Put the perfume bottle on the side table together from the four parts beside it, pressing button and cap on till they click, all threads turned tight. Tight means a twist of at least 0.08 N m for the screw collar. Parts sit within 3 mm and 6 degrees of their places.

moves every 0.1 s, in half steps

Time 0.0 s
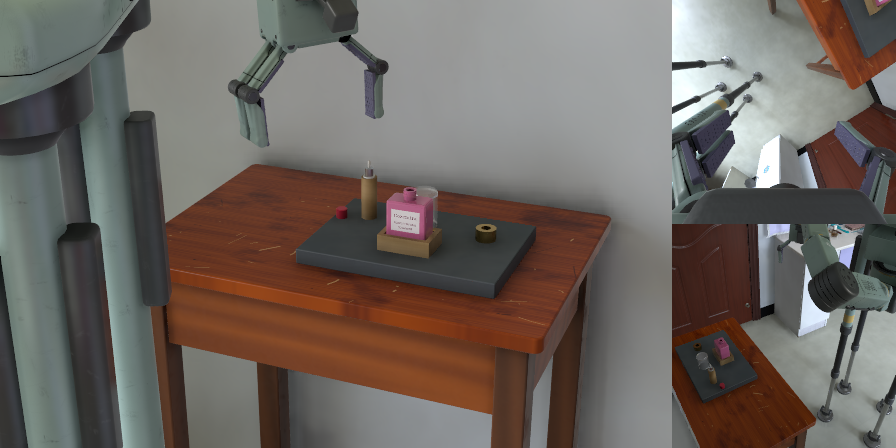C524 R494590511505600498589496545120e434559576

R500500500500500500460
R502504516500494500460
R505510538501486499460
R509516566503474497460
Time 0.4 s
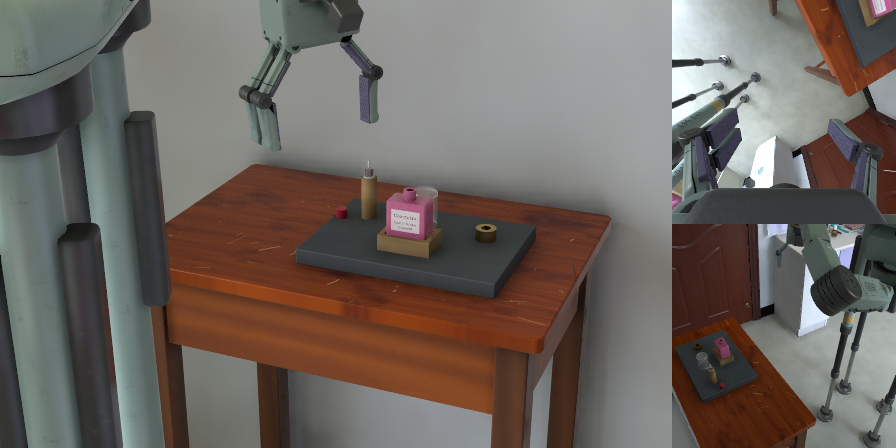C524 R495591515506600499587496549107e432560577

R511520585503464497460
R513522594504456496460
R513522597505450494460
R513522597504446493460
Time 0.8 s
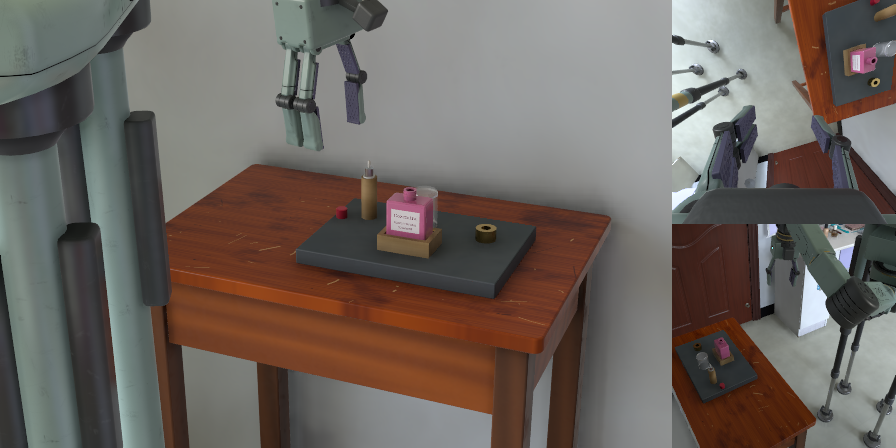C524 R498596537509600504563491577066e420562579

R514524596505444491460
R514524596504440490465
R513524597504438487500e465506500
R513524594504440487500e469508501
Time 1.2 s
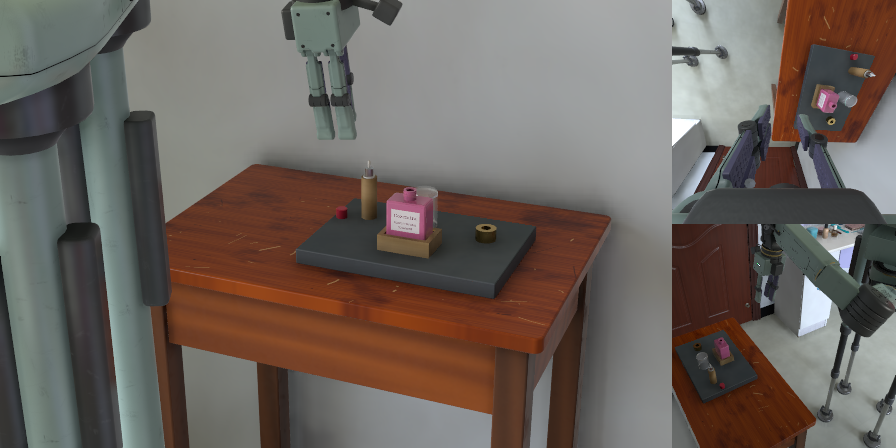C524 R501602558513599511522486597030e411563580

R514524596502438486500e473506499
R514524596502436486500e479504499
R514524596502438483500
R516526594501442482500
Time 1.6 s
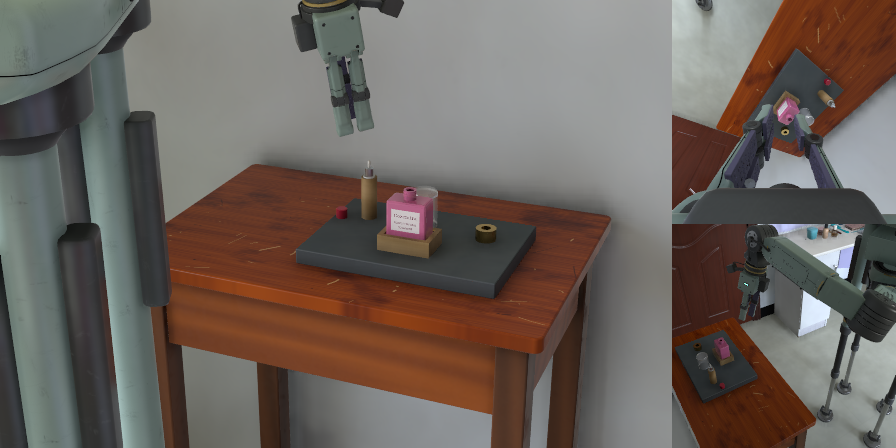C524 R504607580517597519474486596027e406565580

R514526596501442482500
R514526593501446482500
R514528593499450483500
R514530593499454483500
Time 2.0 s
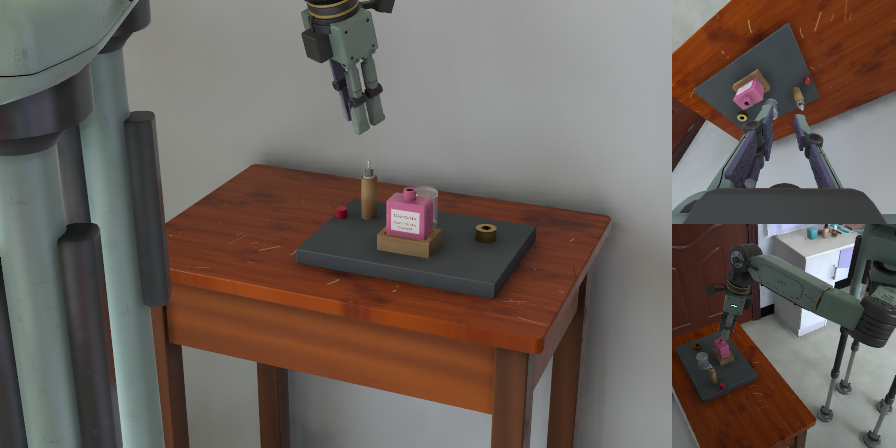C524 R507614601520595525437493578027e405568581

R516532591499458483500
R514530573500468486500
R510526551501478490500
R505518530500486494500
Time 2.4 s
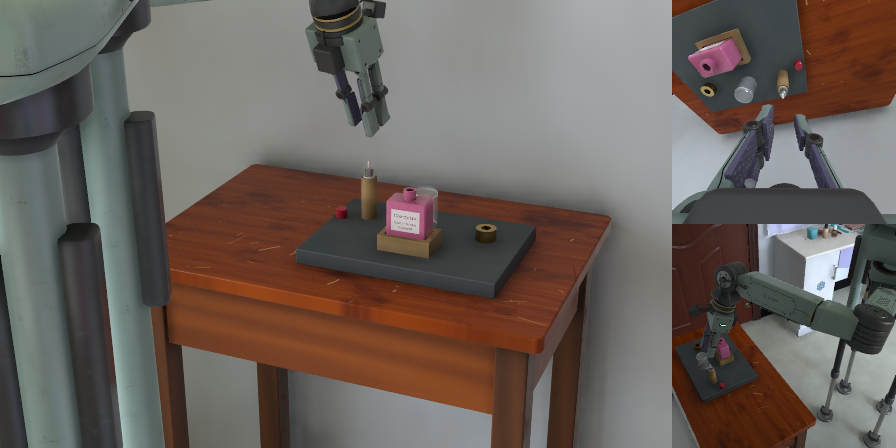C524 R509620615522593529421500562027e406573582

R503508511
hold
hold
R501502499
R503516497
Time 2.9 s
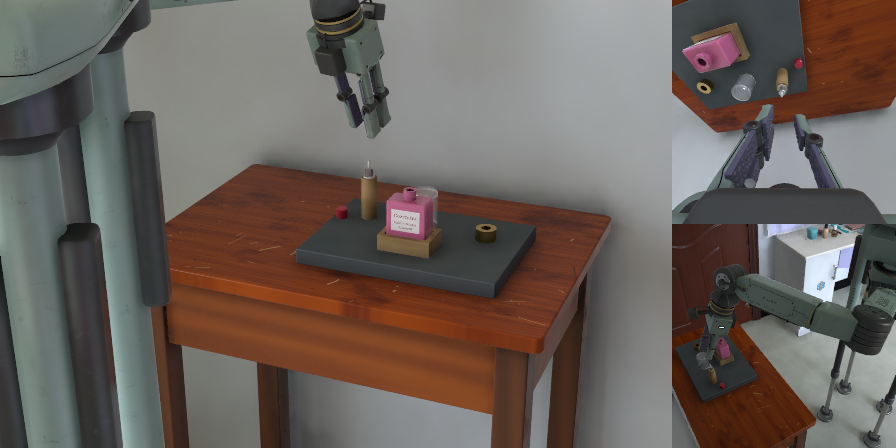C524 R509620616522593529421500561027e407573583

R504534496
R504546498
R504550498
R501550499e496530507
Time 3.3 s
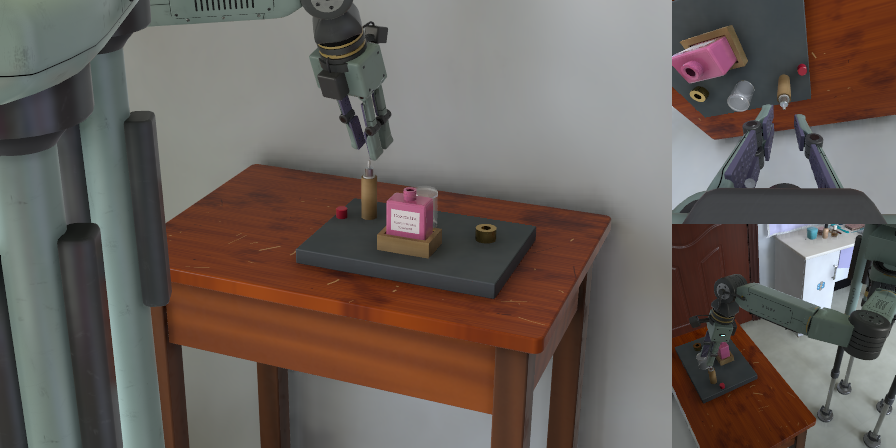C524 R510630615522593529421500561027e407577584

R500540500
R499530499
R499520499500500500473
R500510500
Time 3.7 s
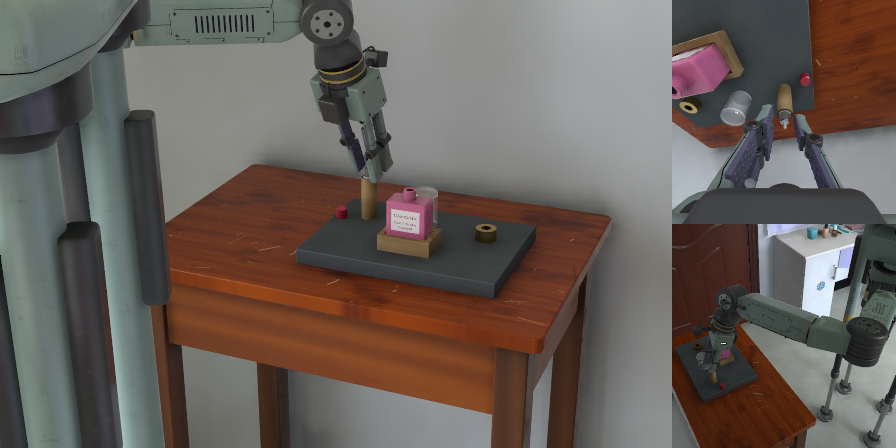C524 R510637615522593529421500561025e406581585

hold
hold
hold
R500478500
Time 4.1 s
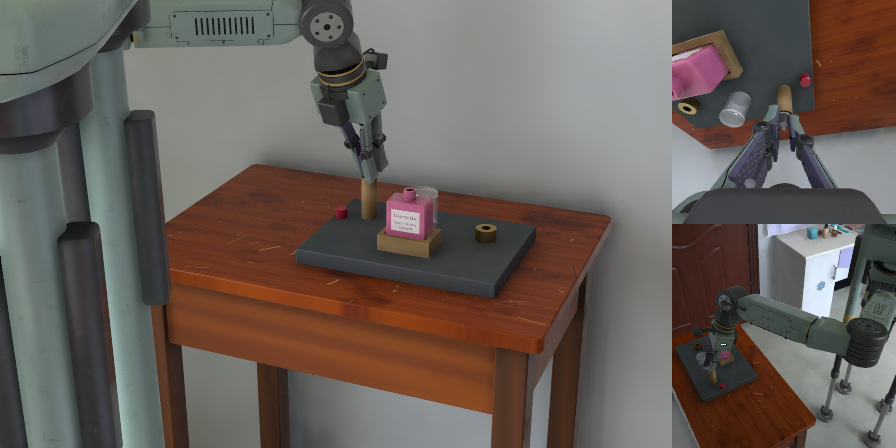C524 R510637615522593529421500561010e406582585

R500454500
R500428500
R500412500
R504404493500502500500
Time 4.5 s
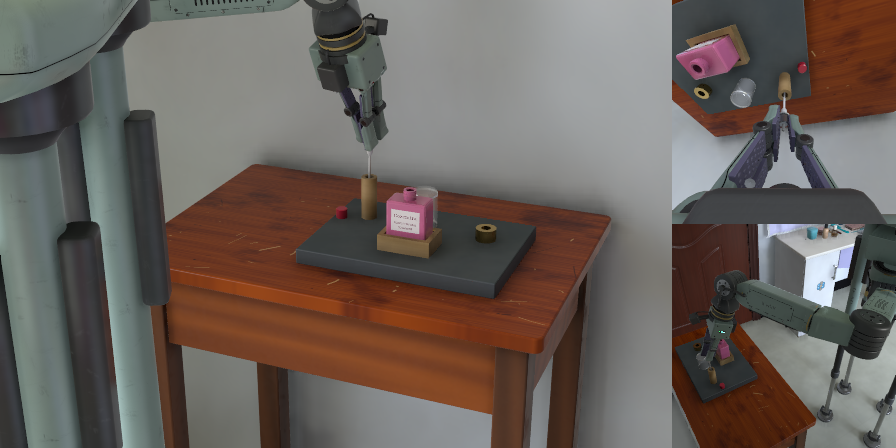C524 R510623615523593529421500561010e407575583

R509406481500504500500
R525432450500508500500
R538466418500512500500
R544502407501514501500
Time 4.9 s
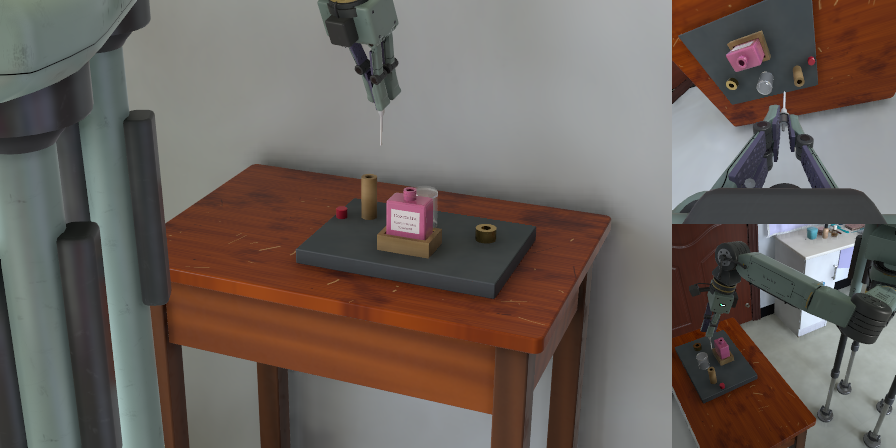C524 R515608605524593528424500566010e411567581

R542522411500514500500
R532534434499510499500
R521536457499508499500
R508524480
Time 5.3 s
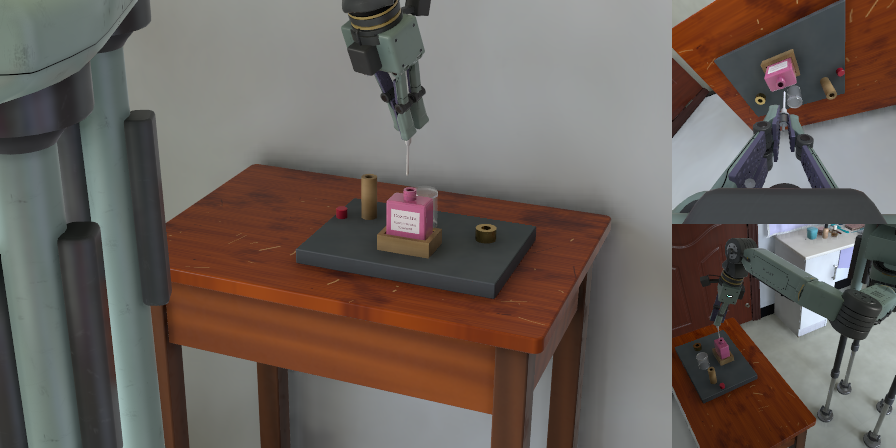C524 R521613590526593526430500571010e416567582

hold
hold
hold
R501512501
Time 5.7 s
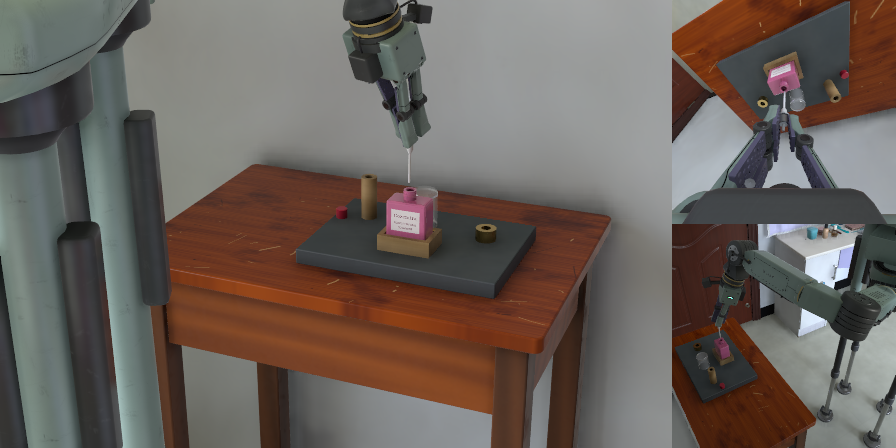C524 R522615589527593526430500572010e416568582

R501524501
R500536500
R500544500
R500552500e500530508
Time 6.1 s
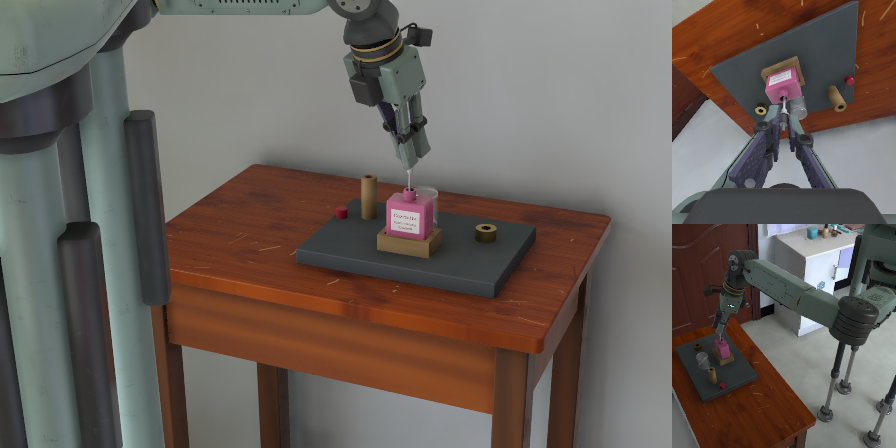C524 R522624589527593526430500572010e416571583

R501552499
R500542500
R500528500
R499514499
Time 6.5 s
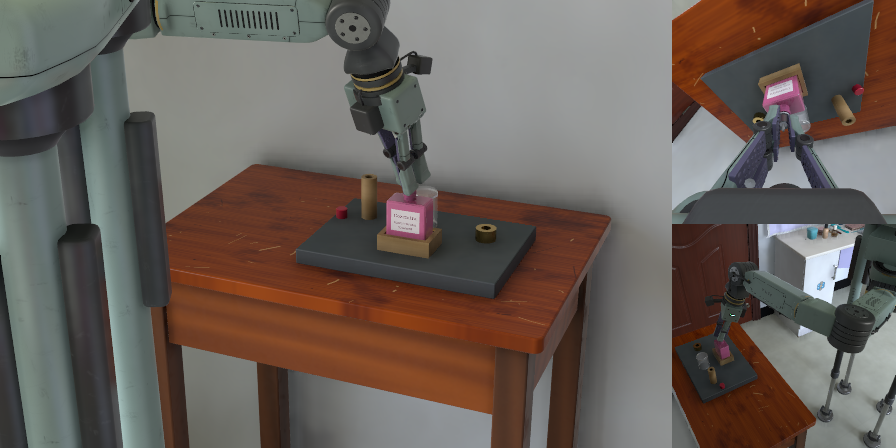C524 R522632589527593526430500572010e416576584

R500504500500500500518
hold
hold
hold
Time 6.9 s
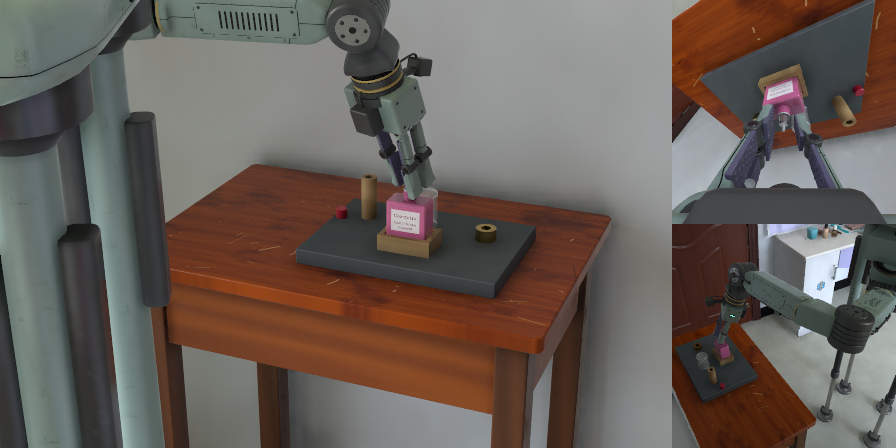C524 R522632589527593526430500572028e416576584

R500500500
hold
hold
R509480503494492500517
R523464505489480500500
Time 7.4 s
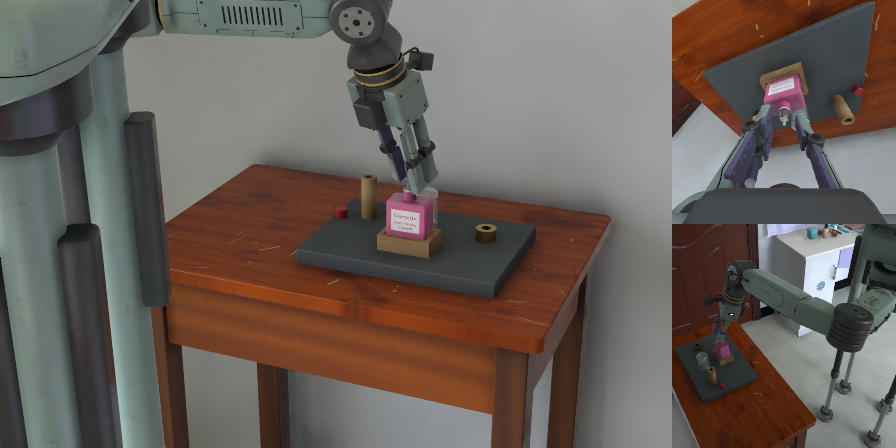C524 R524629589526594524427502569032e417576584

R553476511482460502500
R578500519472440504500
R584526518468428508500
R578542516469424509500
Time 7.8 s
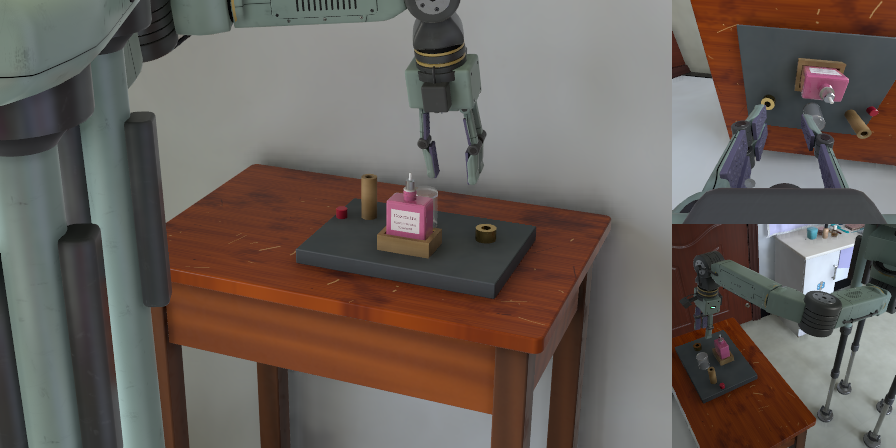C524 R539631593513598512404509528045e438576582

R567558513473424511500
R554570512478428512500
R534566507485446510500
R516550504493468507500
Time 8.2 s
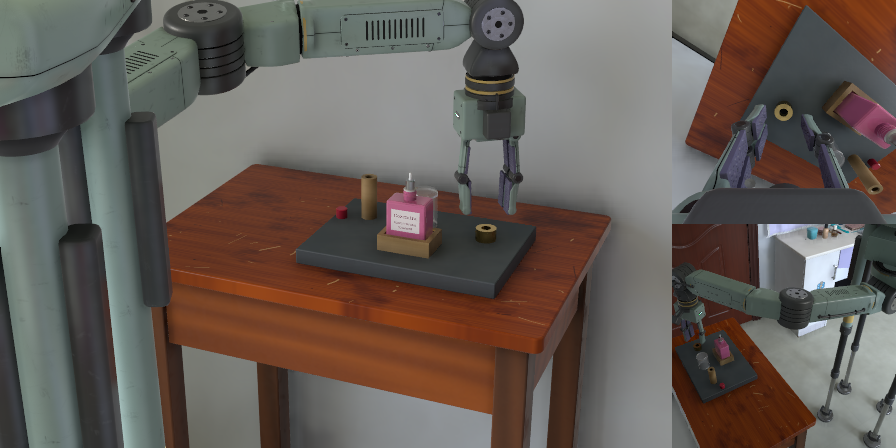C524 R549644595501600500402501482045e460585575

R504528501497484503500
R500510500
hold
hold
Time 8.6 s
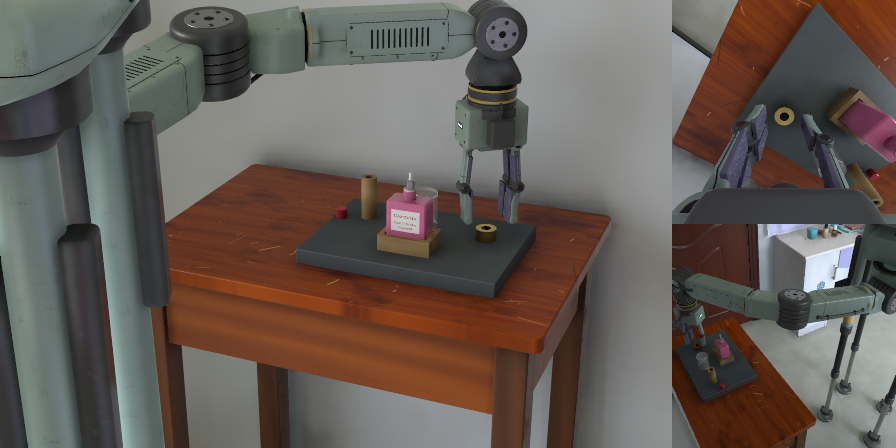C524 R550647595500600499403500477045e461587575

hold
R500516500
R500530500
R499530501
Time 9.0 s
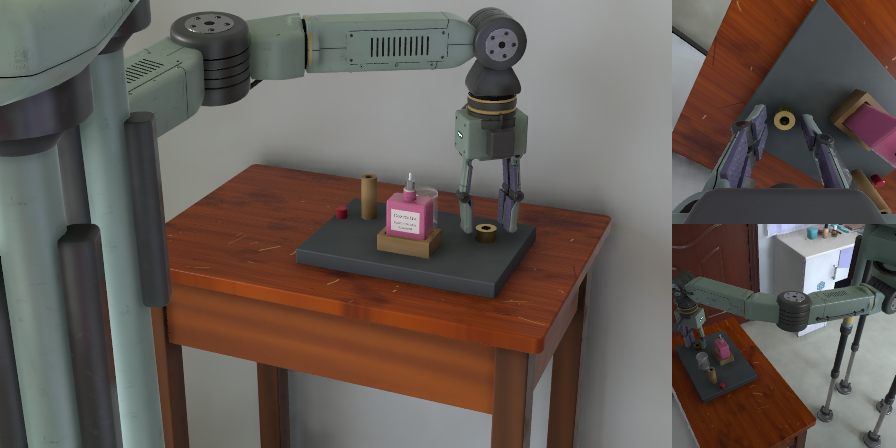C524 R550651595500600499403500478045e461588575

R499520501500500500472
R500512500
hold
hold
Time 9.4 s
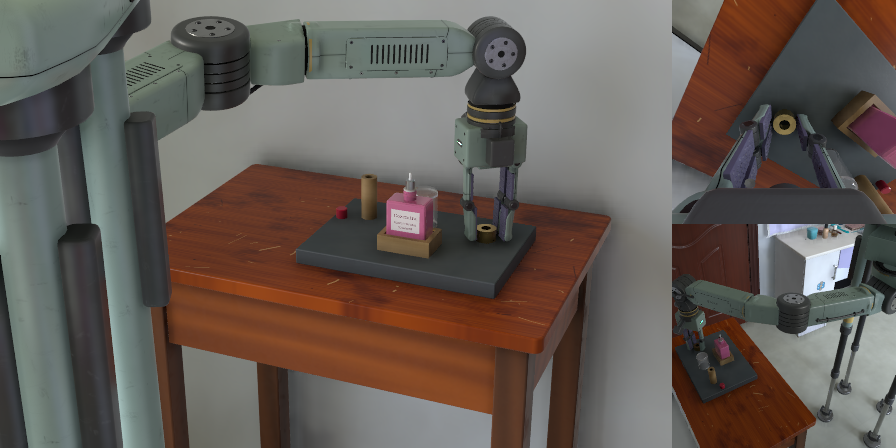C524 R550653595500600499403500477028e461590575

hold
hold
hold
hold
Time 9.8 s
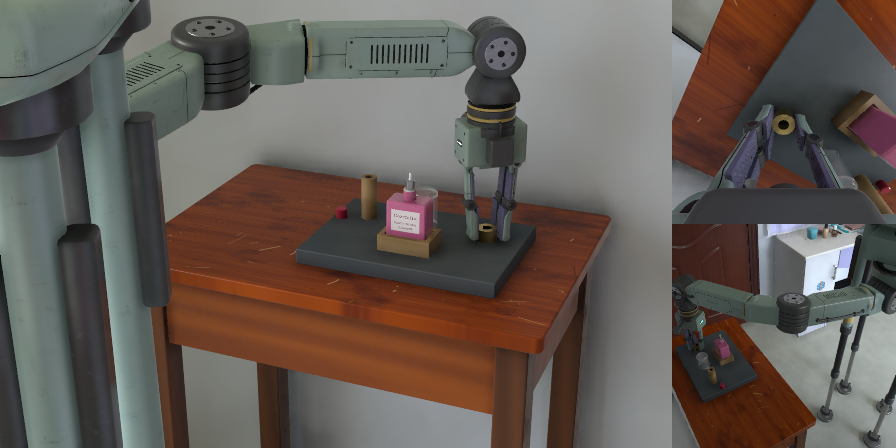C524 R550653595500600500403500477026e461590575

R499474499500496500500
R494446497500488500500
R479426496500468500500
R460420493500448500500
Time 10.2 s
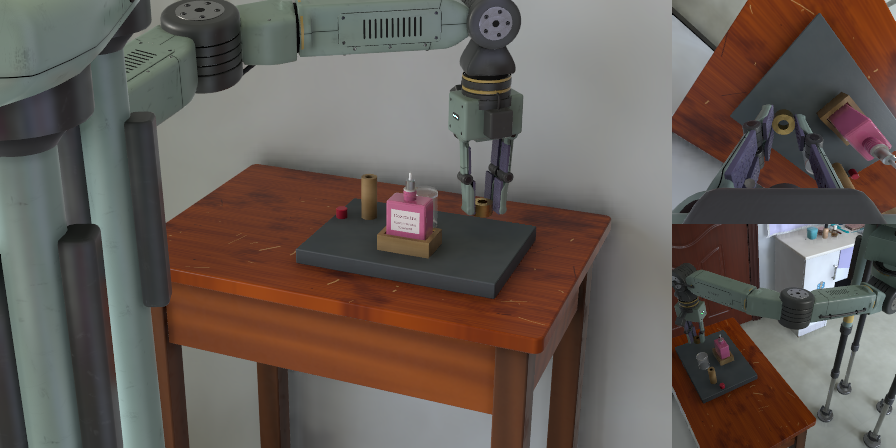C524 R548643594500600500406500466027e459585576

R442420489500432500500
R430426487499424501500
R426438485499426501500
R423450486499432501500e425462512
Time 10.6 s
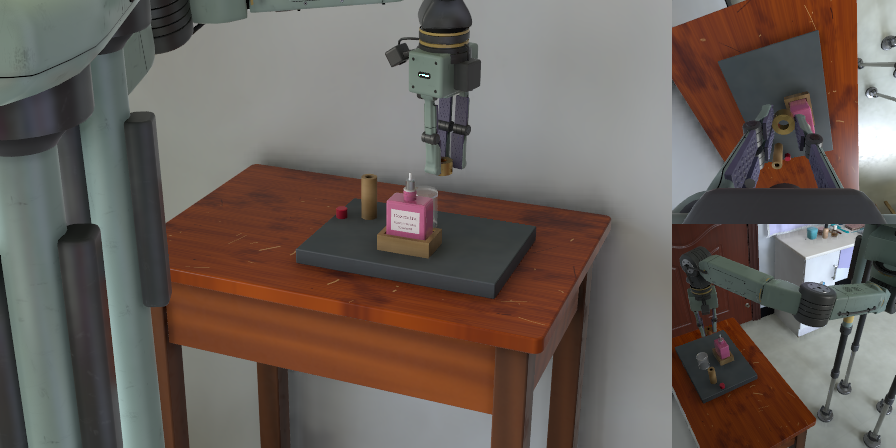C524 R531626591501600501441501419027e444573579

R436474487497452500500e437482512
R454496490497470500500
R477504495499484501500
hold
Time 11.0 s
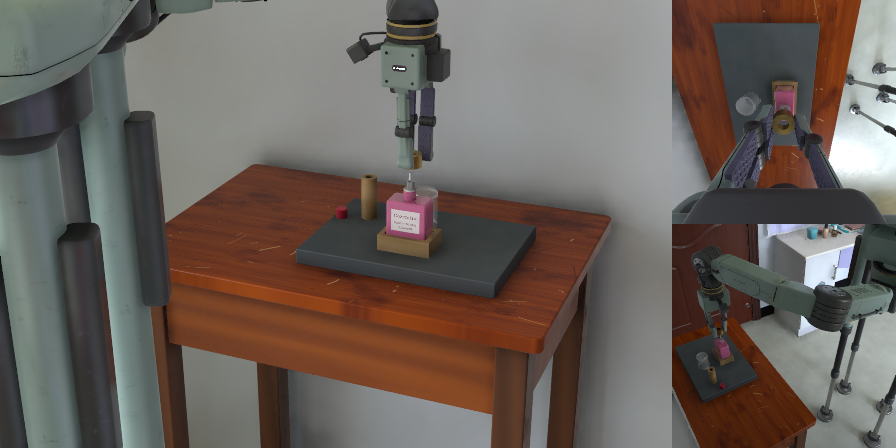C524 R523624590501600500459501409026e433570581

R499500499499500501500
R500500500
R500502500500498500500
R500512500500482500500
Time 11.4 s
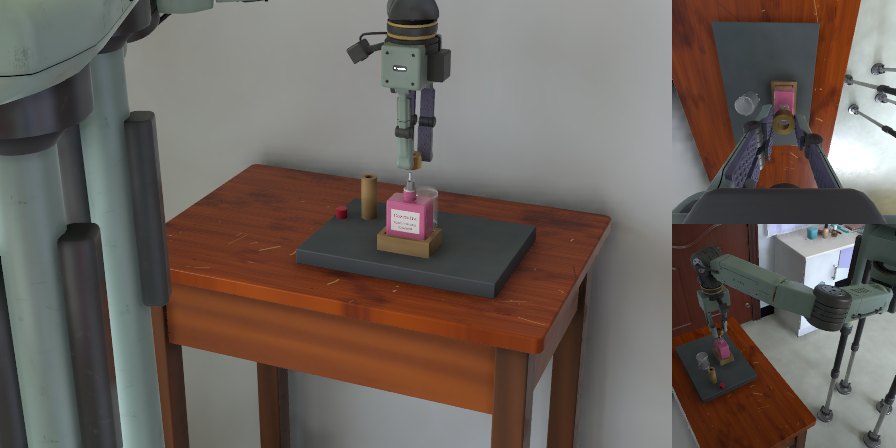C524 R523624589500600500461500408026e433570581

R497522500500468500500
R499532499500476500500
R499538499
R500536500
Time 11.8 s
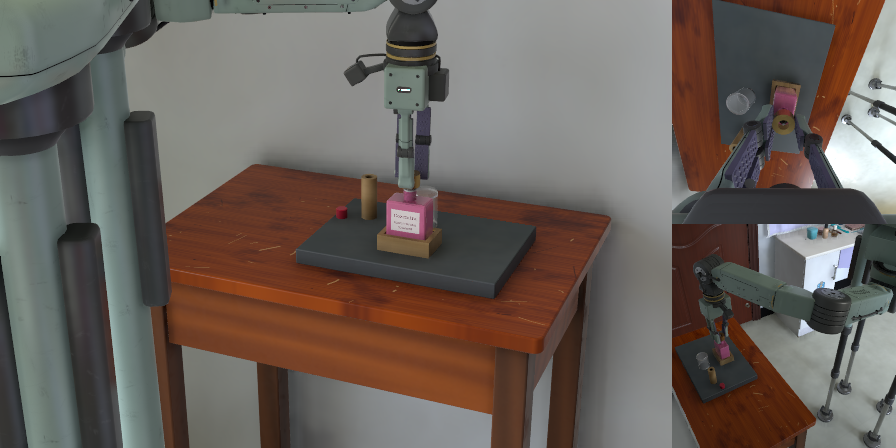C524 R523630589500600500474500403026e433572582

R500528500500508500500
R500516500500546500500
R500506500500586500500
R500504500500606500500
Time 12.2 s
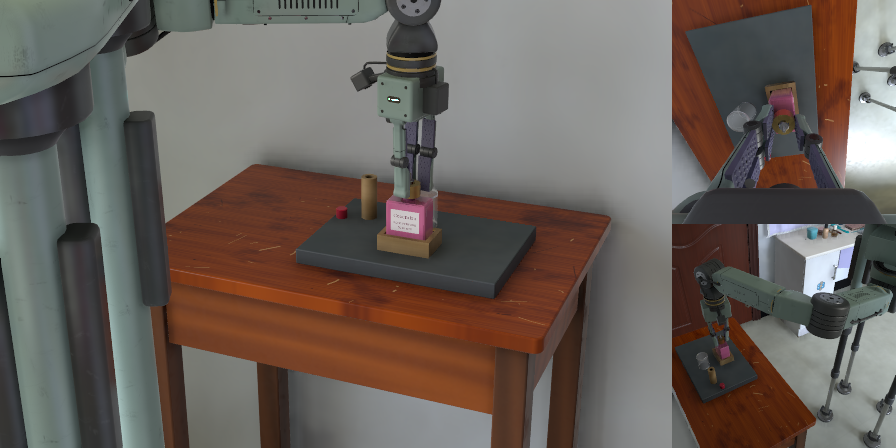C524 R523634589500600500436500423026e433575582

R500504500500610500500
R500504500500610500500
R499502501499612501500
R499502501499612501500
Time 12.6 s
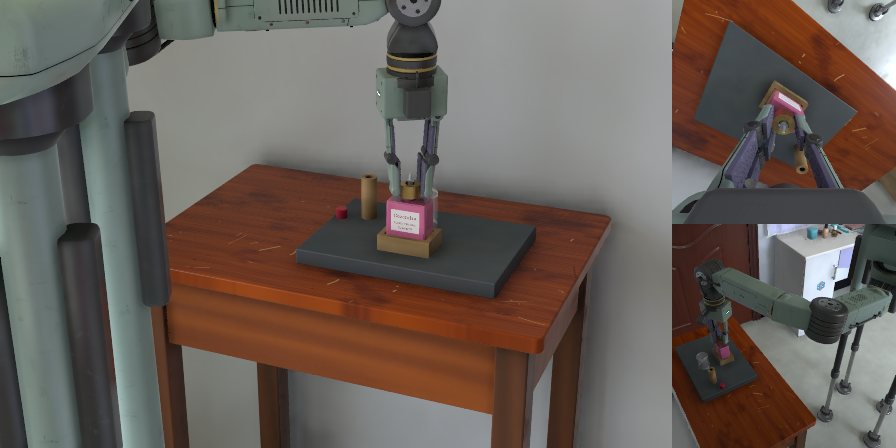C524 R523634589500600500401500485026e433578583

R500502500500608500500
R499502499500610500500
R499502499499610501500
R500502500499610501500e504524504
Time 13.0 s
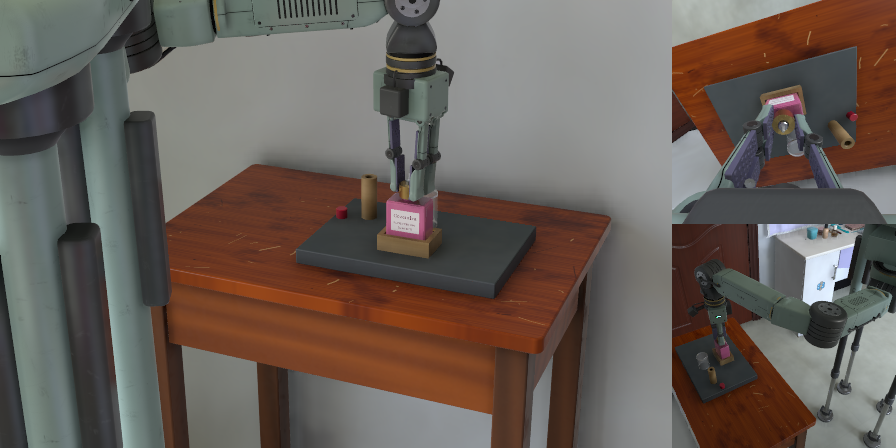C524 R523634589500600500429500570026e433581584

R500502500499612501500
R499502499499608501500
R499502499500608500500
R499502499500610500500
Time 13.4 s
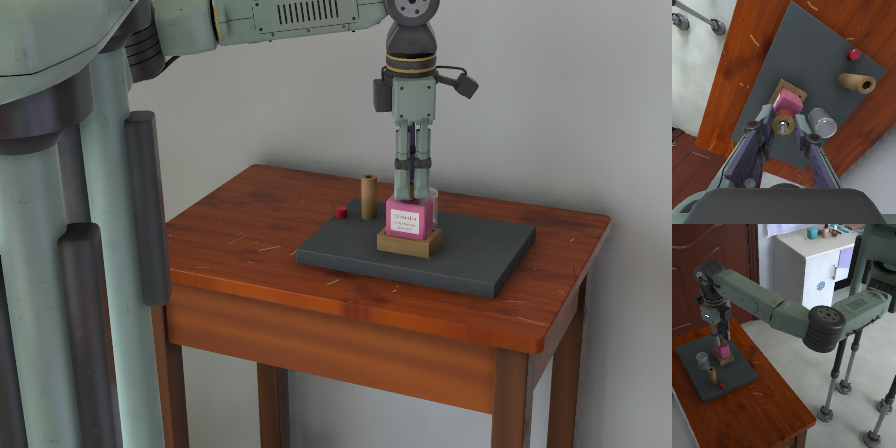C524 R523634589501600500504500600026e433584585

R499502501499610501500
R499502501499608501500
R497502500499610501500
R499502499501610501500
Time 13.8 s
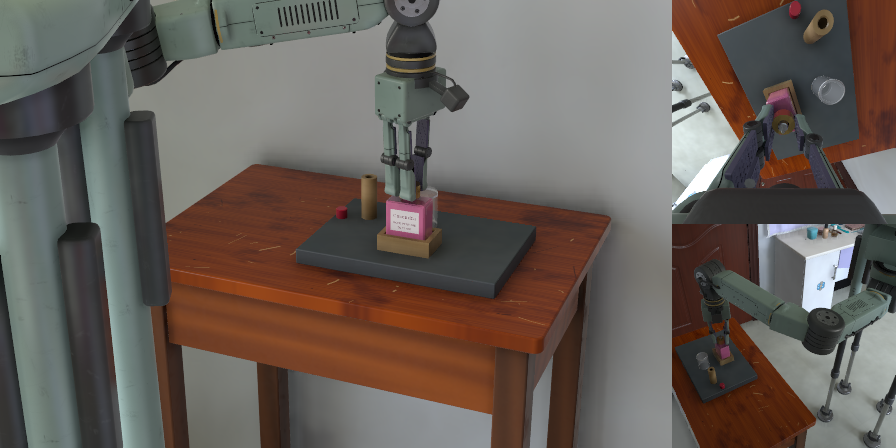C524 R523634589501600500576500565026e433586585

R499502499501610501500
R499502501499608501500
R499500501499608501500
R500500500501610501500
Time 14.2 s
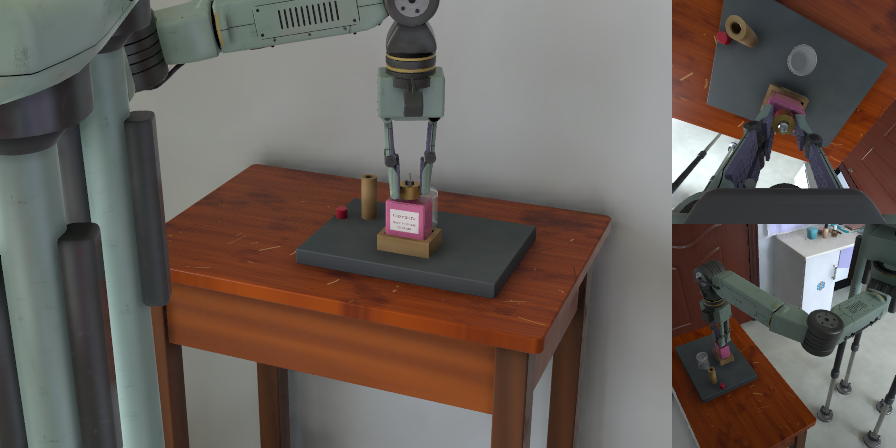C524 R523634589500600500599499488026e433588585

R500500500501608501500
R499500501500610500500e501512501
R499500501500606500500
R500500500500608500500
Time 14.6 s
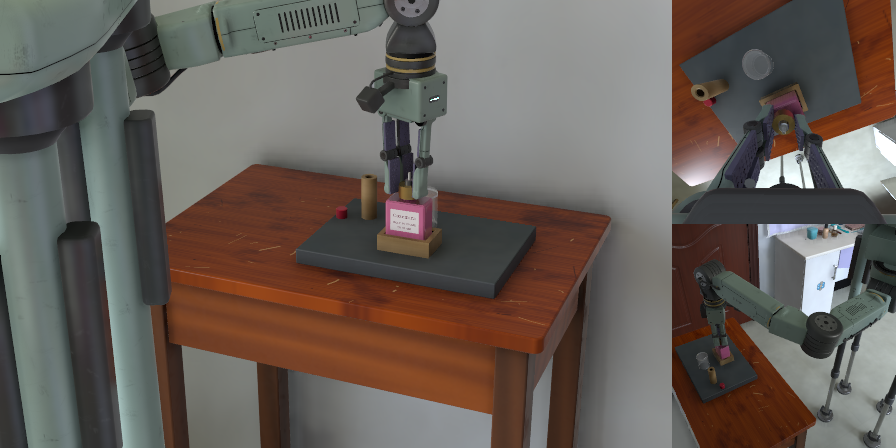C524 R523634589500600500559499419026e434590585

R500500500501600501500
R500500500500564500500
R500500500500522500500
hold
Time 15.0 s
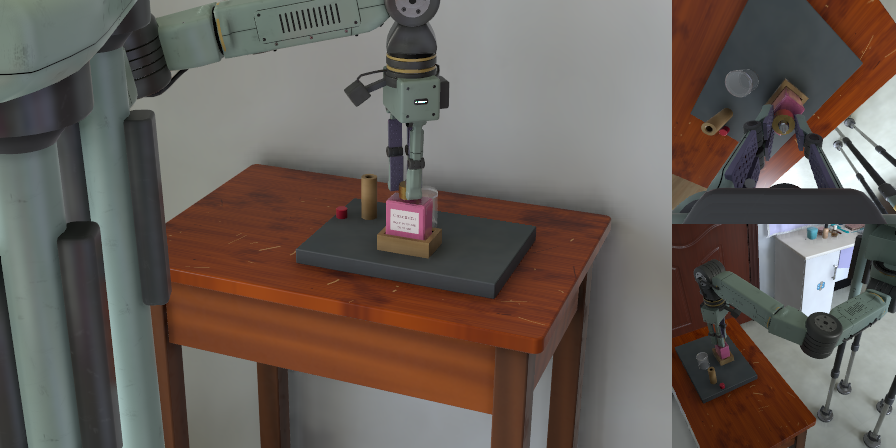C524 R523634589500600500524500403026e434590585

hold
R500500500500496500512
R500500500500488500500
R500500500500452500500
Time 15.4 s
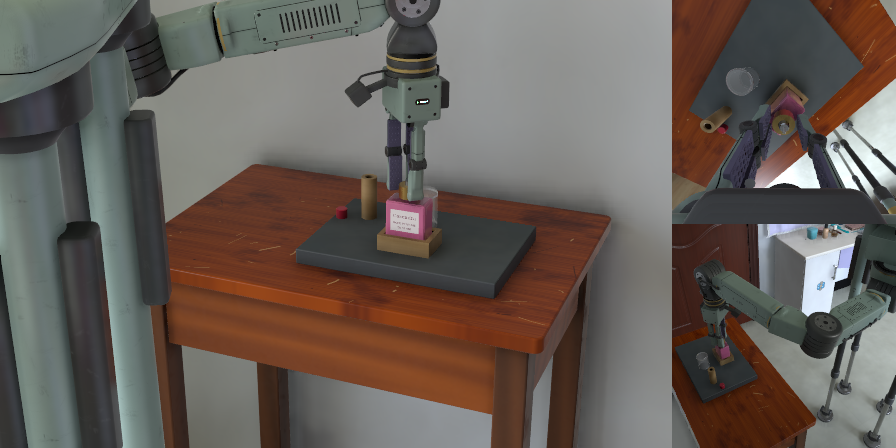C524 R523634589500600500532500405037e434590585

R500500500500414500500
R500500500500396500500e500500500
R500500500500392500500
R500500500500392500500
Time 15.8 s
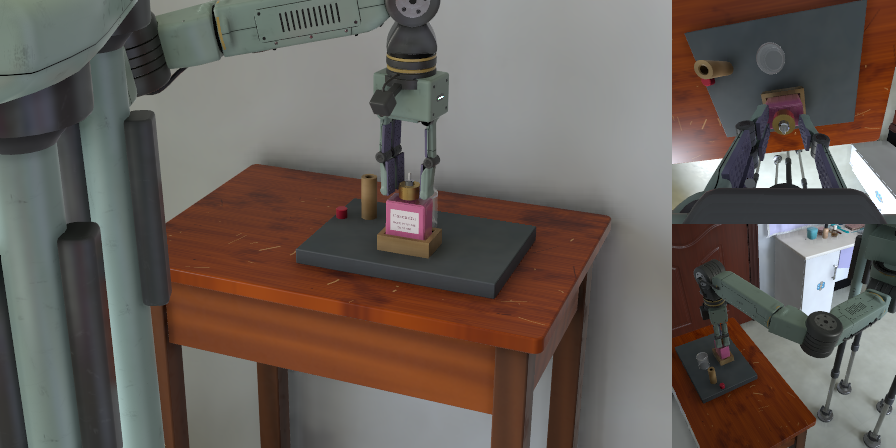C524 R523634589500600500589500455038e434589585

R500500500500392500500
R500500500500394500500
R500500500500394500500
R500500500500392500500
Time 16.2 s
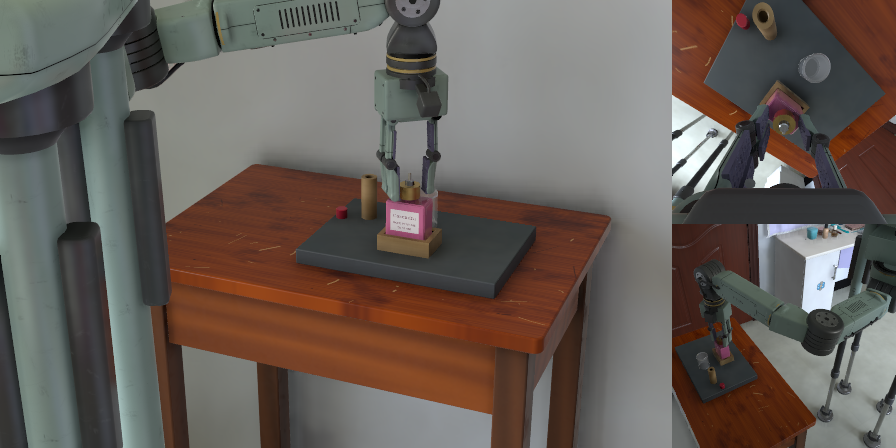C524 R523634589500600500597500525038e434587585

R500500500500394500500e500500500
R500500500500394500500
R500500500500392500500
R500498500500394500500
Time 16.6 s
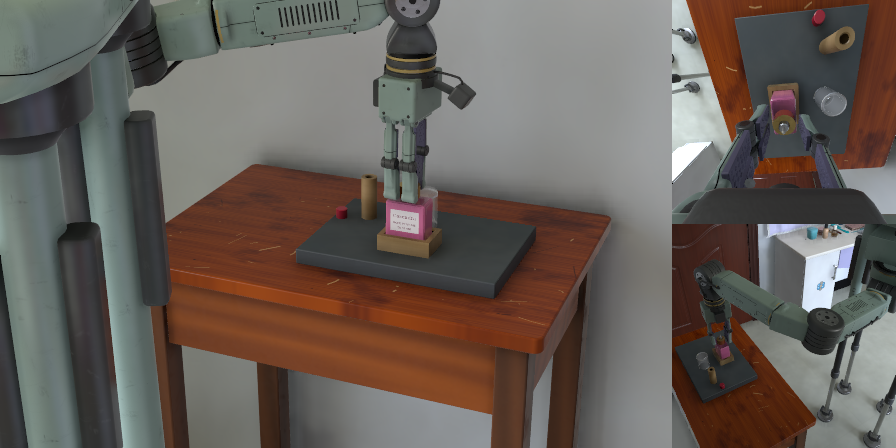C524 R523634589500600500549500587038e433586585

R500500500500394500500
R500500500500394500500
R500500500500392500500
R500500500500392500500
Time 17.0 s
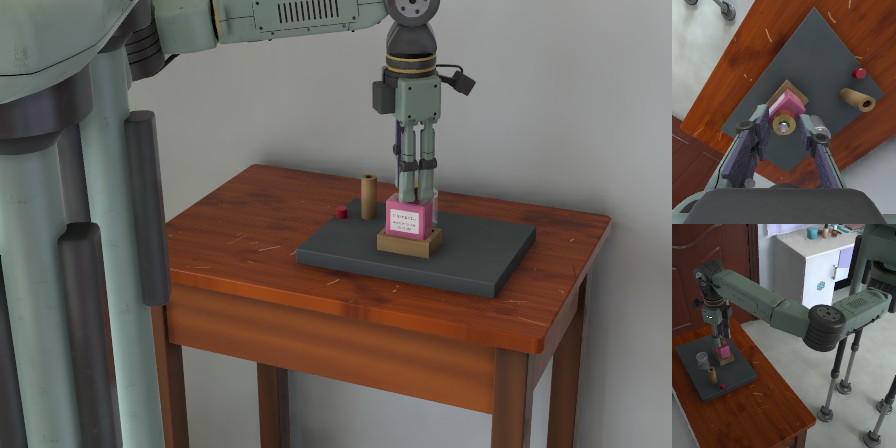C524 R523634589500600500461500592038e433584584

R500500500500392500500
R500500500500394500500
R500500500500394500500e499492499
R500500500500394500500
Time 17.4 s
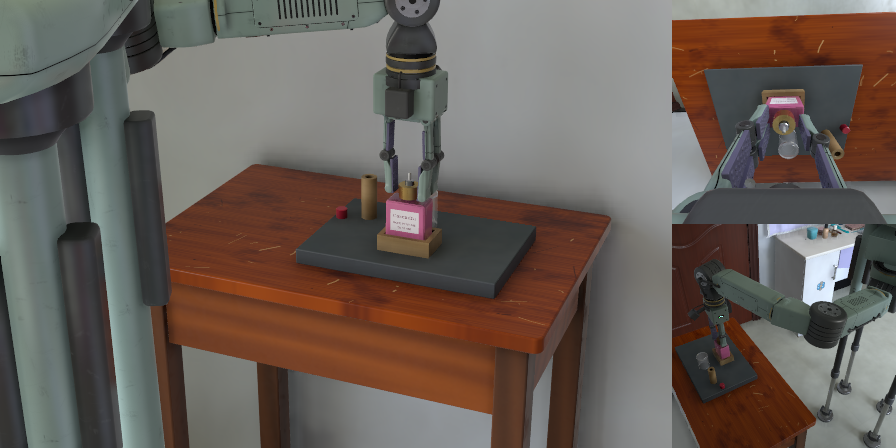C524 R523634589500600500406500535038e433581584

R500500500500392500500
R500500500500394500500
R500500500500394500500
R500500500500392500500
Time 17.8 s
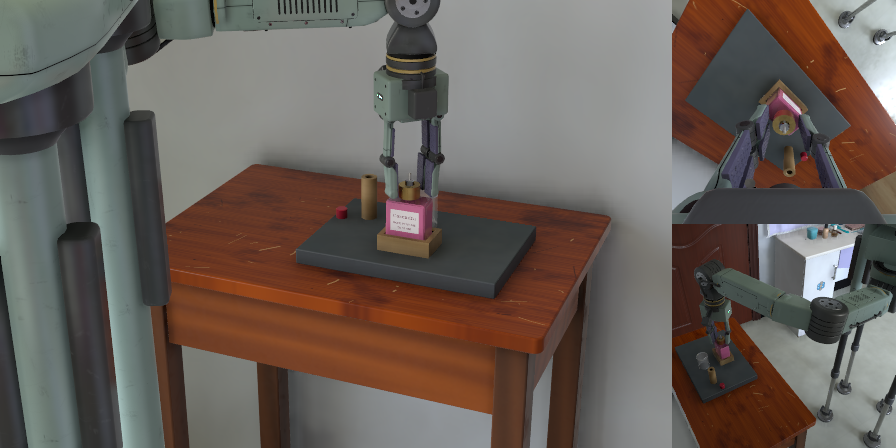C524 R523634589500600500411500455038e433578583

R500500500500392500500e500488497
R500498500500394500500
R500500500500400500478
R500500500500434500500
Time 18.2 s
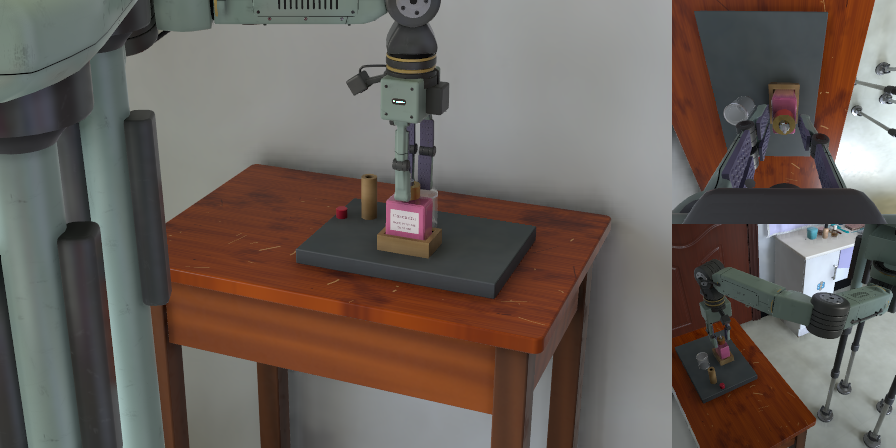C524 R523634589500600500464500407035e433574582

R500500500500482500500
R500500500500540500500
R500500500500586500500
R500500500500606500500
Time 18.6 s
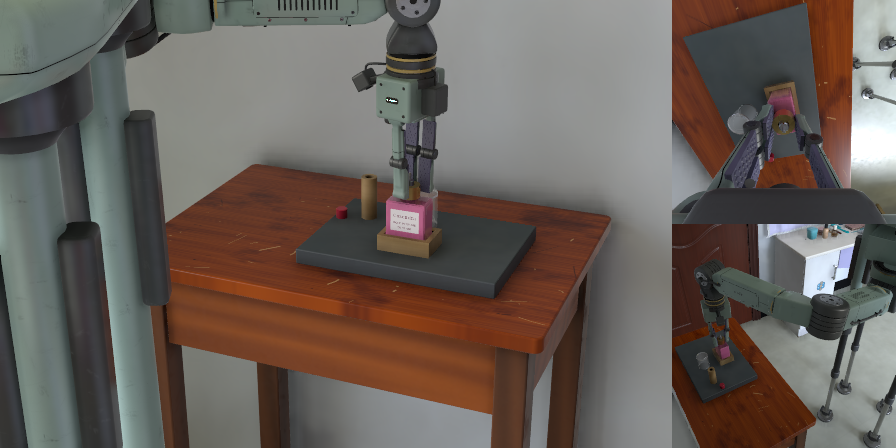C524 R523634589500600500432500427026e432575583

R500500500500608500500
R500500500500608500500
R500500500500608500500
R500502500500610500500e502520504
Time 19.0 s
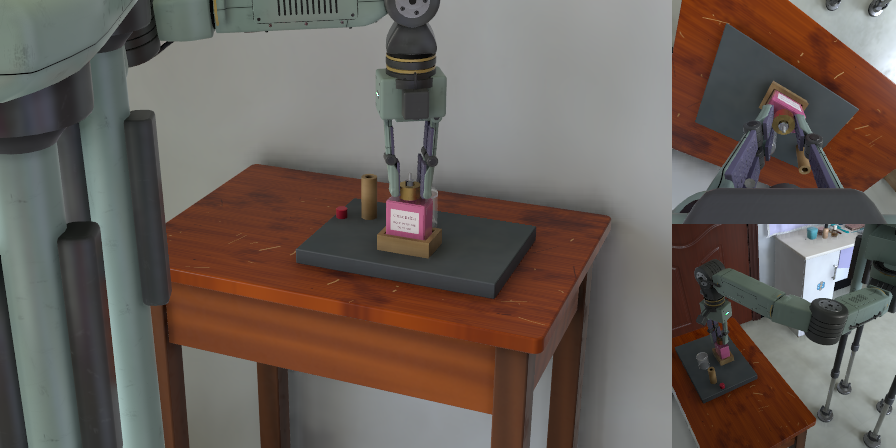C524 R523634589500600500400500500026e432579584

R500502500499610501500
R500502500499610501500
R499502499500610500500
R499502499500608500500
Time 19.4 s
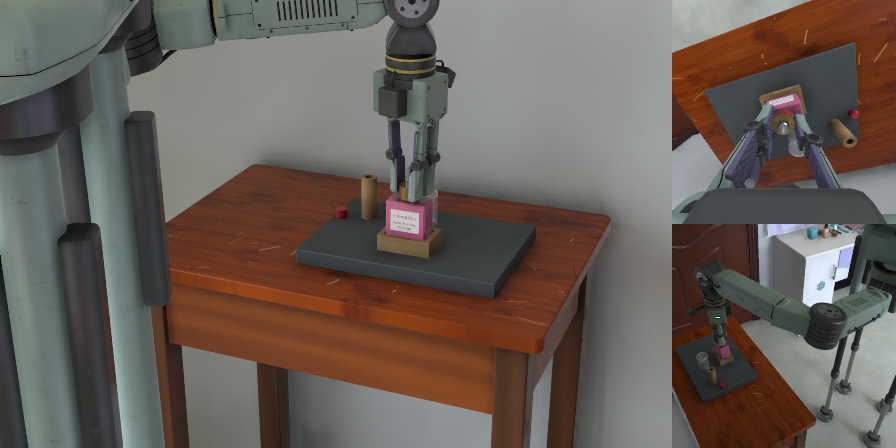C524 R523634589501600500433500574026e433582584

R500502500500610500500
R500502500499608501500
R500502500499610501500
R500502500500610500500
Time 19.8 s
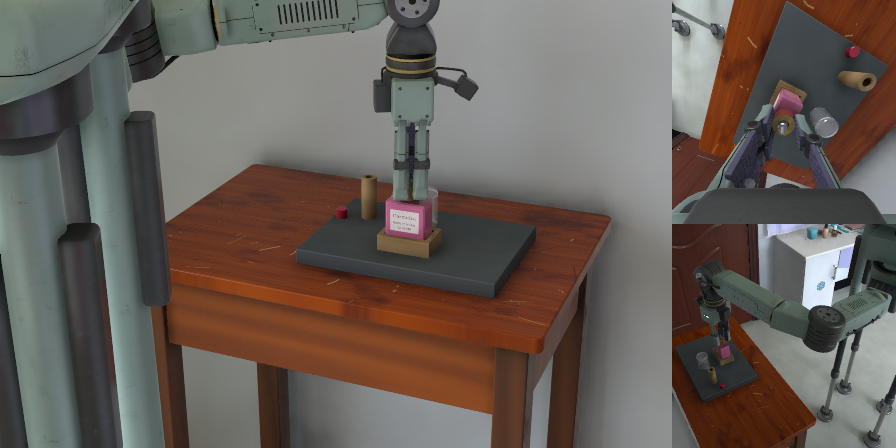C524 R523635590500600500508500600026e433584585

R500502500500610500500e503518503
R500502500500610500500
R500502500500610500500
R500502500500610500500
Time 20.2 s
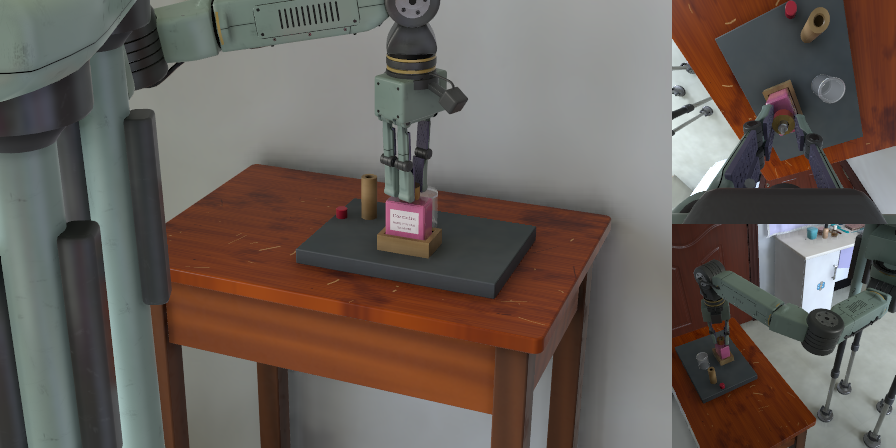C524 R523635589500600500572500569026e433587585

R500502500500608500500
R500502500500610500500
R500502500500610500500
R500502500500610500500
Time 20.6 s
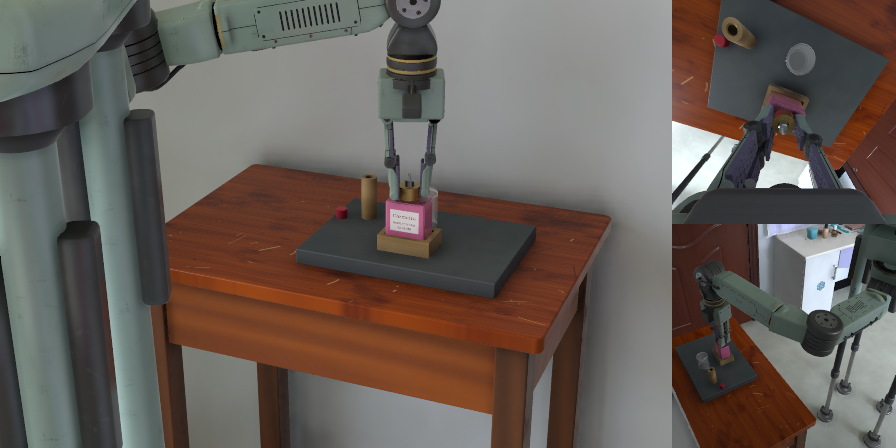C524 R523635589500600500599500484026e434588585

R499502501500608500500
R499502501500608500500
R500502500500610500500e501516501
R500502500500608500500
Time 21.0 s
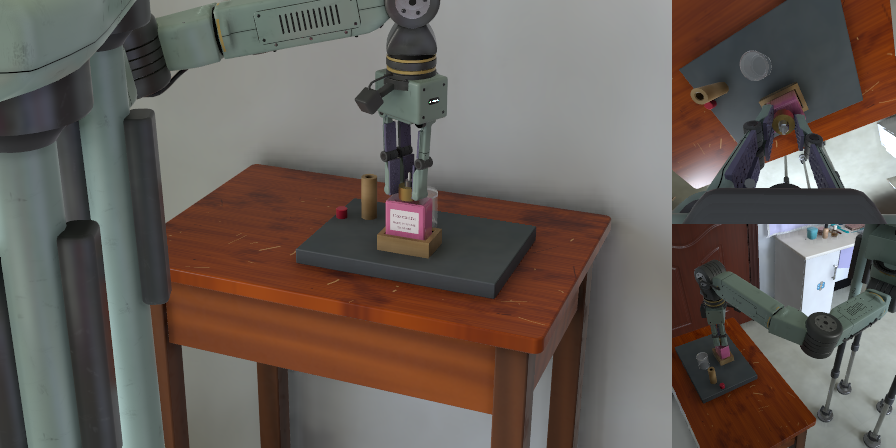C524 R523635589500600500555500416026e434590585

R500502500500600500500
R499502501500562500500
R499502501500522500500
hold
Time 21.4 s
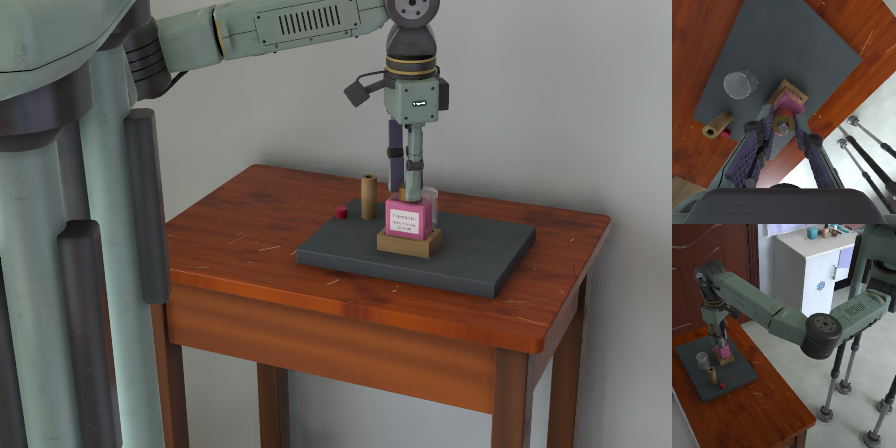C524 R523635589500600500520500402026e434591585

R500502500
R500502500500498500512
hold
R500502500500490500500
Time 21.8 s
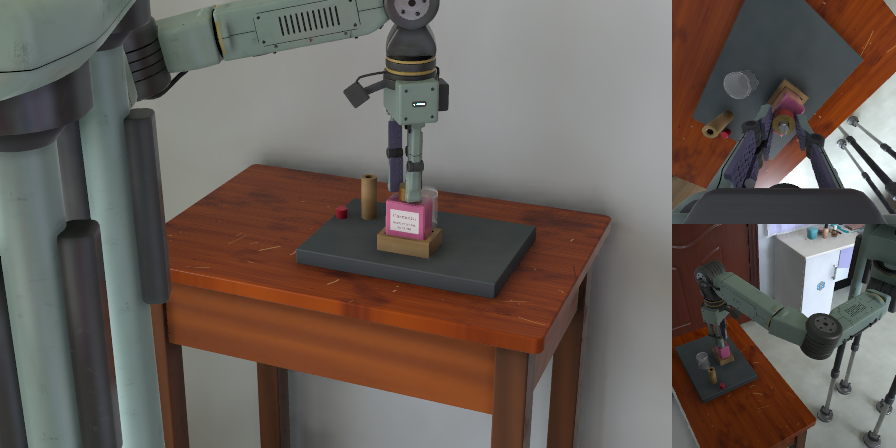C524 R523635589500600500521500402033e434591585

R500500500500454500500
R500500500500420500500
R500500500500406500500
R500500500500402500500
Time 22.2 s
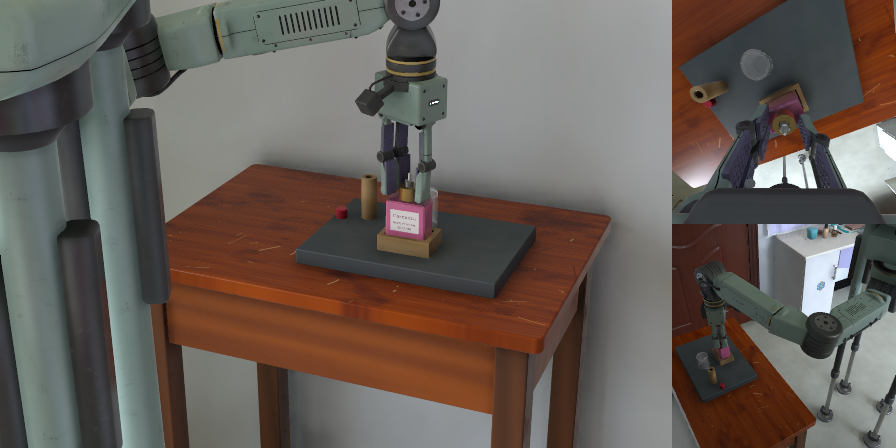C524 R523635589500600500572500431038e434590585

R500498500500400500500
R500498500500402500500
R500500500500400500500
R500502500500400500500e500504500
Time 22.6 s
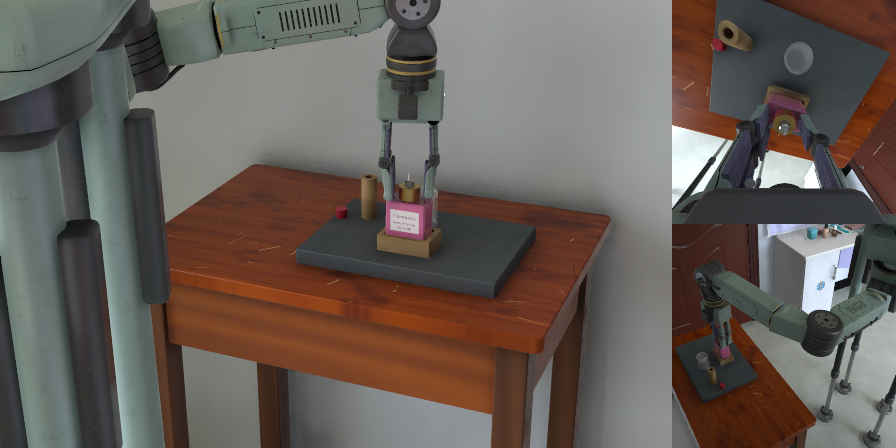C524 R523635589500600500600500498038e434588585

R500500500500400500500
R500500500500402500500
R500500500501404499500
R500500500501402499500
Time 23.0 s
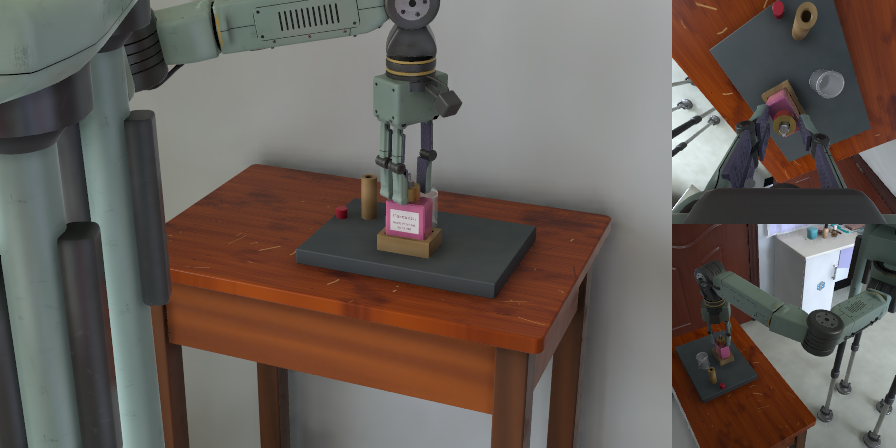C524 R523635589500600500575500566038e433588585

R500500500500402500500
R500500500500400500500
R501500499500400500500
R500500500500408500479
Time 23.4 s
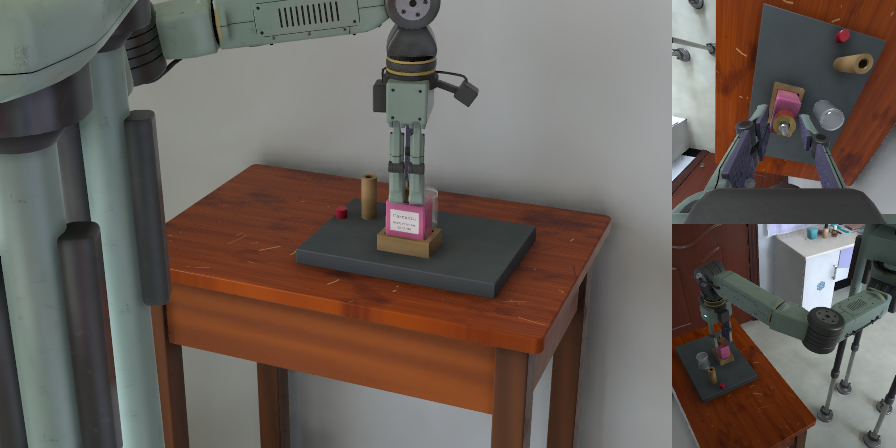C524 R523635589500600500510500599038e433586585

R500500500500440500500
R500500500500482500500
R500500500500536500500
R500500500500580500500
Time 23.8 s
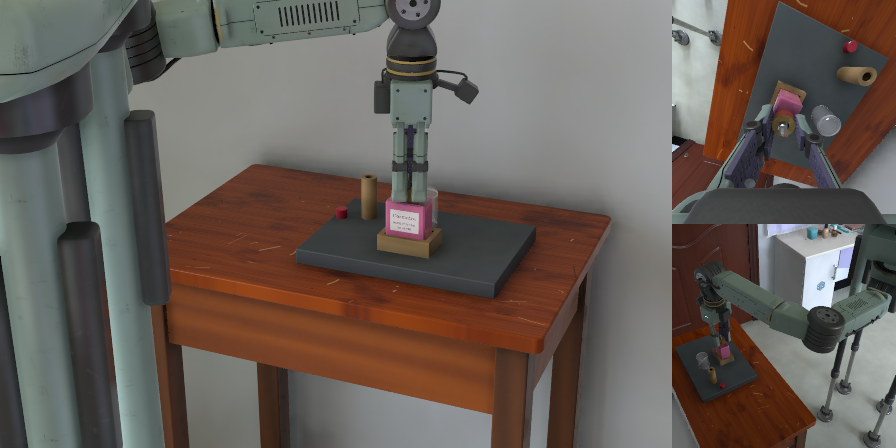C524 R523635589500600500504500600027e433585585

R500500500500598500500
R500500500500600500500
R500500500500600500500
R500500500500600500500e501514501
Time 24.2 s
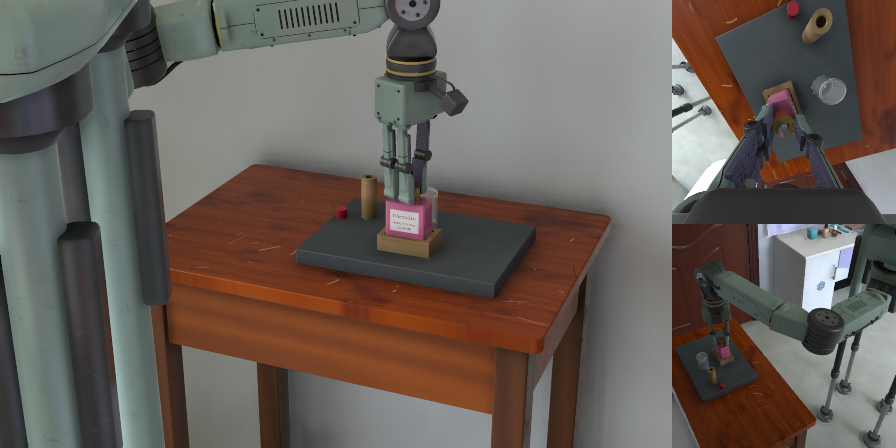C524 R523635589500600500578500563026e433586585

R500500500500602500500
R500500500499598501500
R500500500499600501500
R500500500500602500500
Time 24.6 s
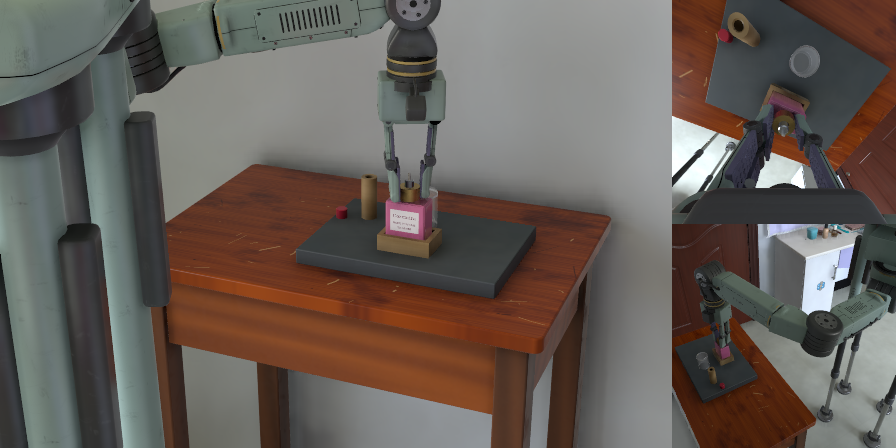C524 R523635589500600500600500492026e434589585

R500500500500598500500
R500500500499598501500
R500500500500600500500
R499500499500600500500
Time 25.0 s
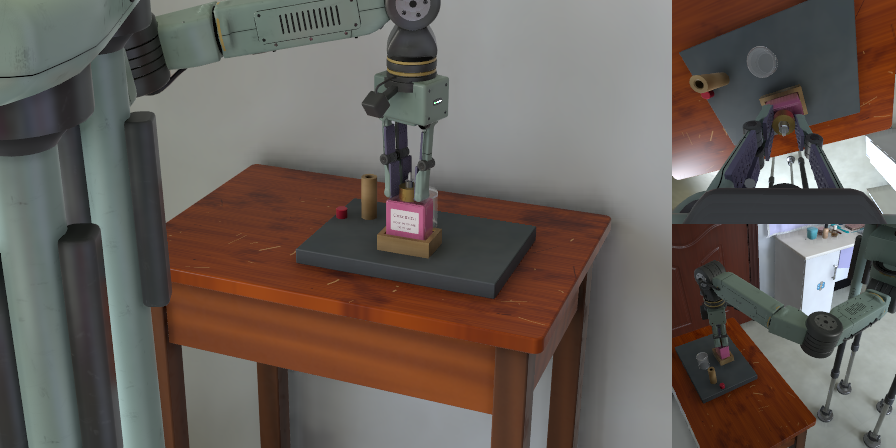C524 R523635589500600500574500433026e434589585

R499500499500602500500
R500500500500598500500
R500502500500562503500
Re503508500
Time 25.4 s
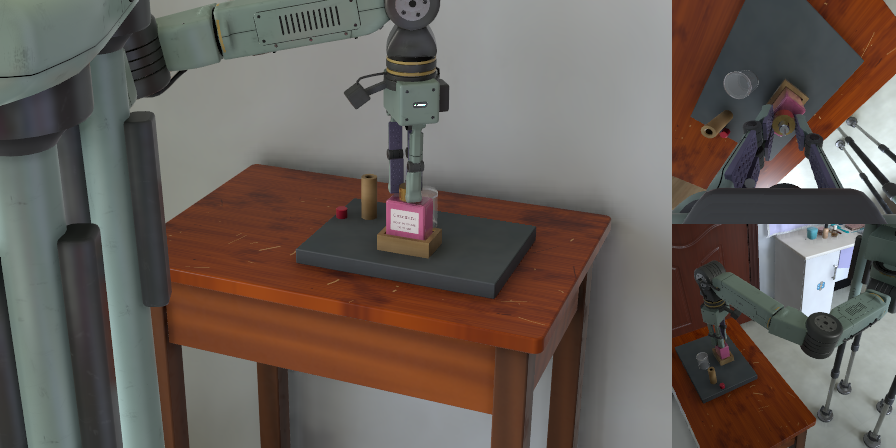C524 R523635589500600500521500402027e434590585

R500500500500506500500
hold
hold
R500500500500502500516
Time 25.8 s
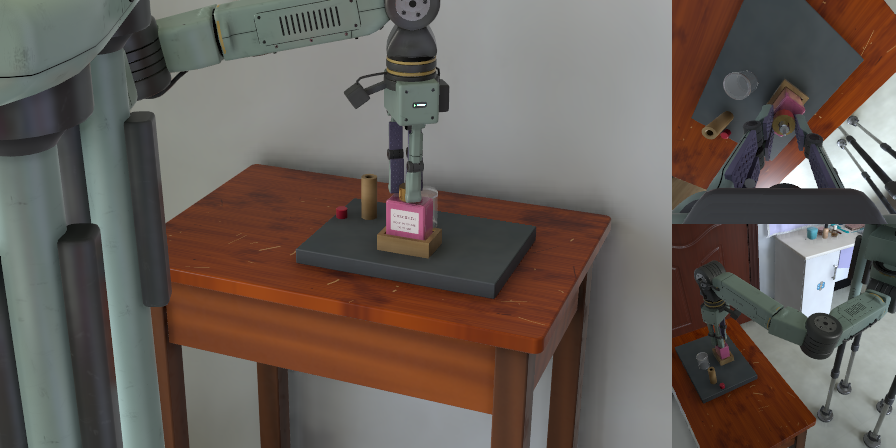C524 R523635590500600500520500402026e434591585

hold
R500500500500500500500
hold
hold
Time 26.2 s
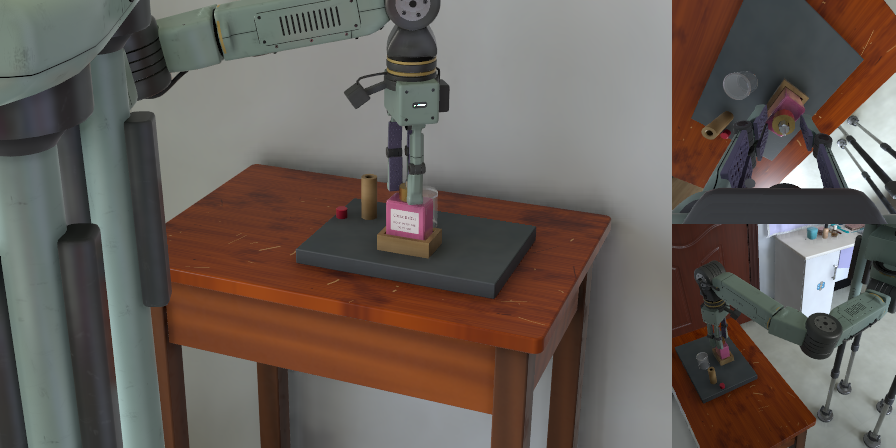C524 R523635589500600500520500402042e434591585

hold
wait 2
R500474500
R497450503e498464496
R486440515503496497500e481450496
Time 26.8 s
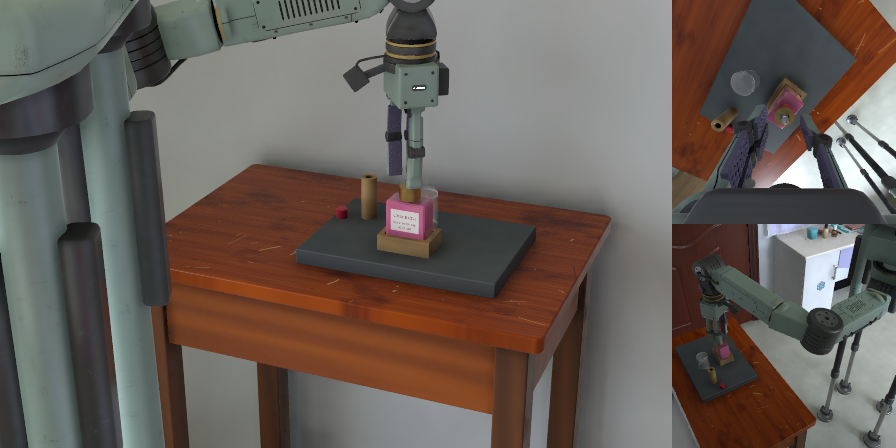C524 R522628590500600500520500402042e434587585

R473454529505490491490e459458500
R458490548508480486500e428490507
R448528561511474480500e410526511
R443550567512470476500
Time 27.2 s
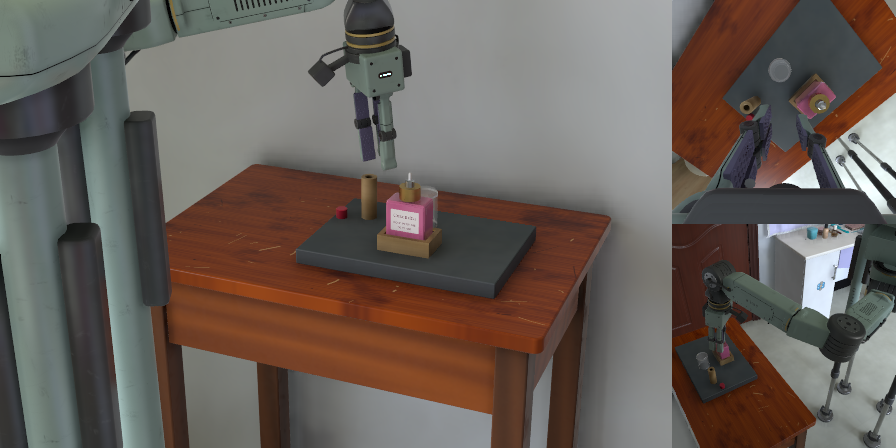C524 R513629601512599508535504407032e420584586

R445556564510470474500
R448562561510470474500
R452562554508474477500
R466554539505482483500
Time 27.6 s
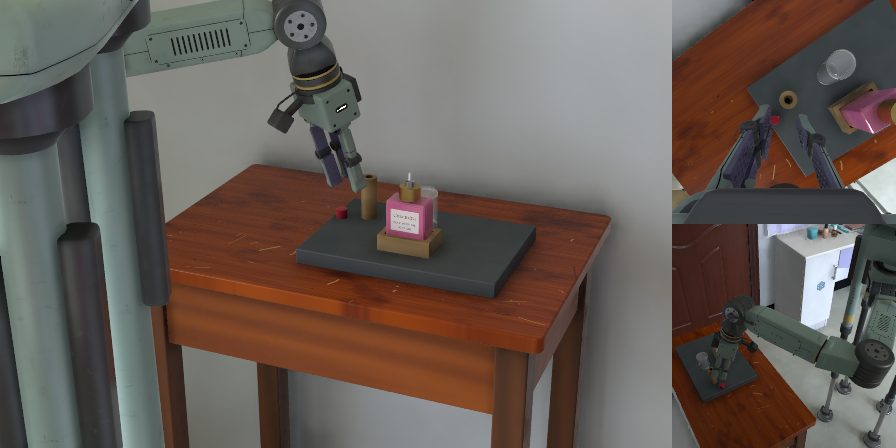C524 R503640613525595518553502415032e399595585

R480540525502488489500
R490524510
R497506503501498499500
hold
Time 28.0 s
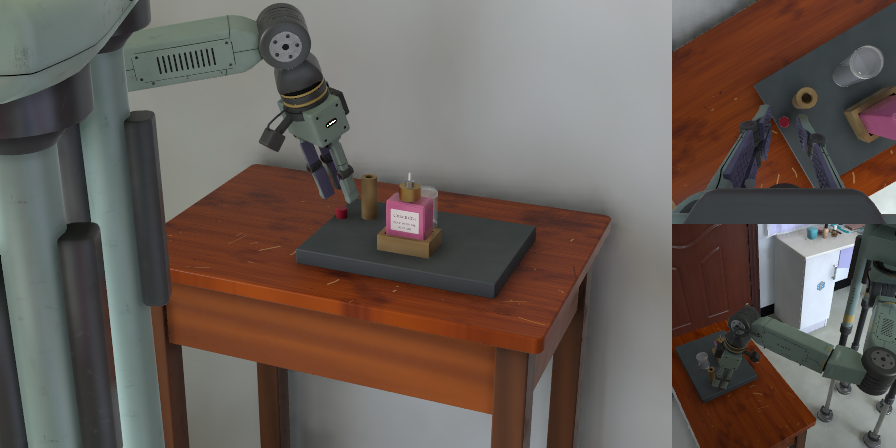C524 R500646616530593521558500418032e394600584

hold
R500516500
R501528499
R503528500
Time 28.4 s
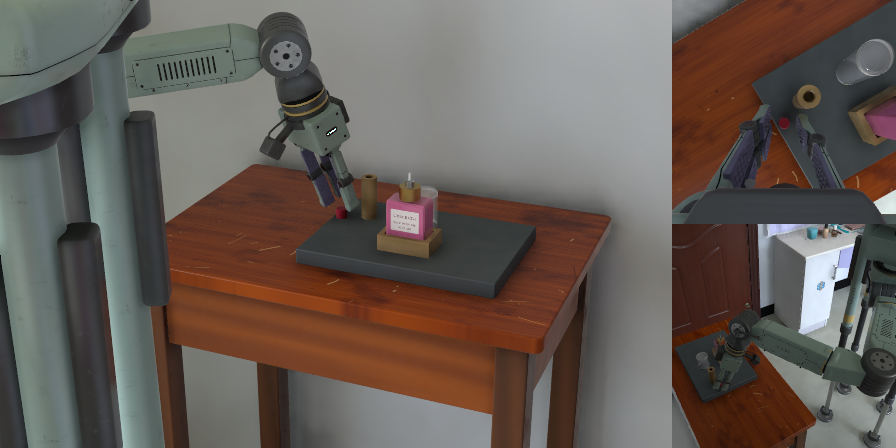C524 R500649616529593521558500418032e394601584

R501522501500500500475
R500512500
hold
hold
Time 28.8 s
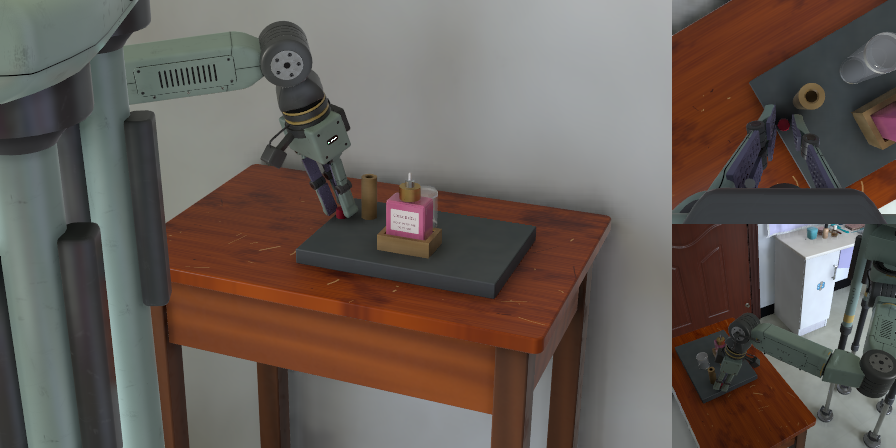C524 R500652616529593521558500418017e394603584

hold
hold
hold
hold
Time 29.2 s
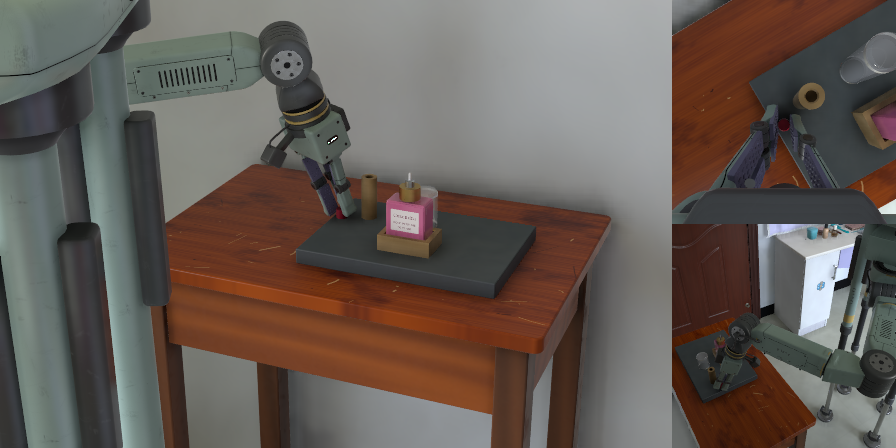C524 R500652616529593521558500418015e394603584

R500474500
R500446500
R503422497
R510414490500498500500e514458502
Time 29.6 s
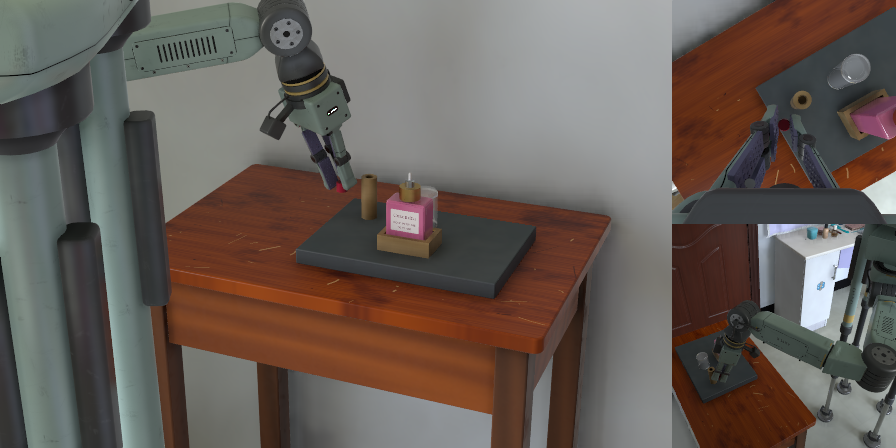C524 R500642616530593521558500418014e395597584

R526422469500496500500e528462505
R544434448500496500500
R556448435500494500500
R559460432500494500500
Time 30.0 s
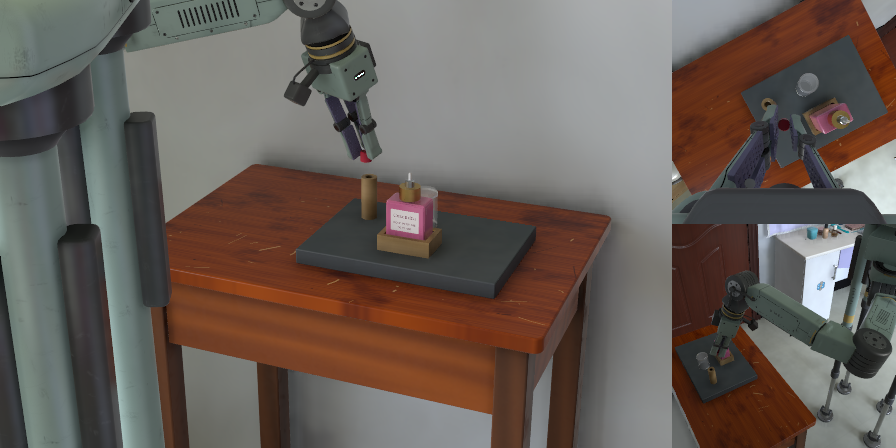C524 R510626604529593522561500421014e403588585

R561468429500494500500
R560476430499494499500
R546494448
R530508465500498500500
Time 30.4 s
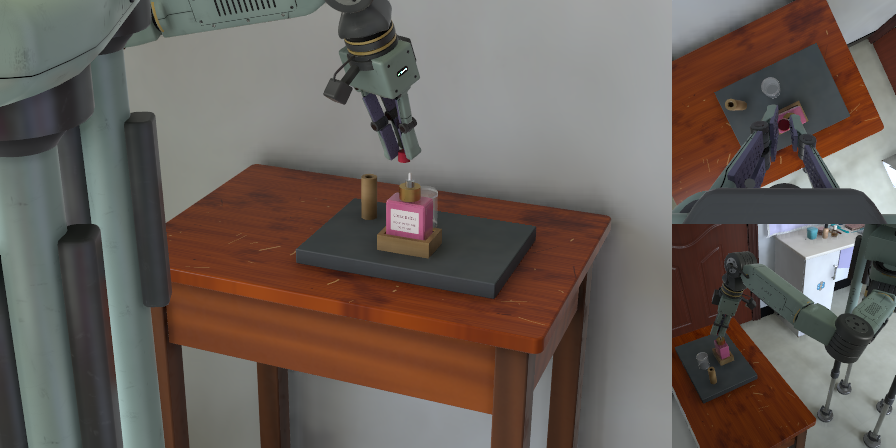C524 R522622591528593523564500423014e415583586

R515508484
R504502496
hold
hold
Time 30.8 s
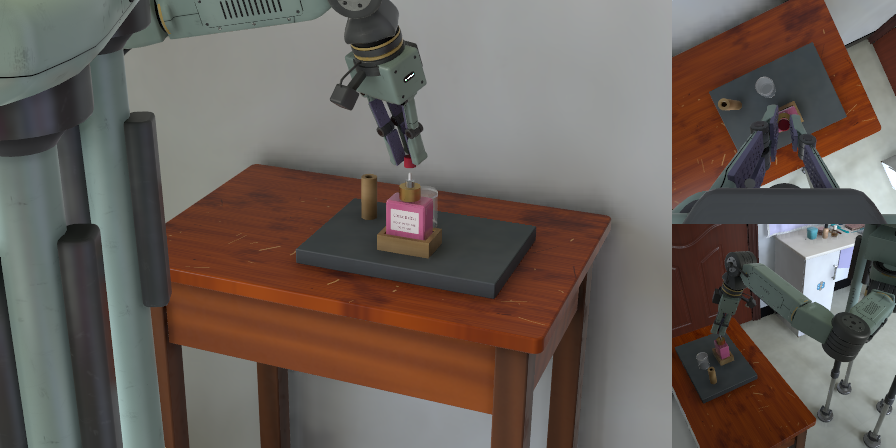C524 R523623589528593523564500423014e418583586

R499508499
R499514499
R499518499
R500518500
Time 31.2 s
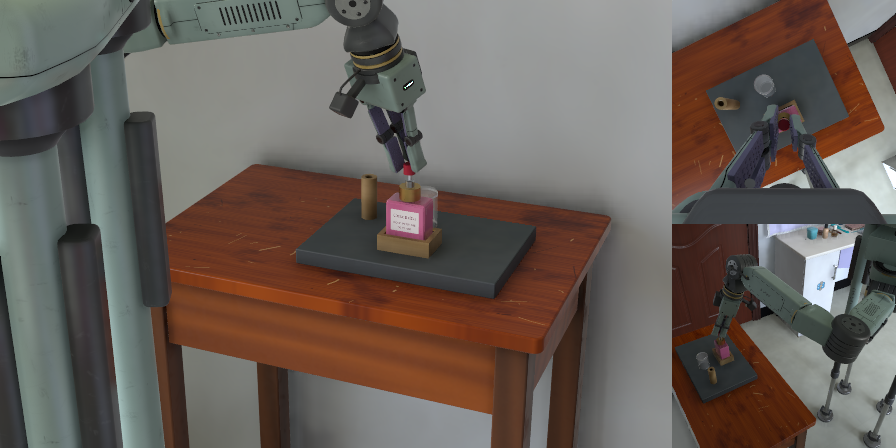C524 R523626589528593523564500423014e417584586

R500520500
R500522500
R500528500
R500534500
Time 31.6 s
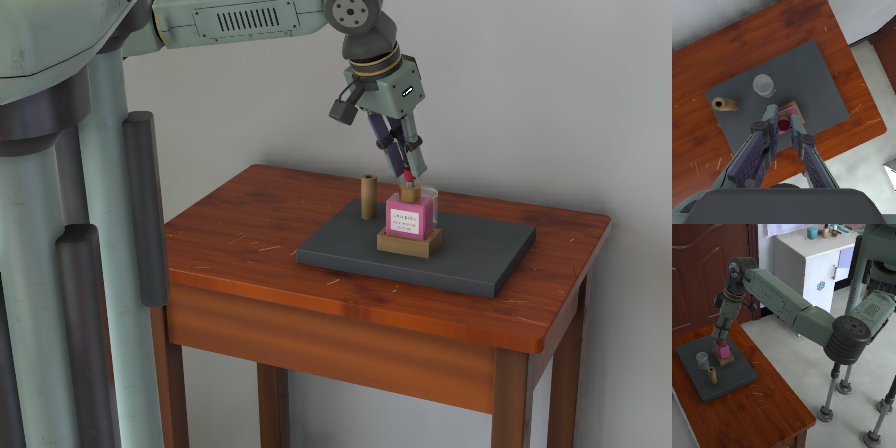C524 R523627589529593524564500423014e417585586

R500534500
hold
R499524501e503518503
R499512501e504508501
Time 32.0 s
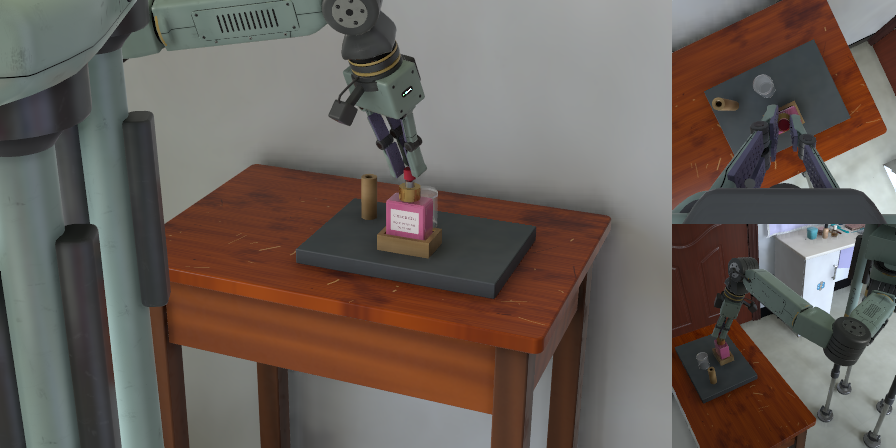C524 R523627589529592524564500423014e416586586

R500498500e506498500
R500486500
R500484500
hold
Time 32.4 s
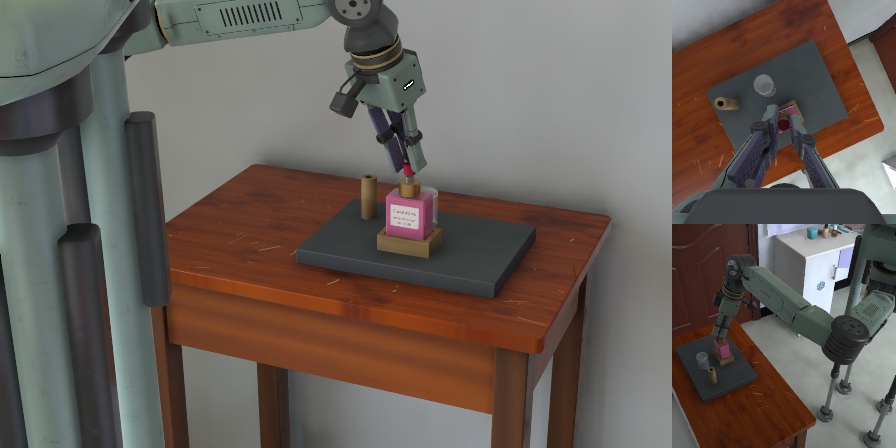C524 R523625589528593523564500423014e417585586

hold
hold
R500508500
R500516500500500500516
R500512500
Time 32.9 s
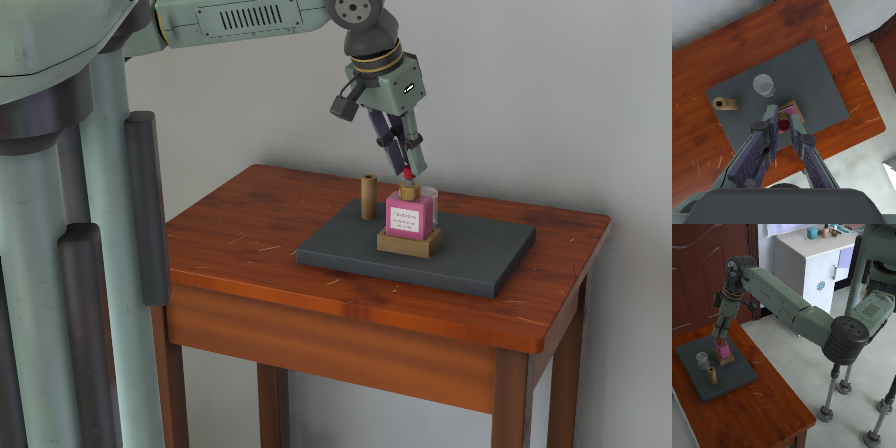C524 R523627589528593523564500423015e417585586

hold
hold
R500502500
hold
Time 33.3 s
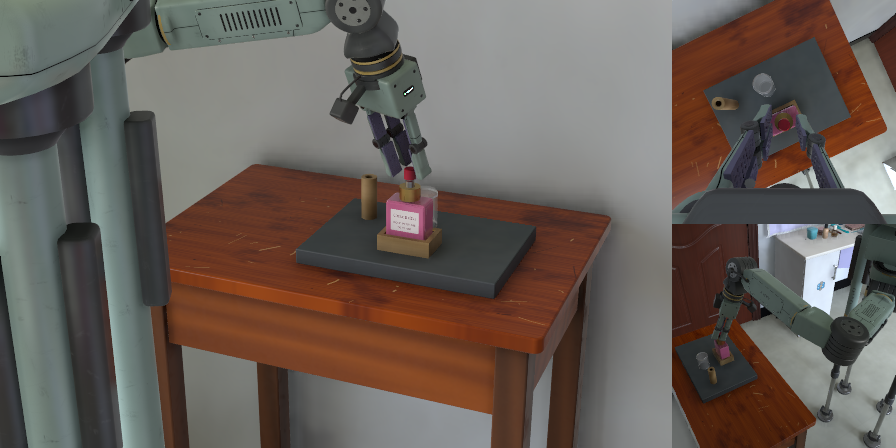C524 R523627589528593523564500423031e417585586

hold
hold
hold
R508492521497498503523
R516488545495494506500
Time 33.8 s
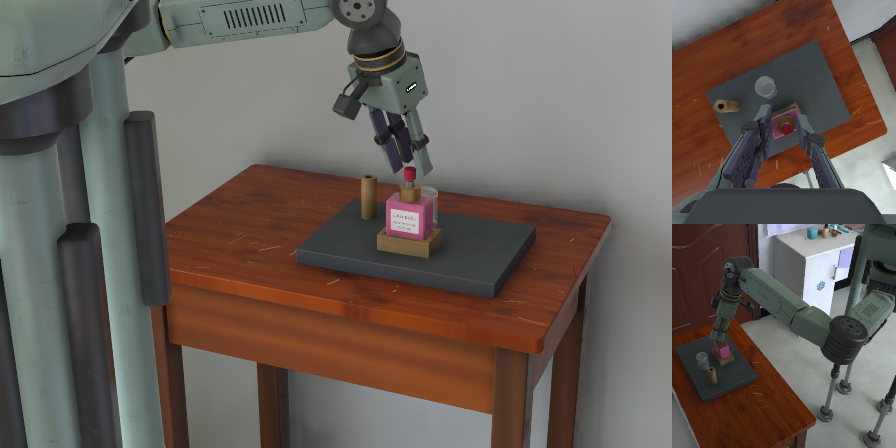C524 R524626592526594522565500424032e418585586

R522512567493492507500
R525540576492490509500
R520552560493492507500
R512546534496494504500
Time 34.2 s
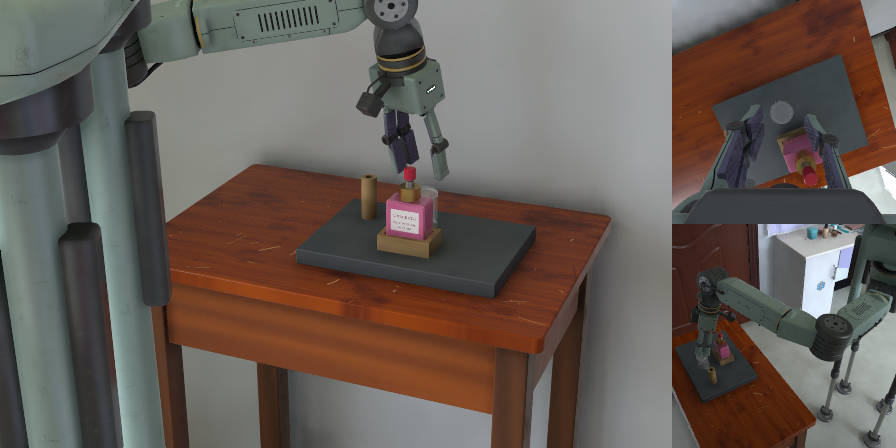C524 R528634606519597518570499428054e427587586

R505526515
R502508504
hold
hold
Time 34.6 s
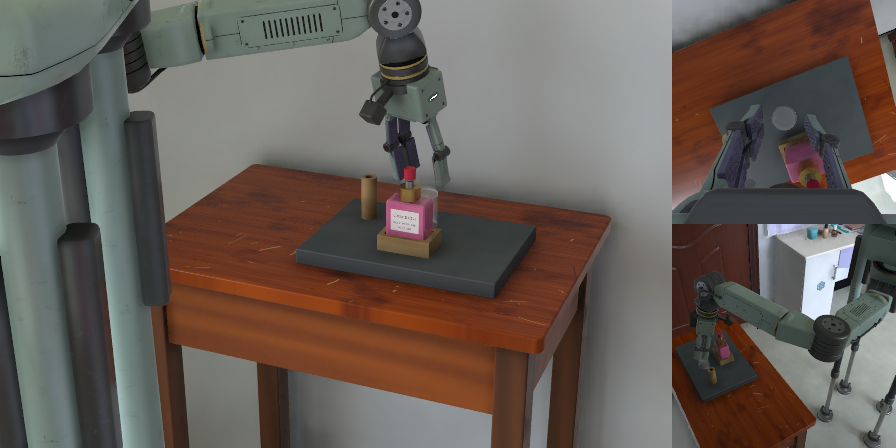C524 R529636607519597518570500429054e428589586

R500516500
R501532501
R501538501
R501534499
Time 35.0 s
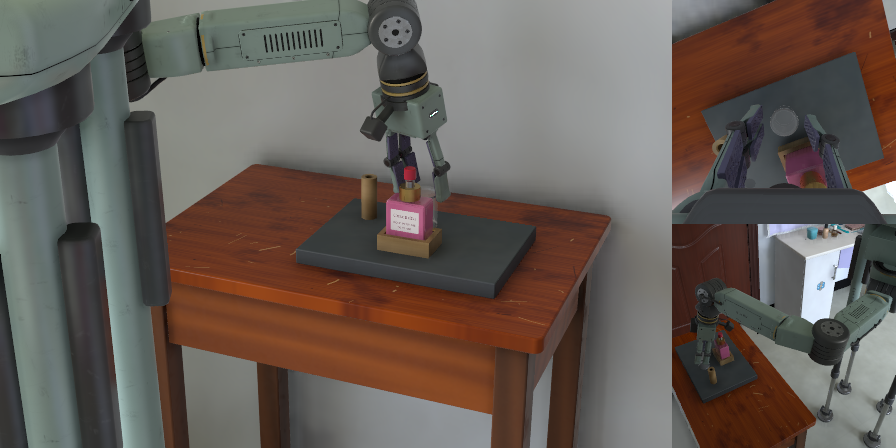C524 R529643607519597518570500429054e428592586

R500526500
R500518500500500500472
R500510500
hold
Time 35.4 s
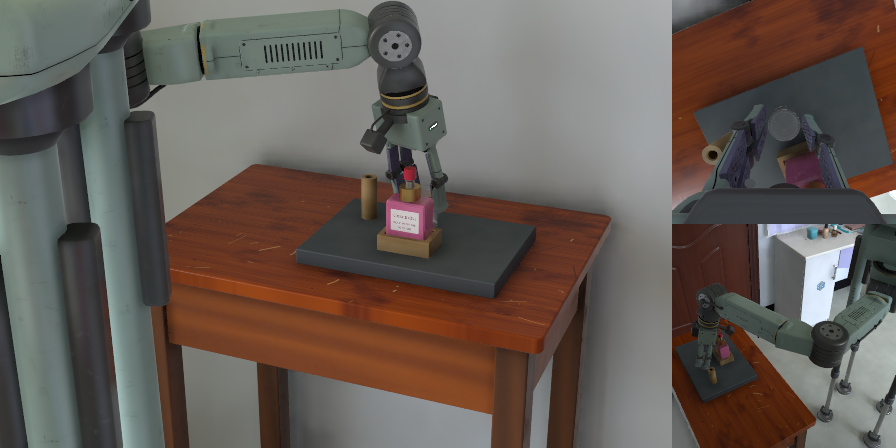C524 R529646607519597518570500429043e428594586

hold
hold
hold
R500474500
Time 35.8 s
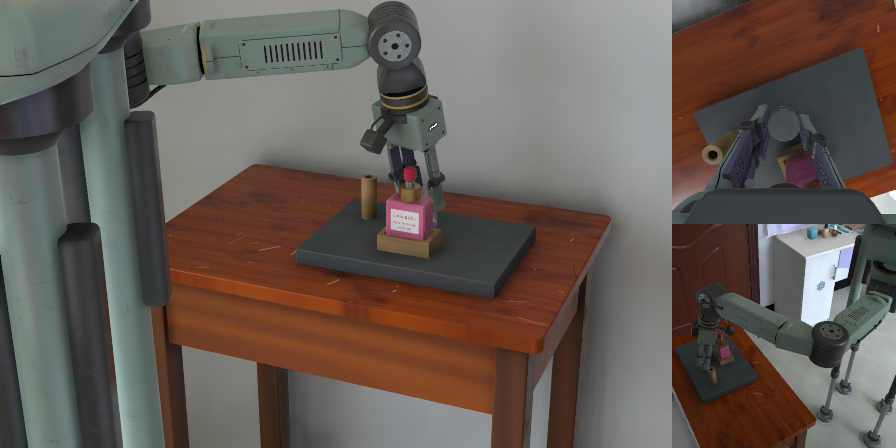C524 R529646607519597518571500429036e428594586

R500446500
R500422497
R497410494e505458494
R492406479500502500500e500460494
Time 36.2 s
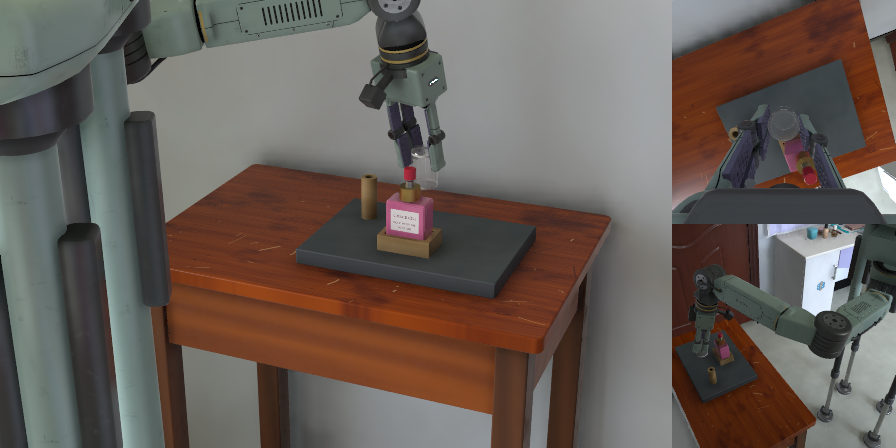C524 R528628606519596518570499429035e428586586

R486414459500504500500
R480432440500504500500
R477448431499504501500
R478478441499504501500
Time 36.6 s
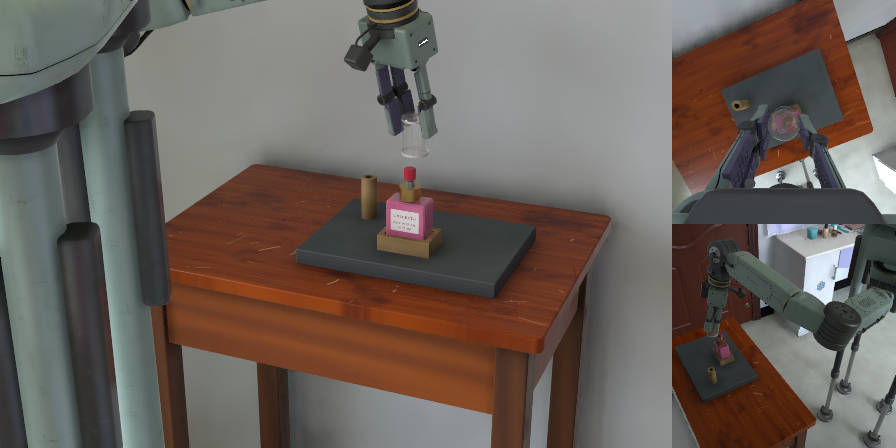C524 R524614593520596518568500427035e425578584

R486504459
R494510480
R497504494
hold
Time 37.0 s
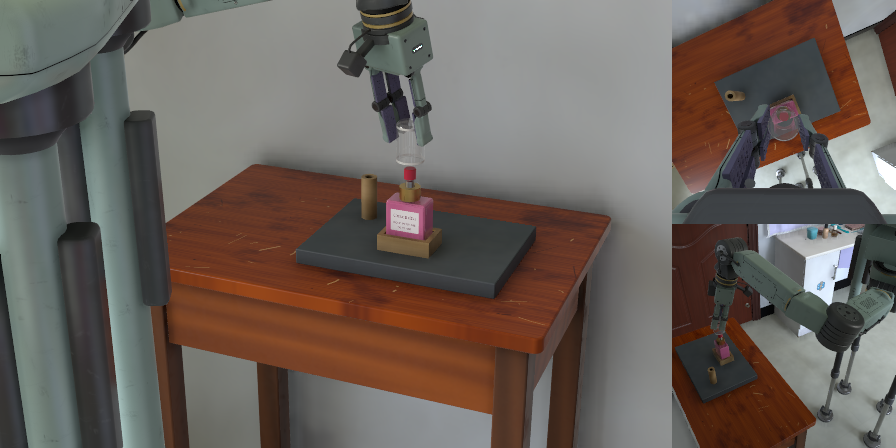C524 R522616589519597517568500426035e423578585

hold
R501522501
R500540500
R500544500
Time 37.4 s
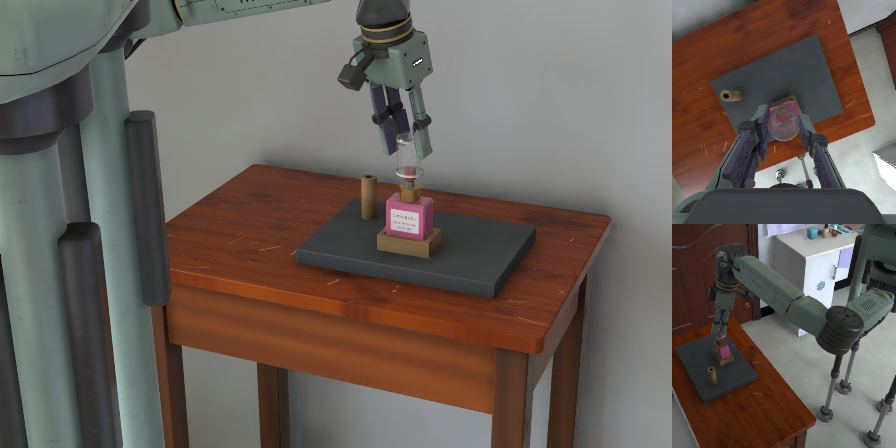C524 R522621589519597517568500426035e422580585

R500540500
R500536500
R500530500
R500526500
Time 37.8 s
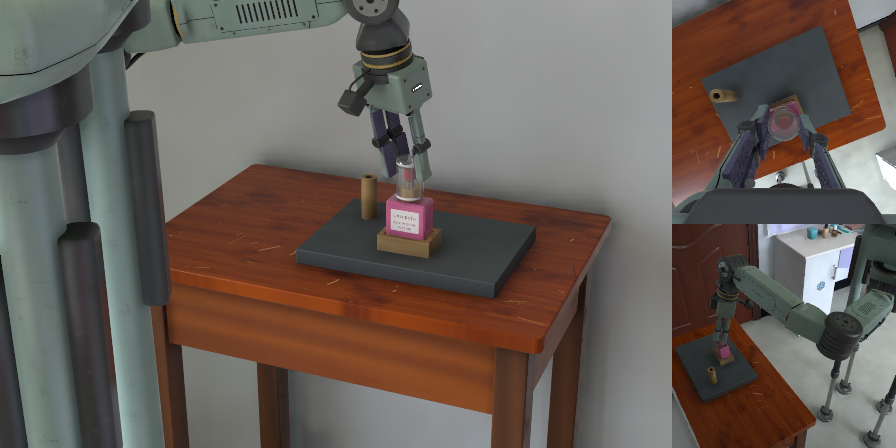C524 R522629589519597517568499426035e422584586

R500524500
R500526500
R500532500
R500534500
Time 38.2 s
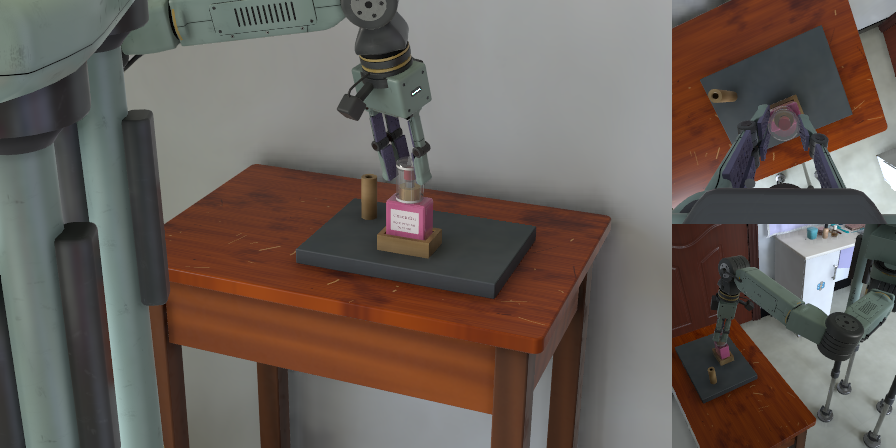C524 R522629589520596518568500426035e421584586

hold
R500524500
R500512500
R500498500
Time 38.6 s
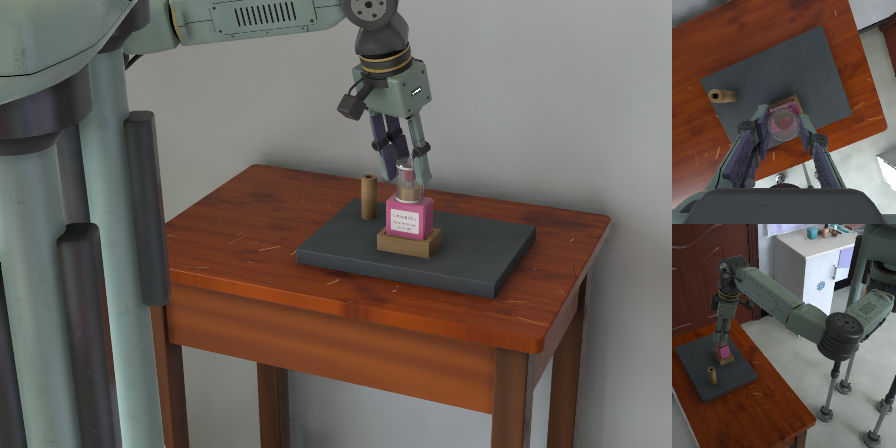C524 R522629589520596518568500426035e421584586

R500486500
R500484500e506498500
hold
hold
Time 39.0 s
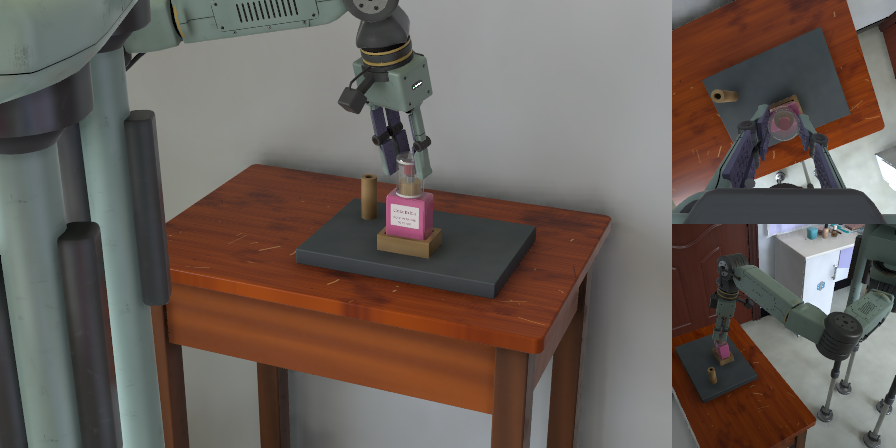C524 R522627589520597517568500426035e422584586

hold
R499506499
R499516499500500500518
hold
R500504500
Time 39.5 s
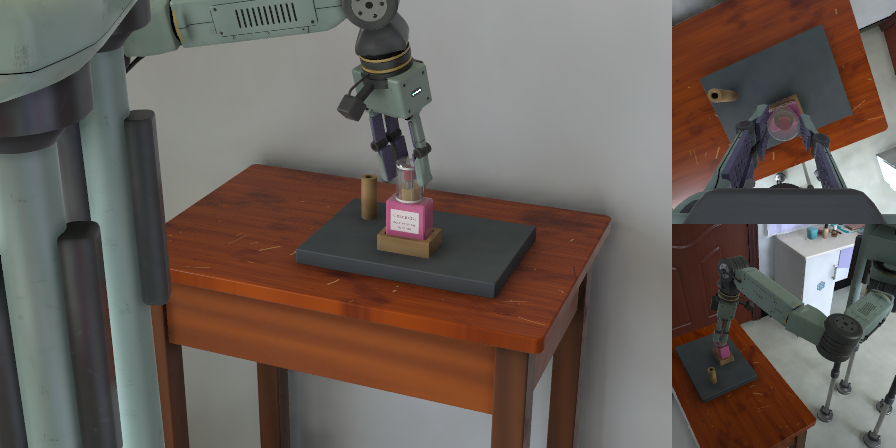C524 R522629589520596518568500426042e421585586

hold
hold
hold
R500496500500500500537
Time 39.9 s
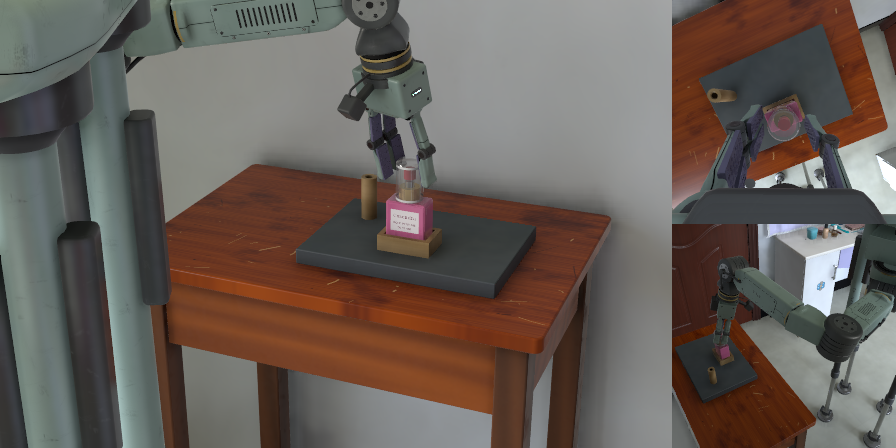C524 R522629589520597517568500426054e421585586

R500476500
R499454499
R488434489
R477424478
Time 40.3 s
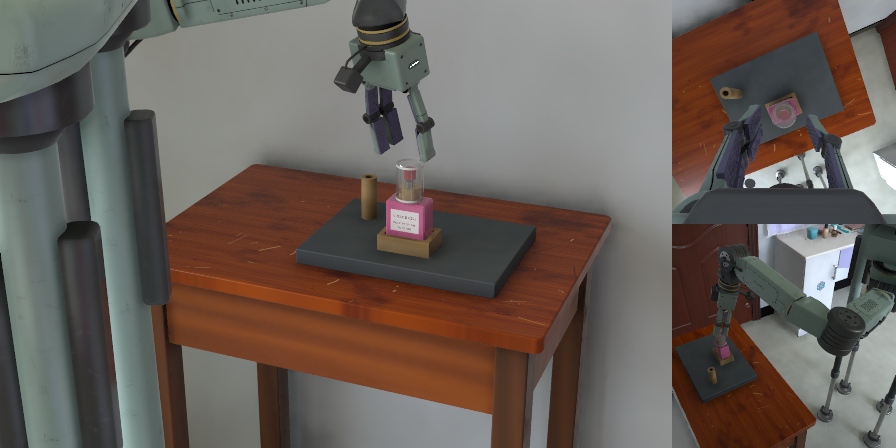C524 R521618587520596517568499426061e421580585

R462426467
R453438462
R461454466
R472468477
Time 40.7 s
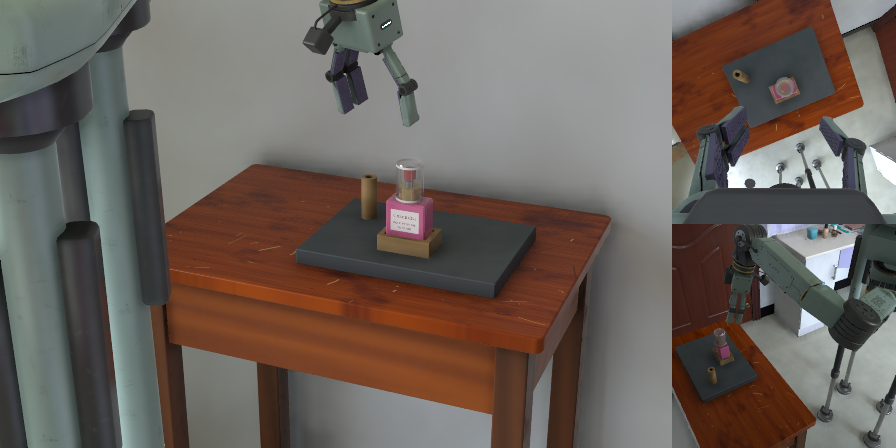C524 R512605580520596518568500426091e415573583

R488486489
hold
R500500500
hold
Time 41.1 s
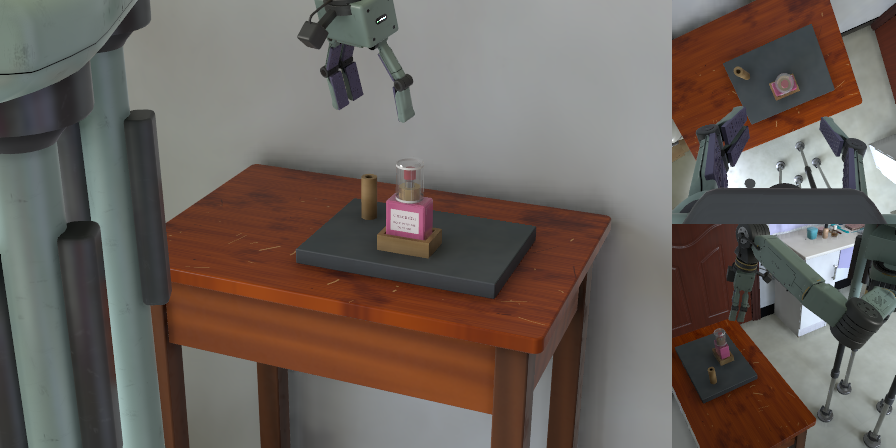C524 R511604579520596517568499426091e414572583

hold
hold
hold
hold
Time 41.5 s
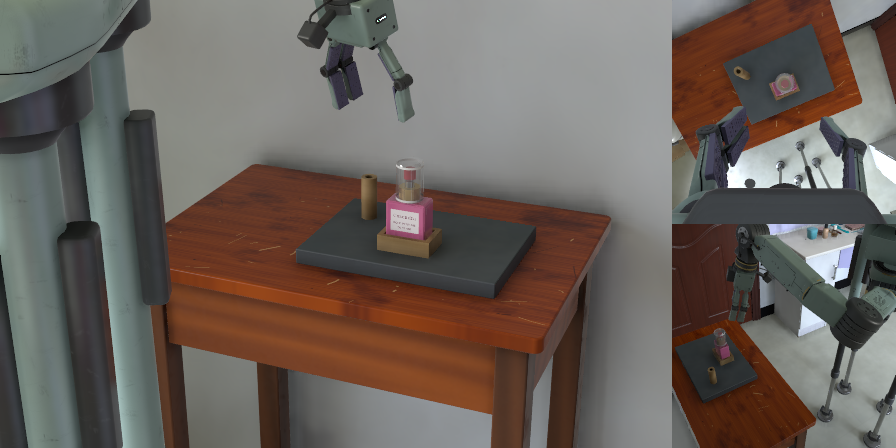C524 R511604579520596517568500426091e414572583

done
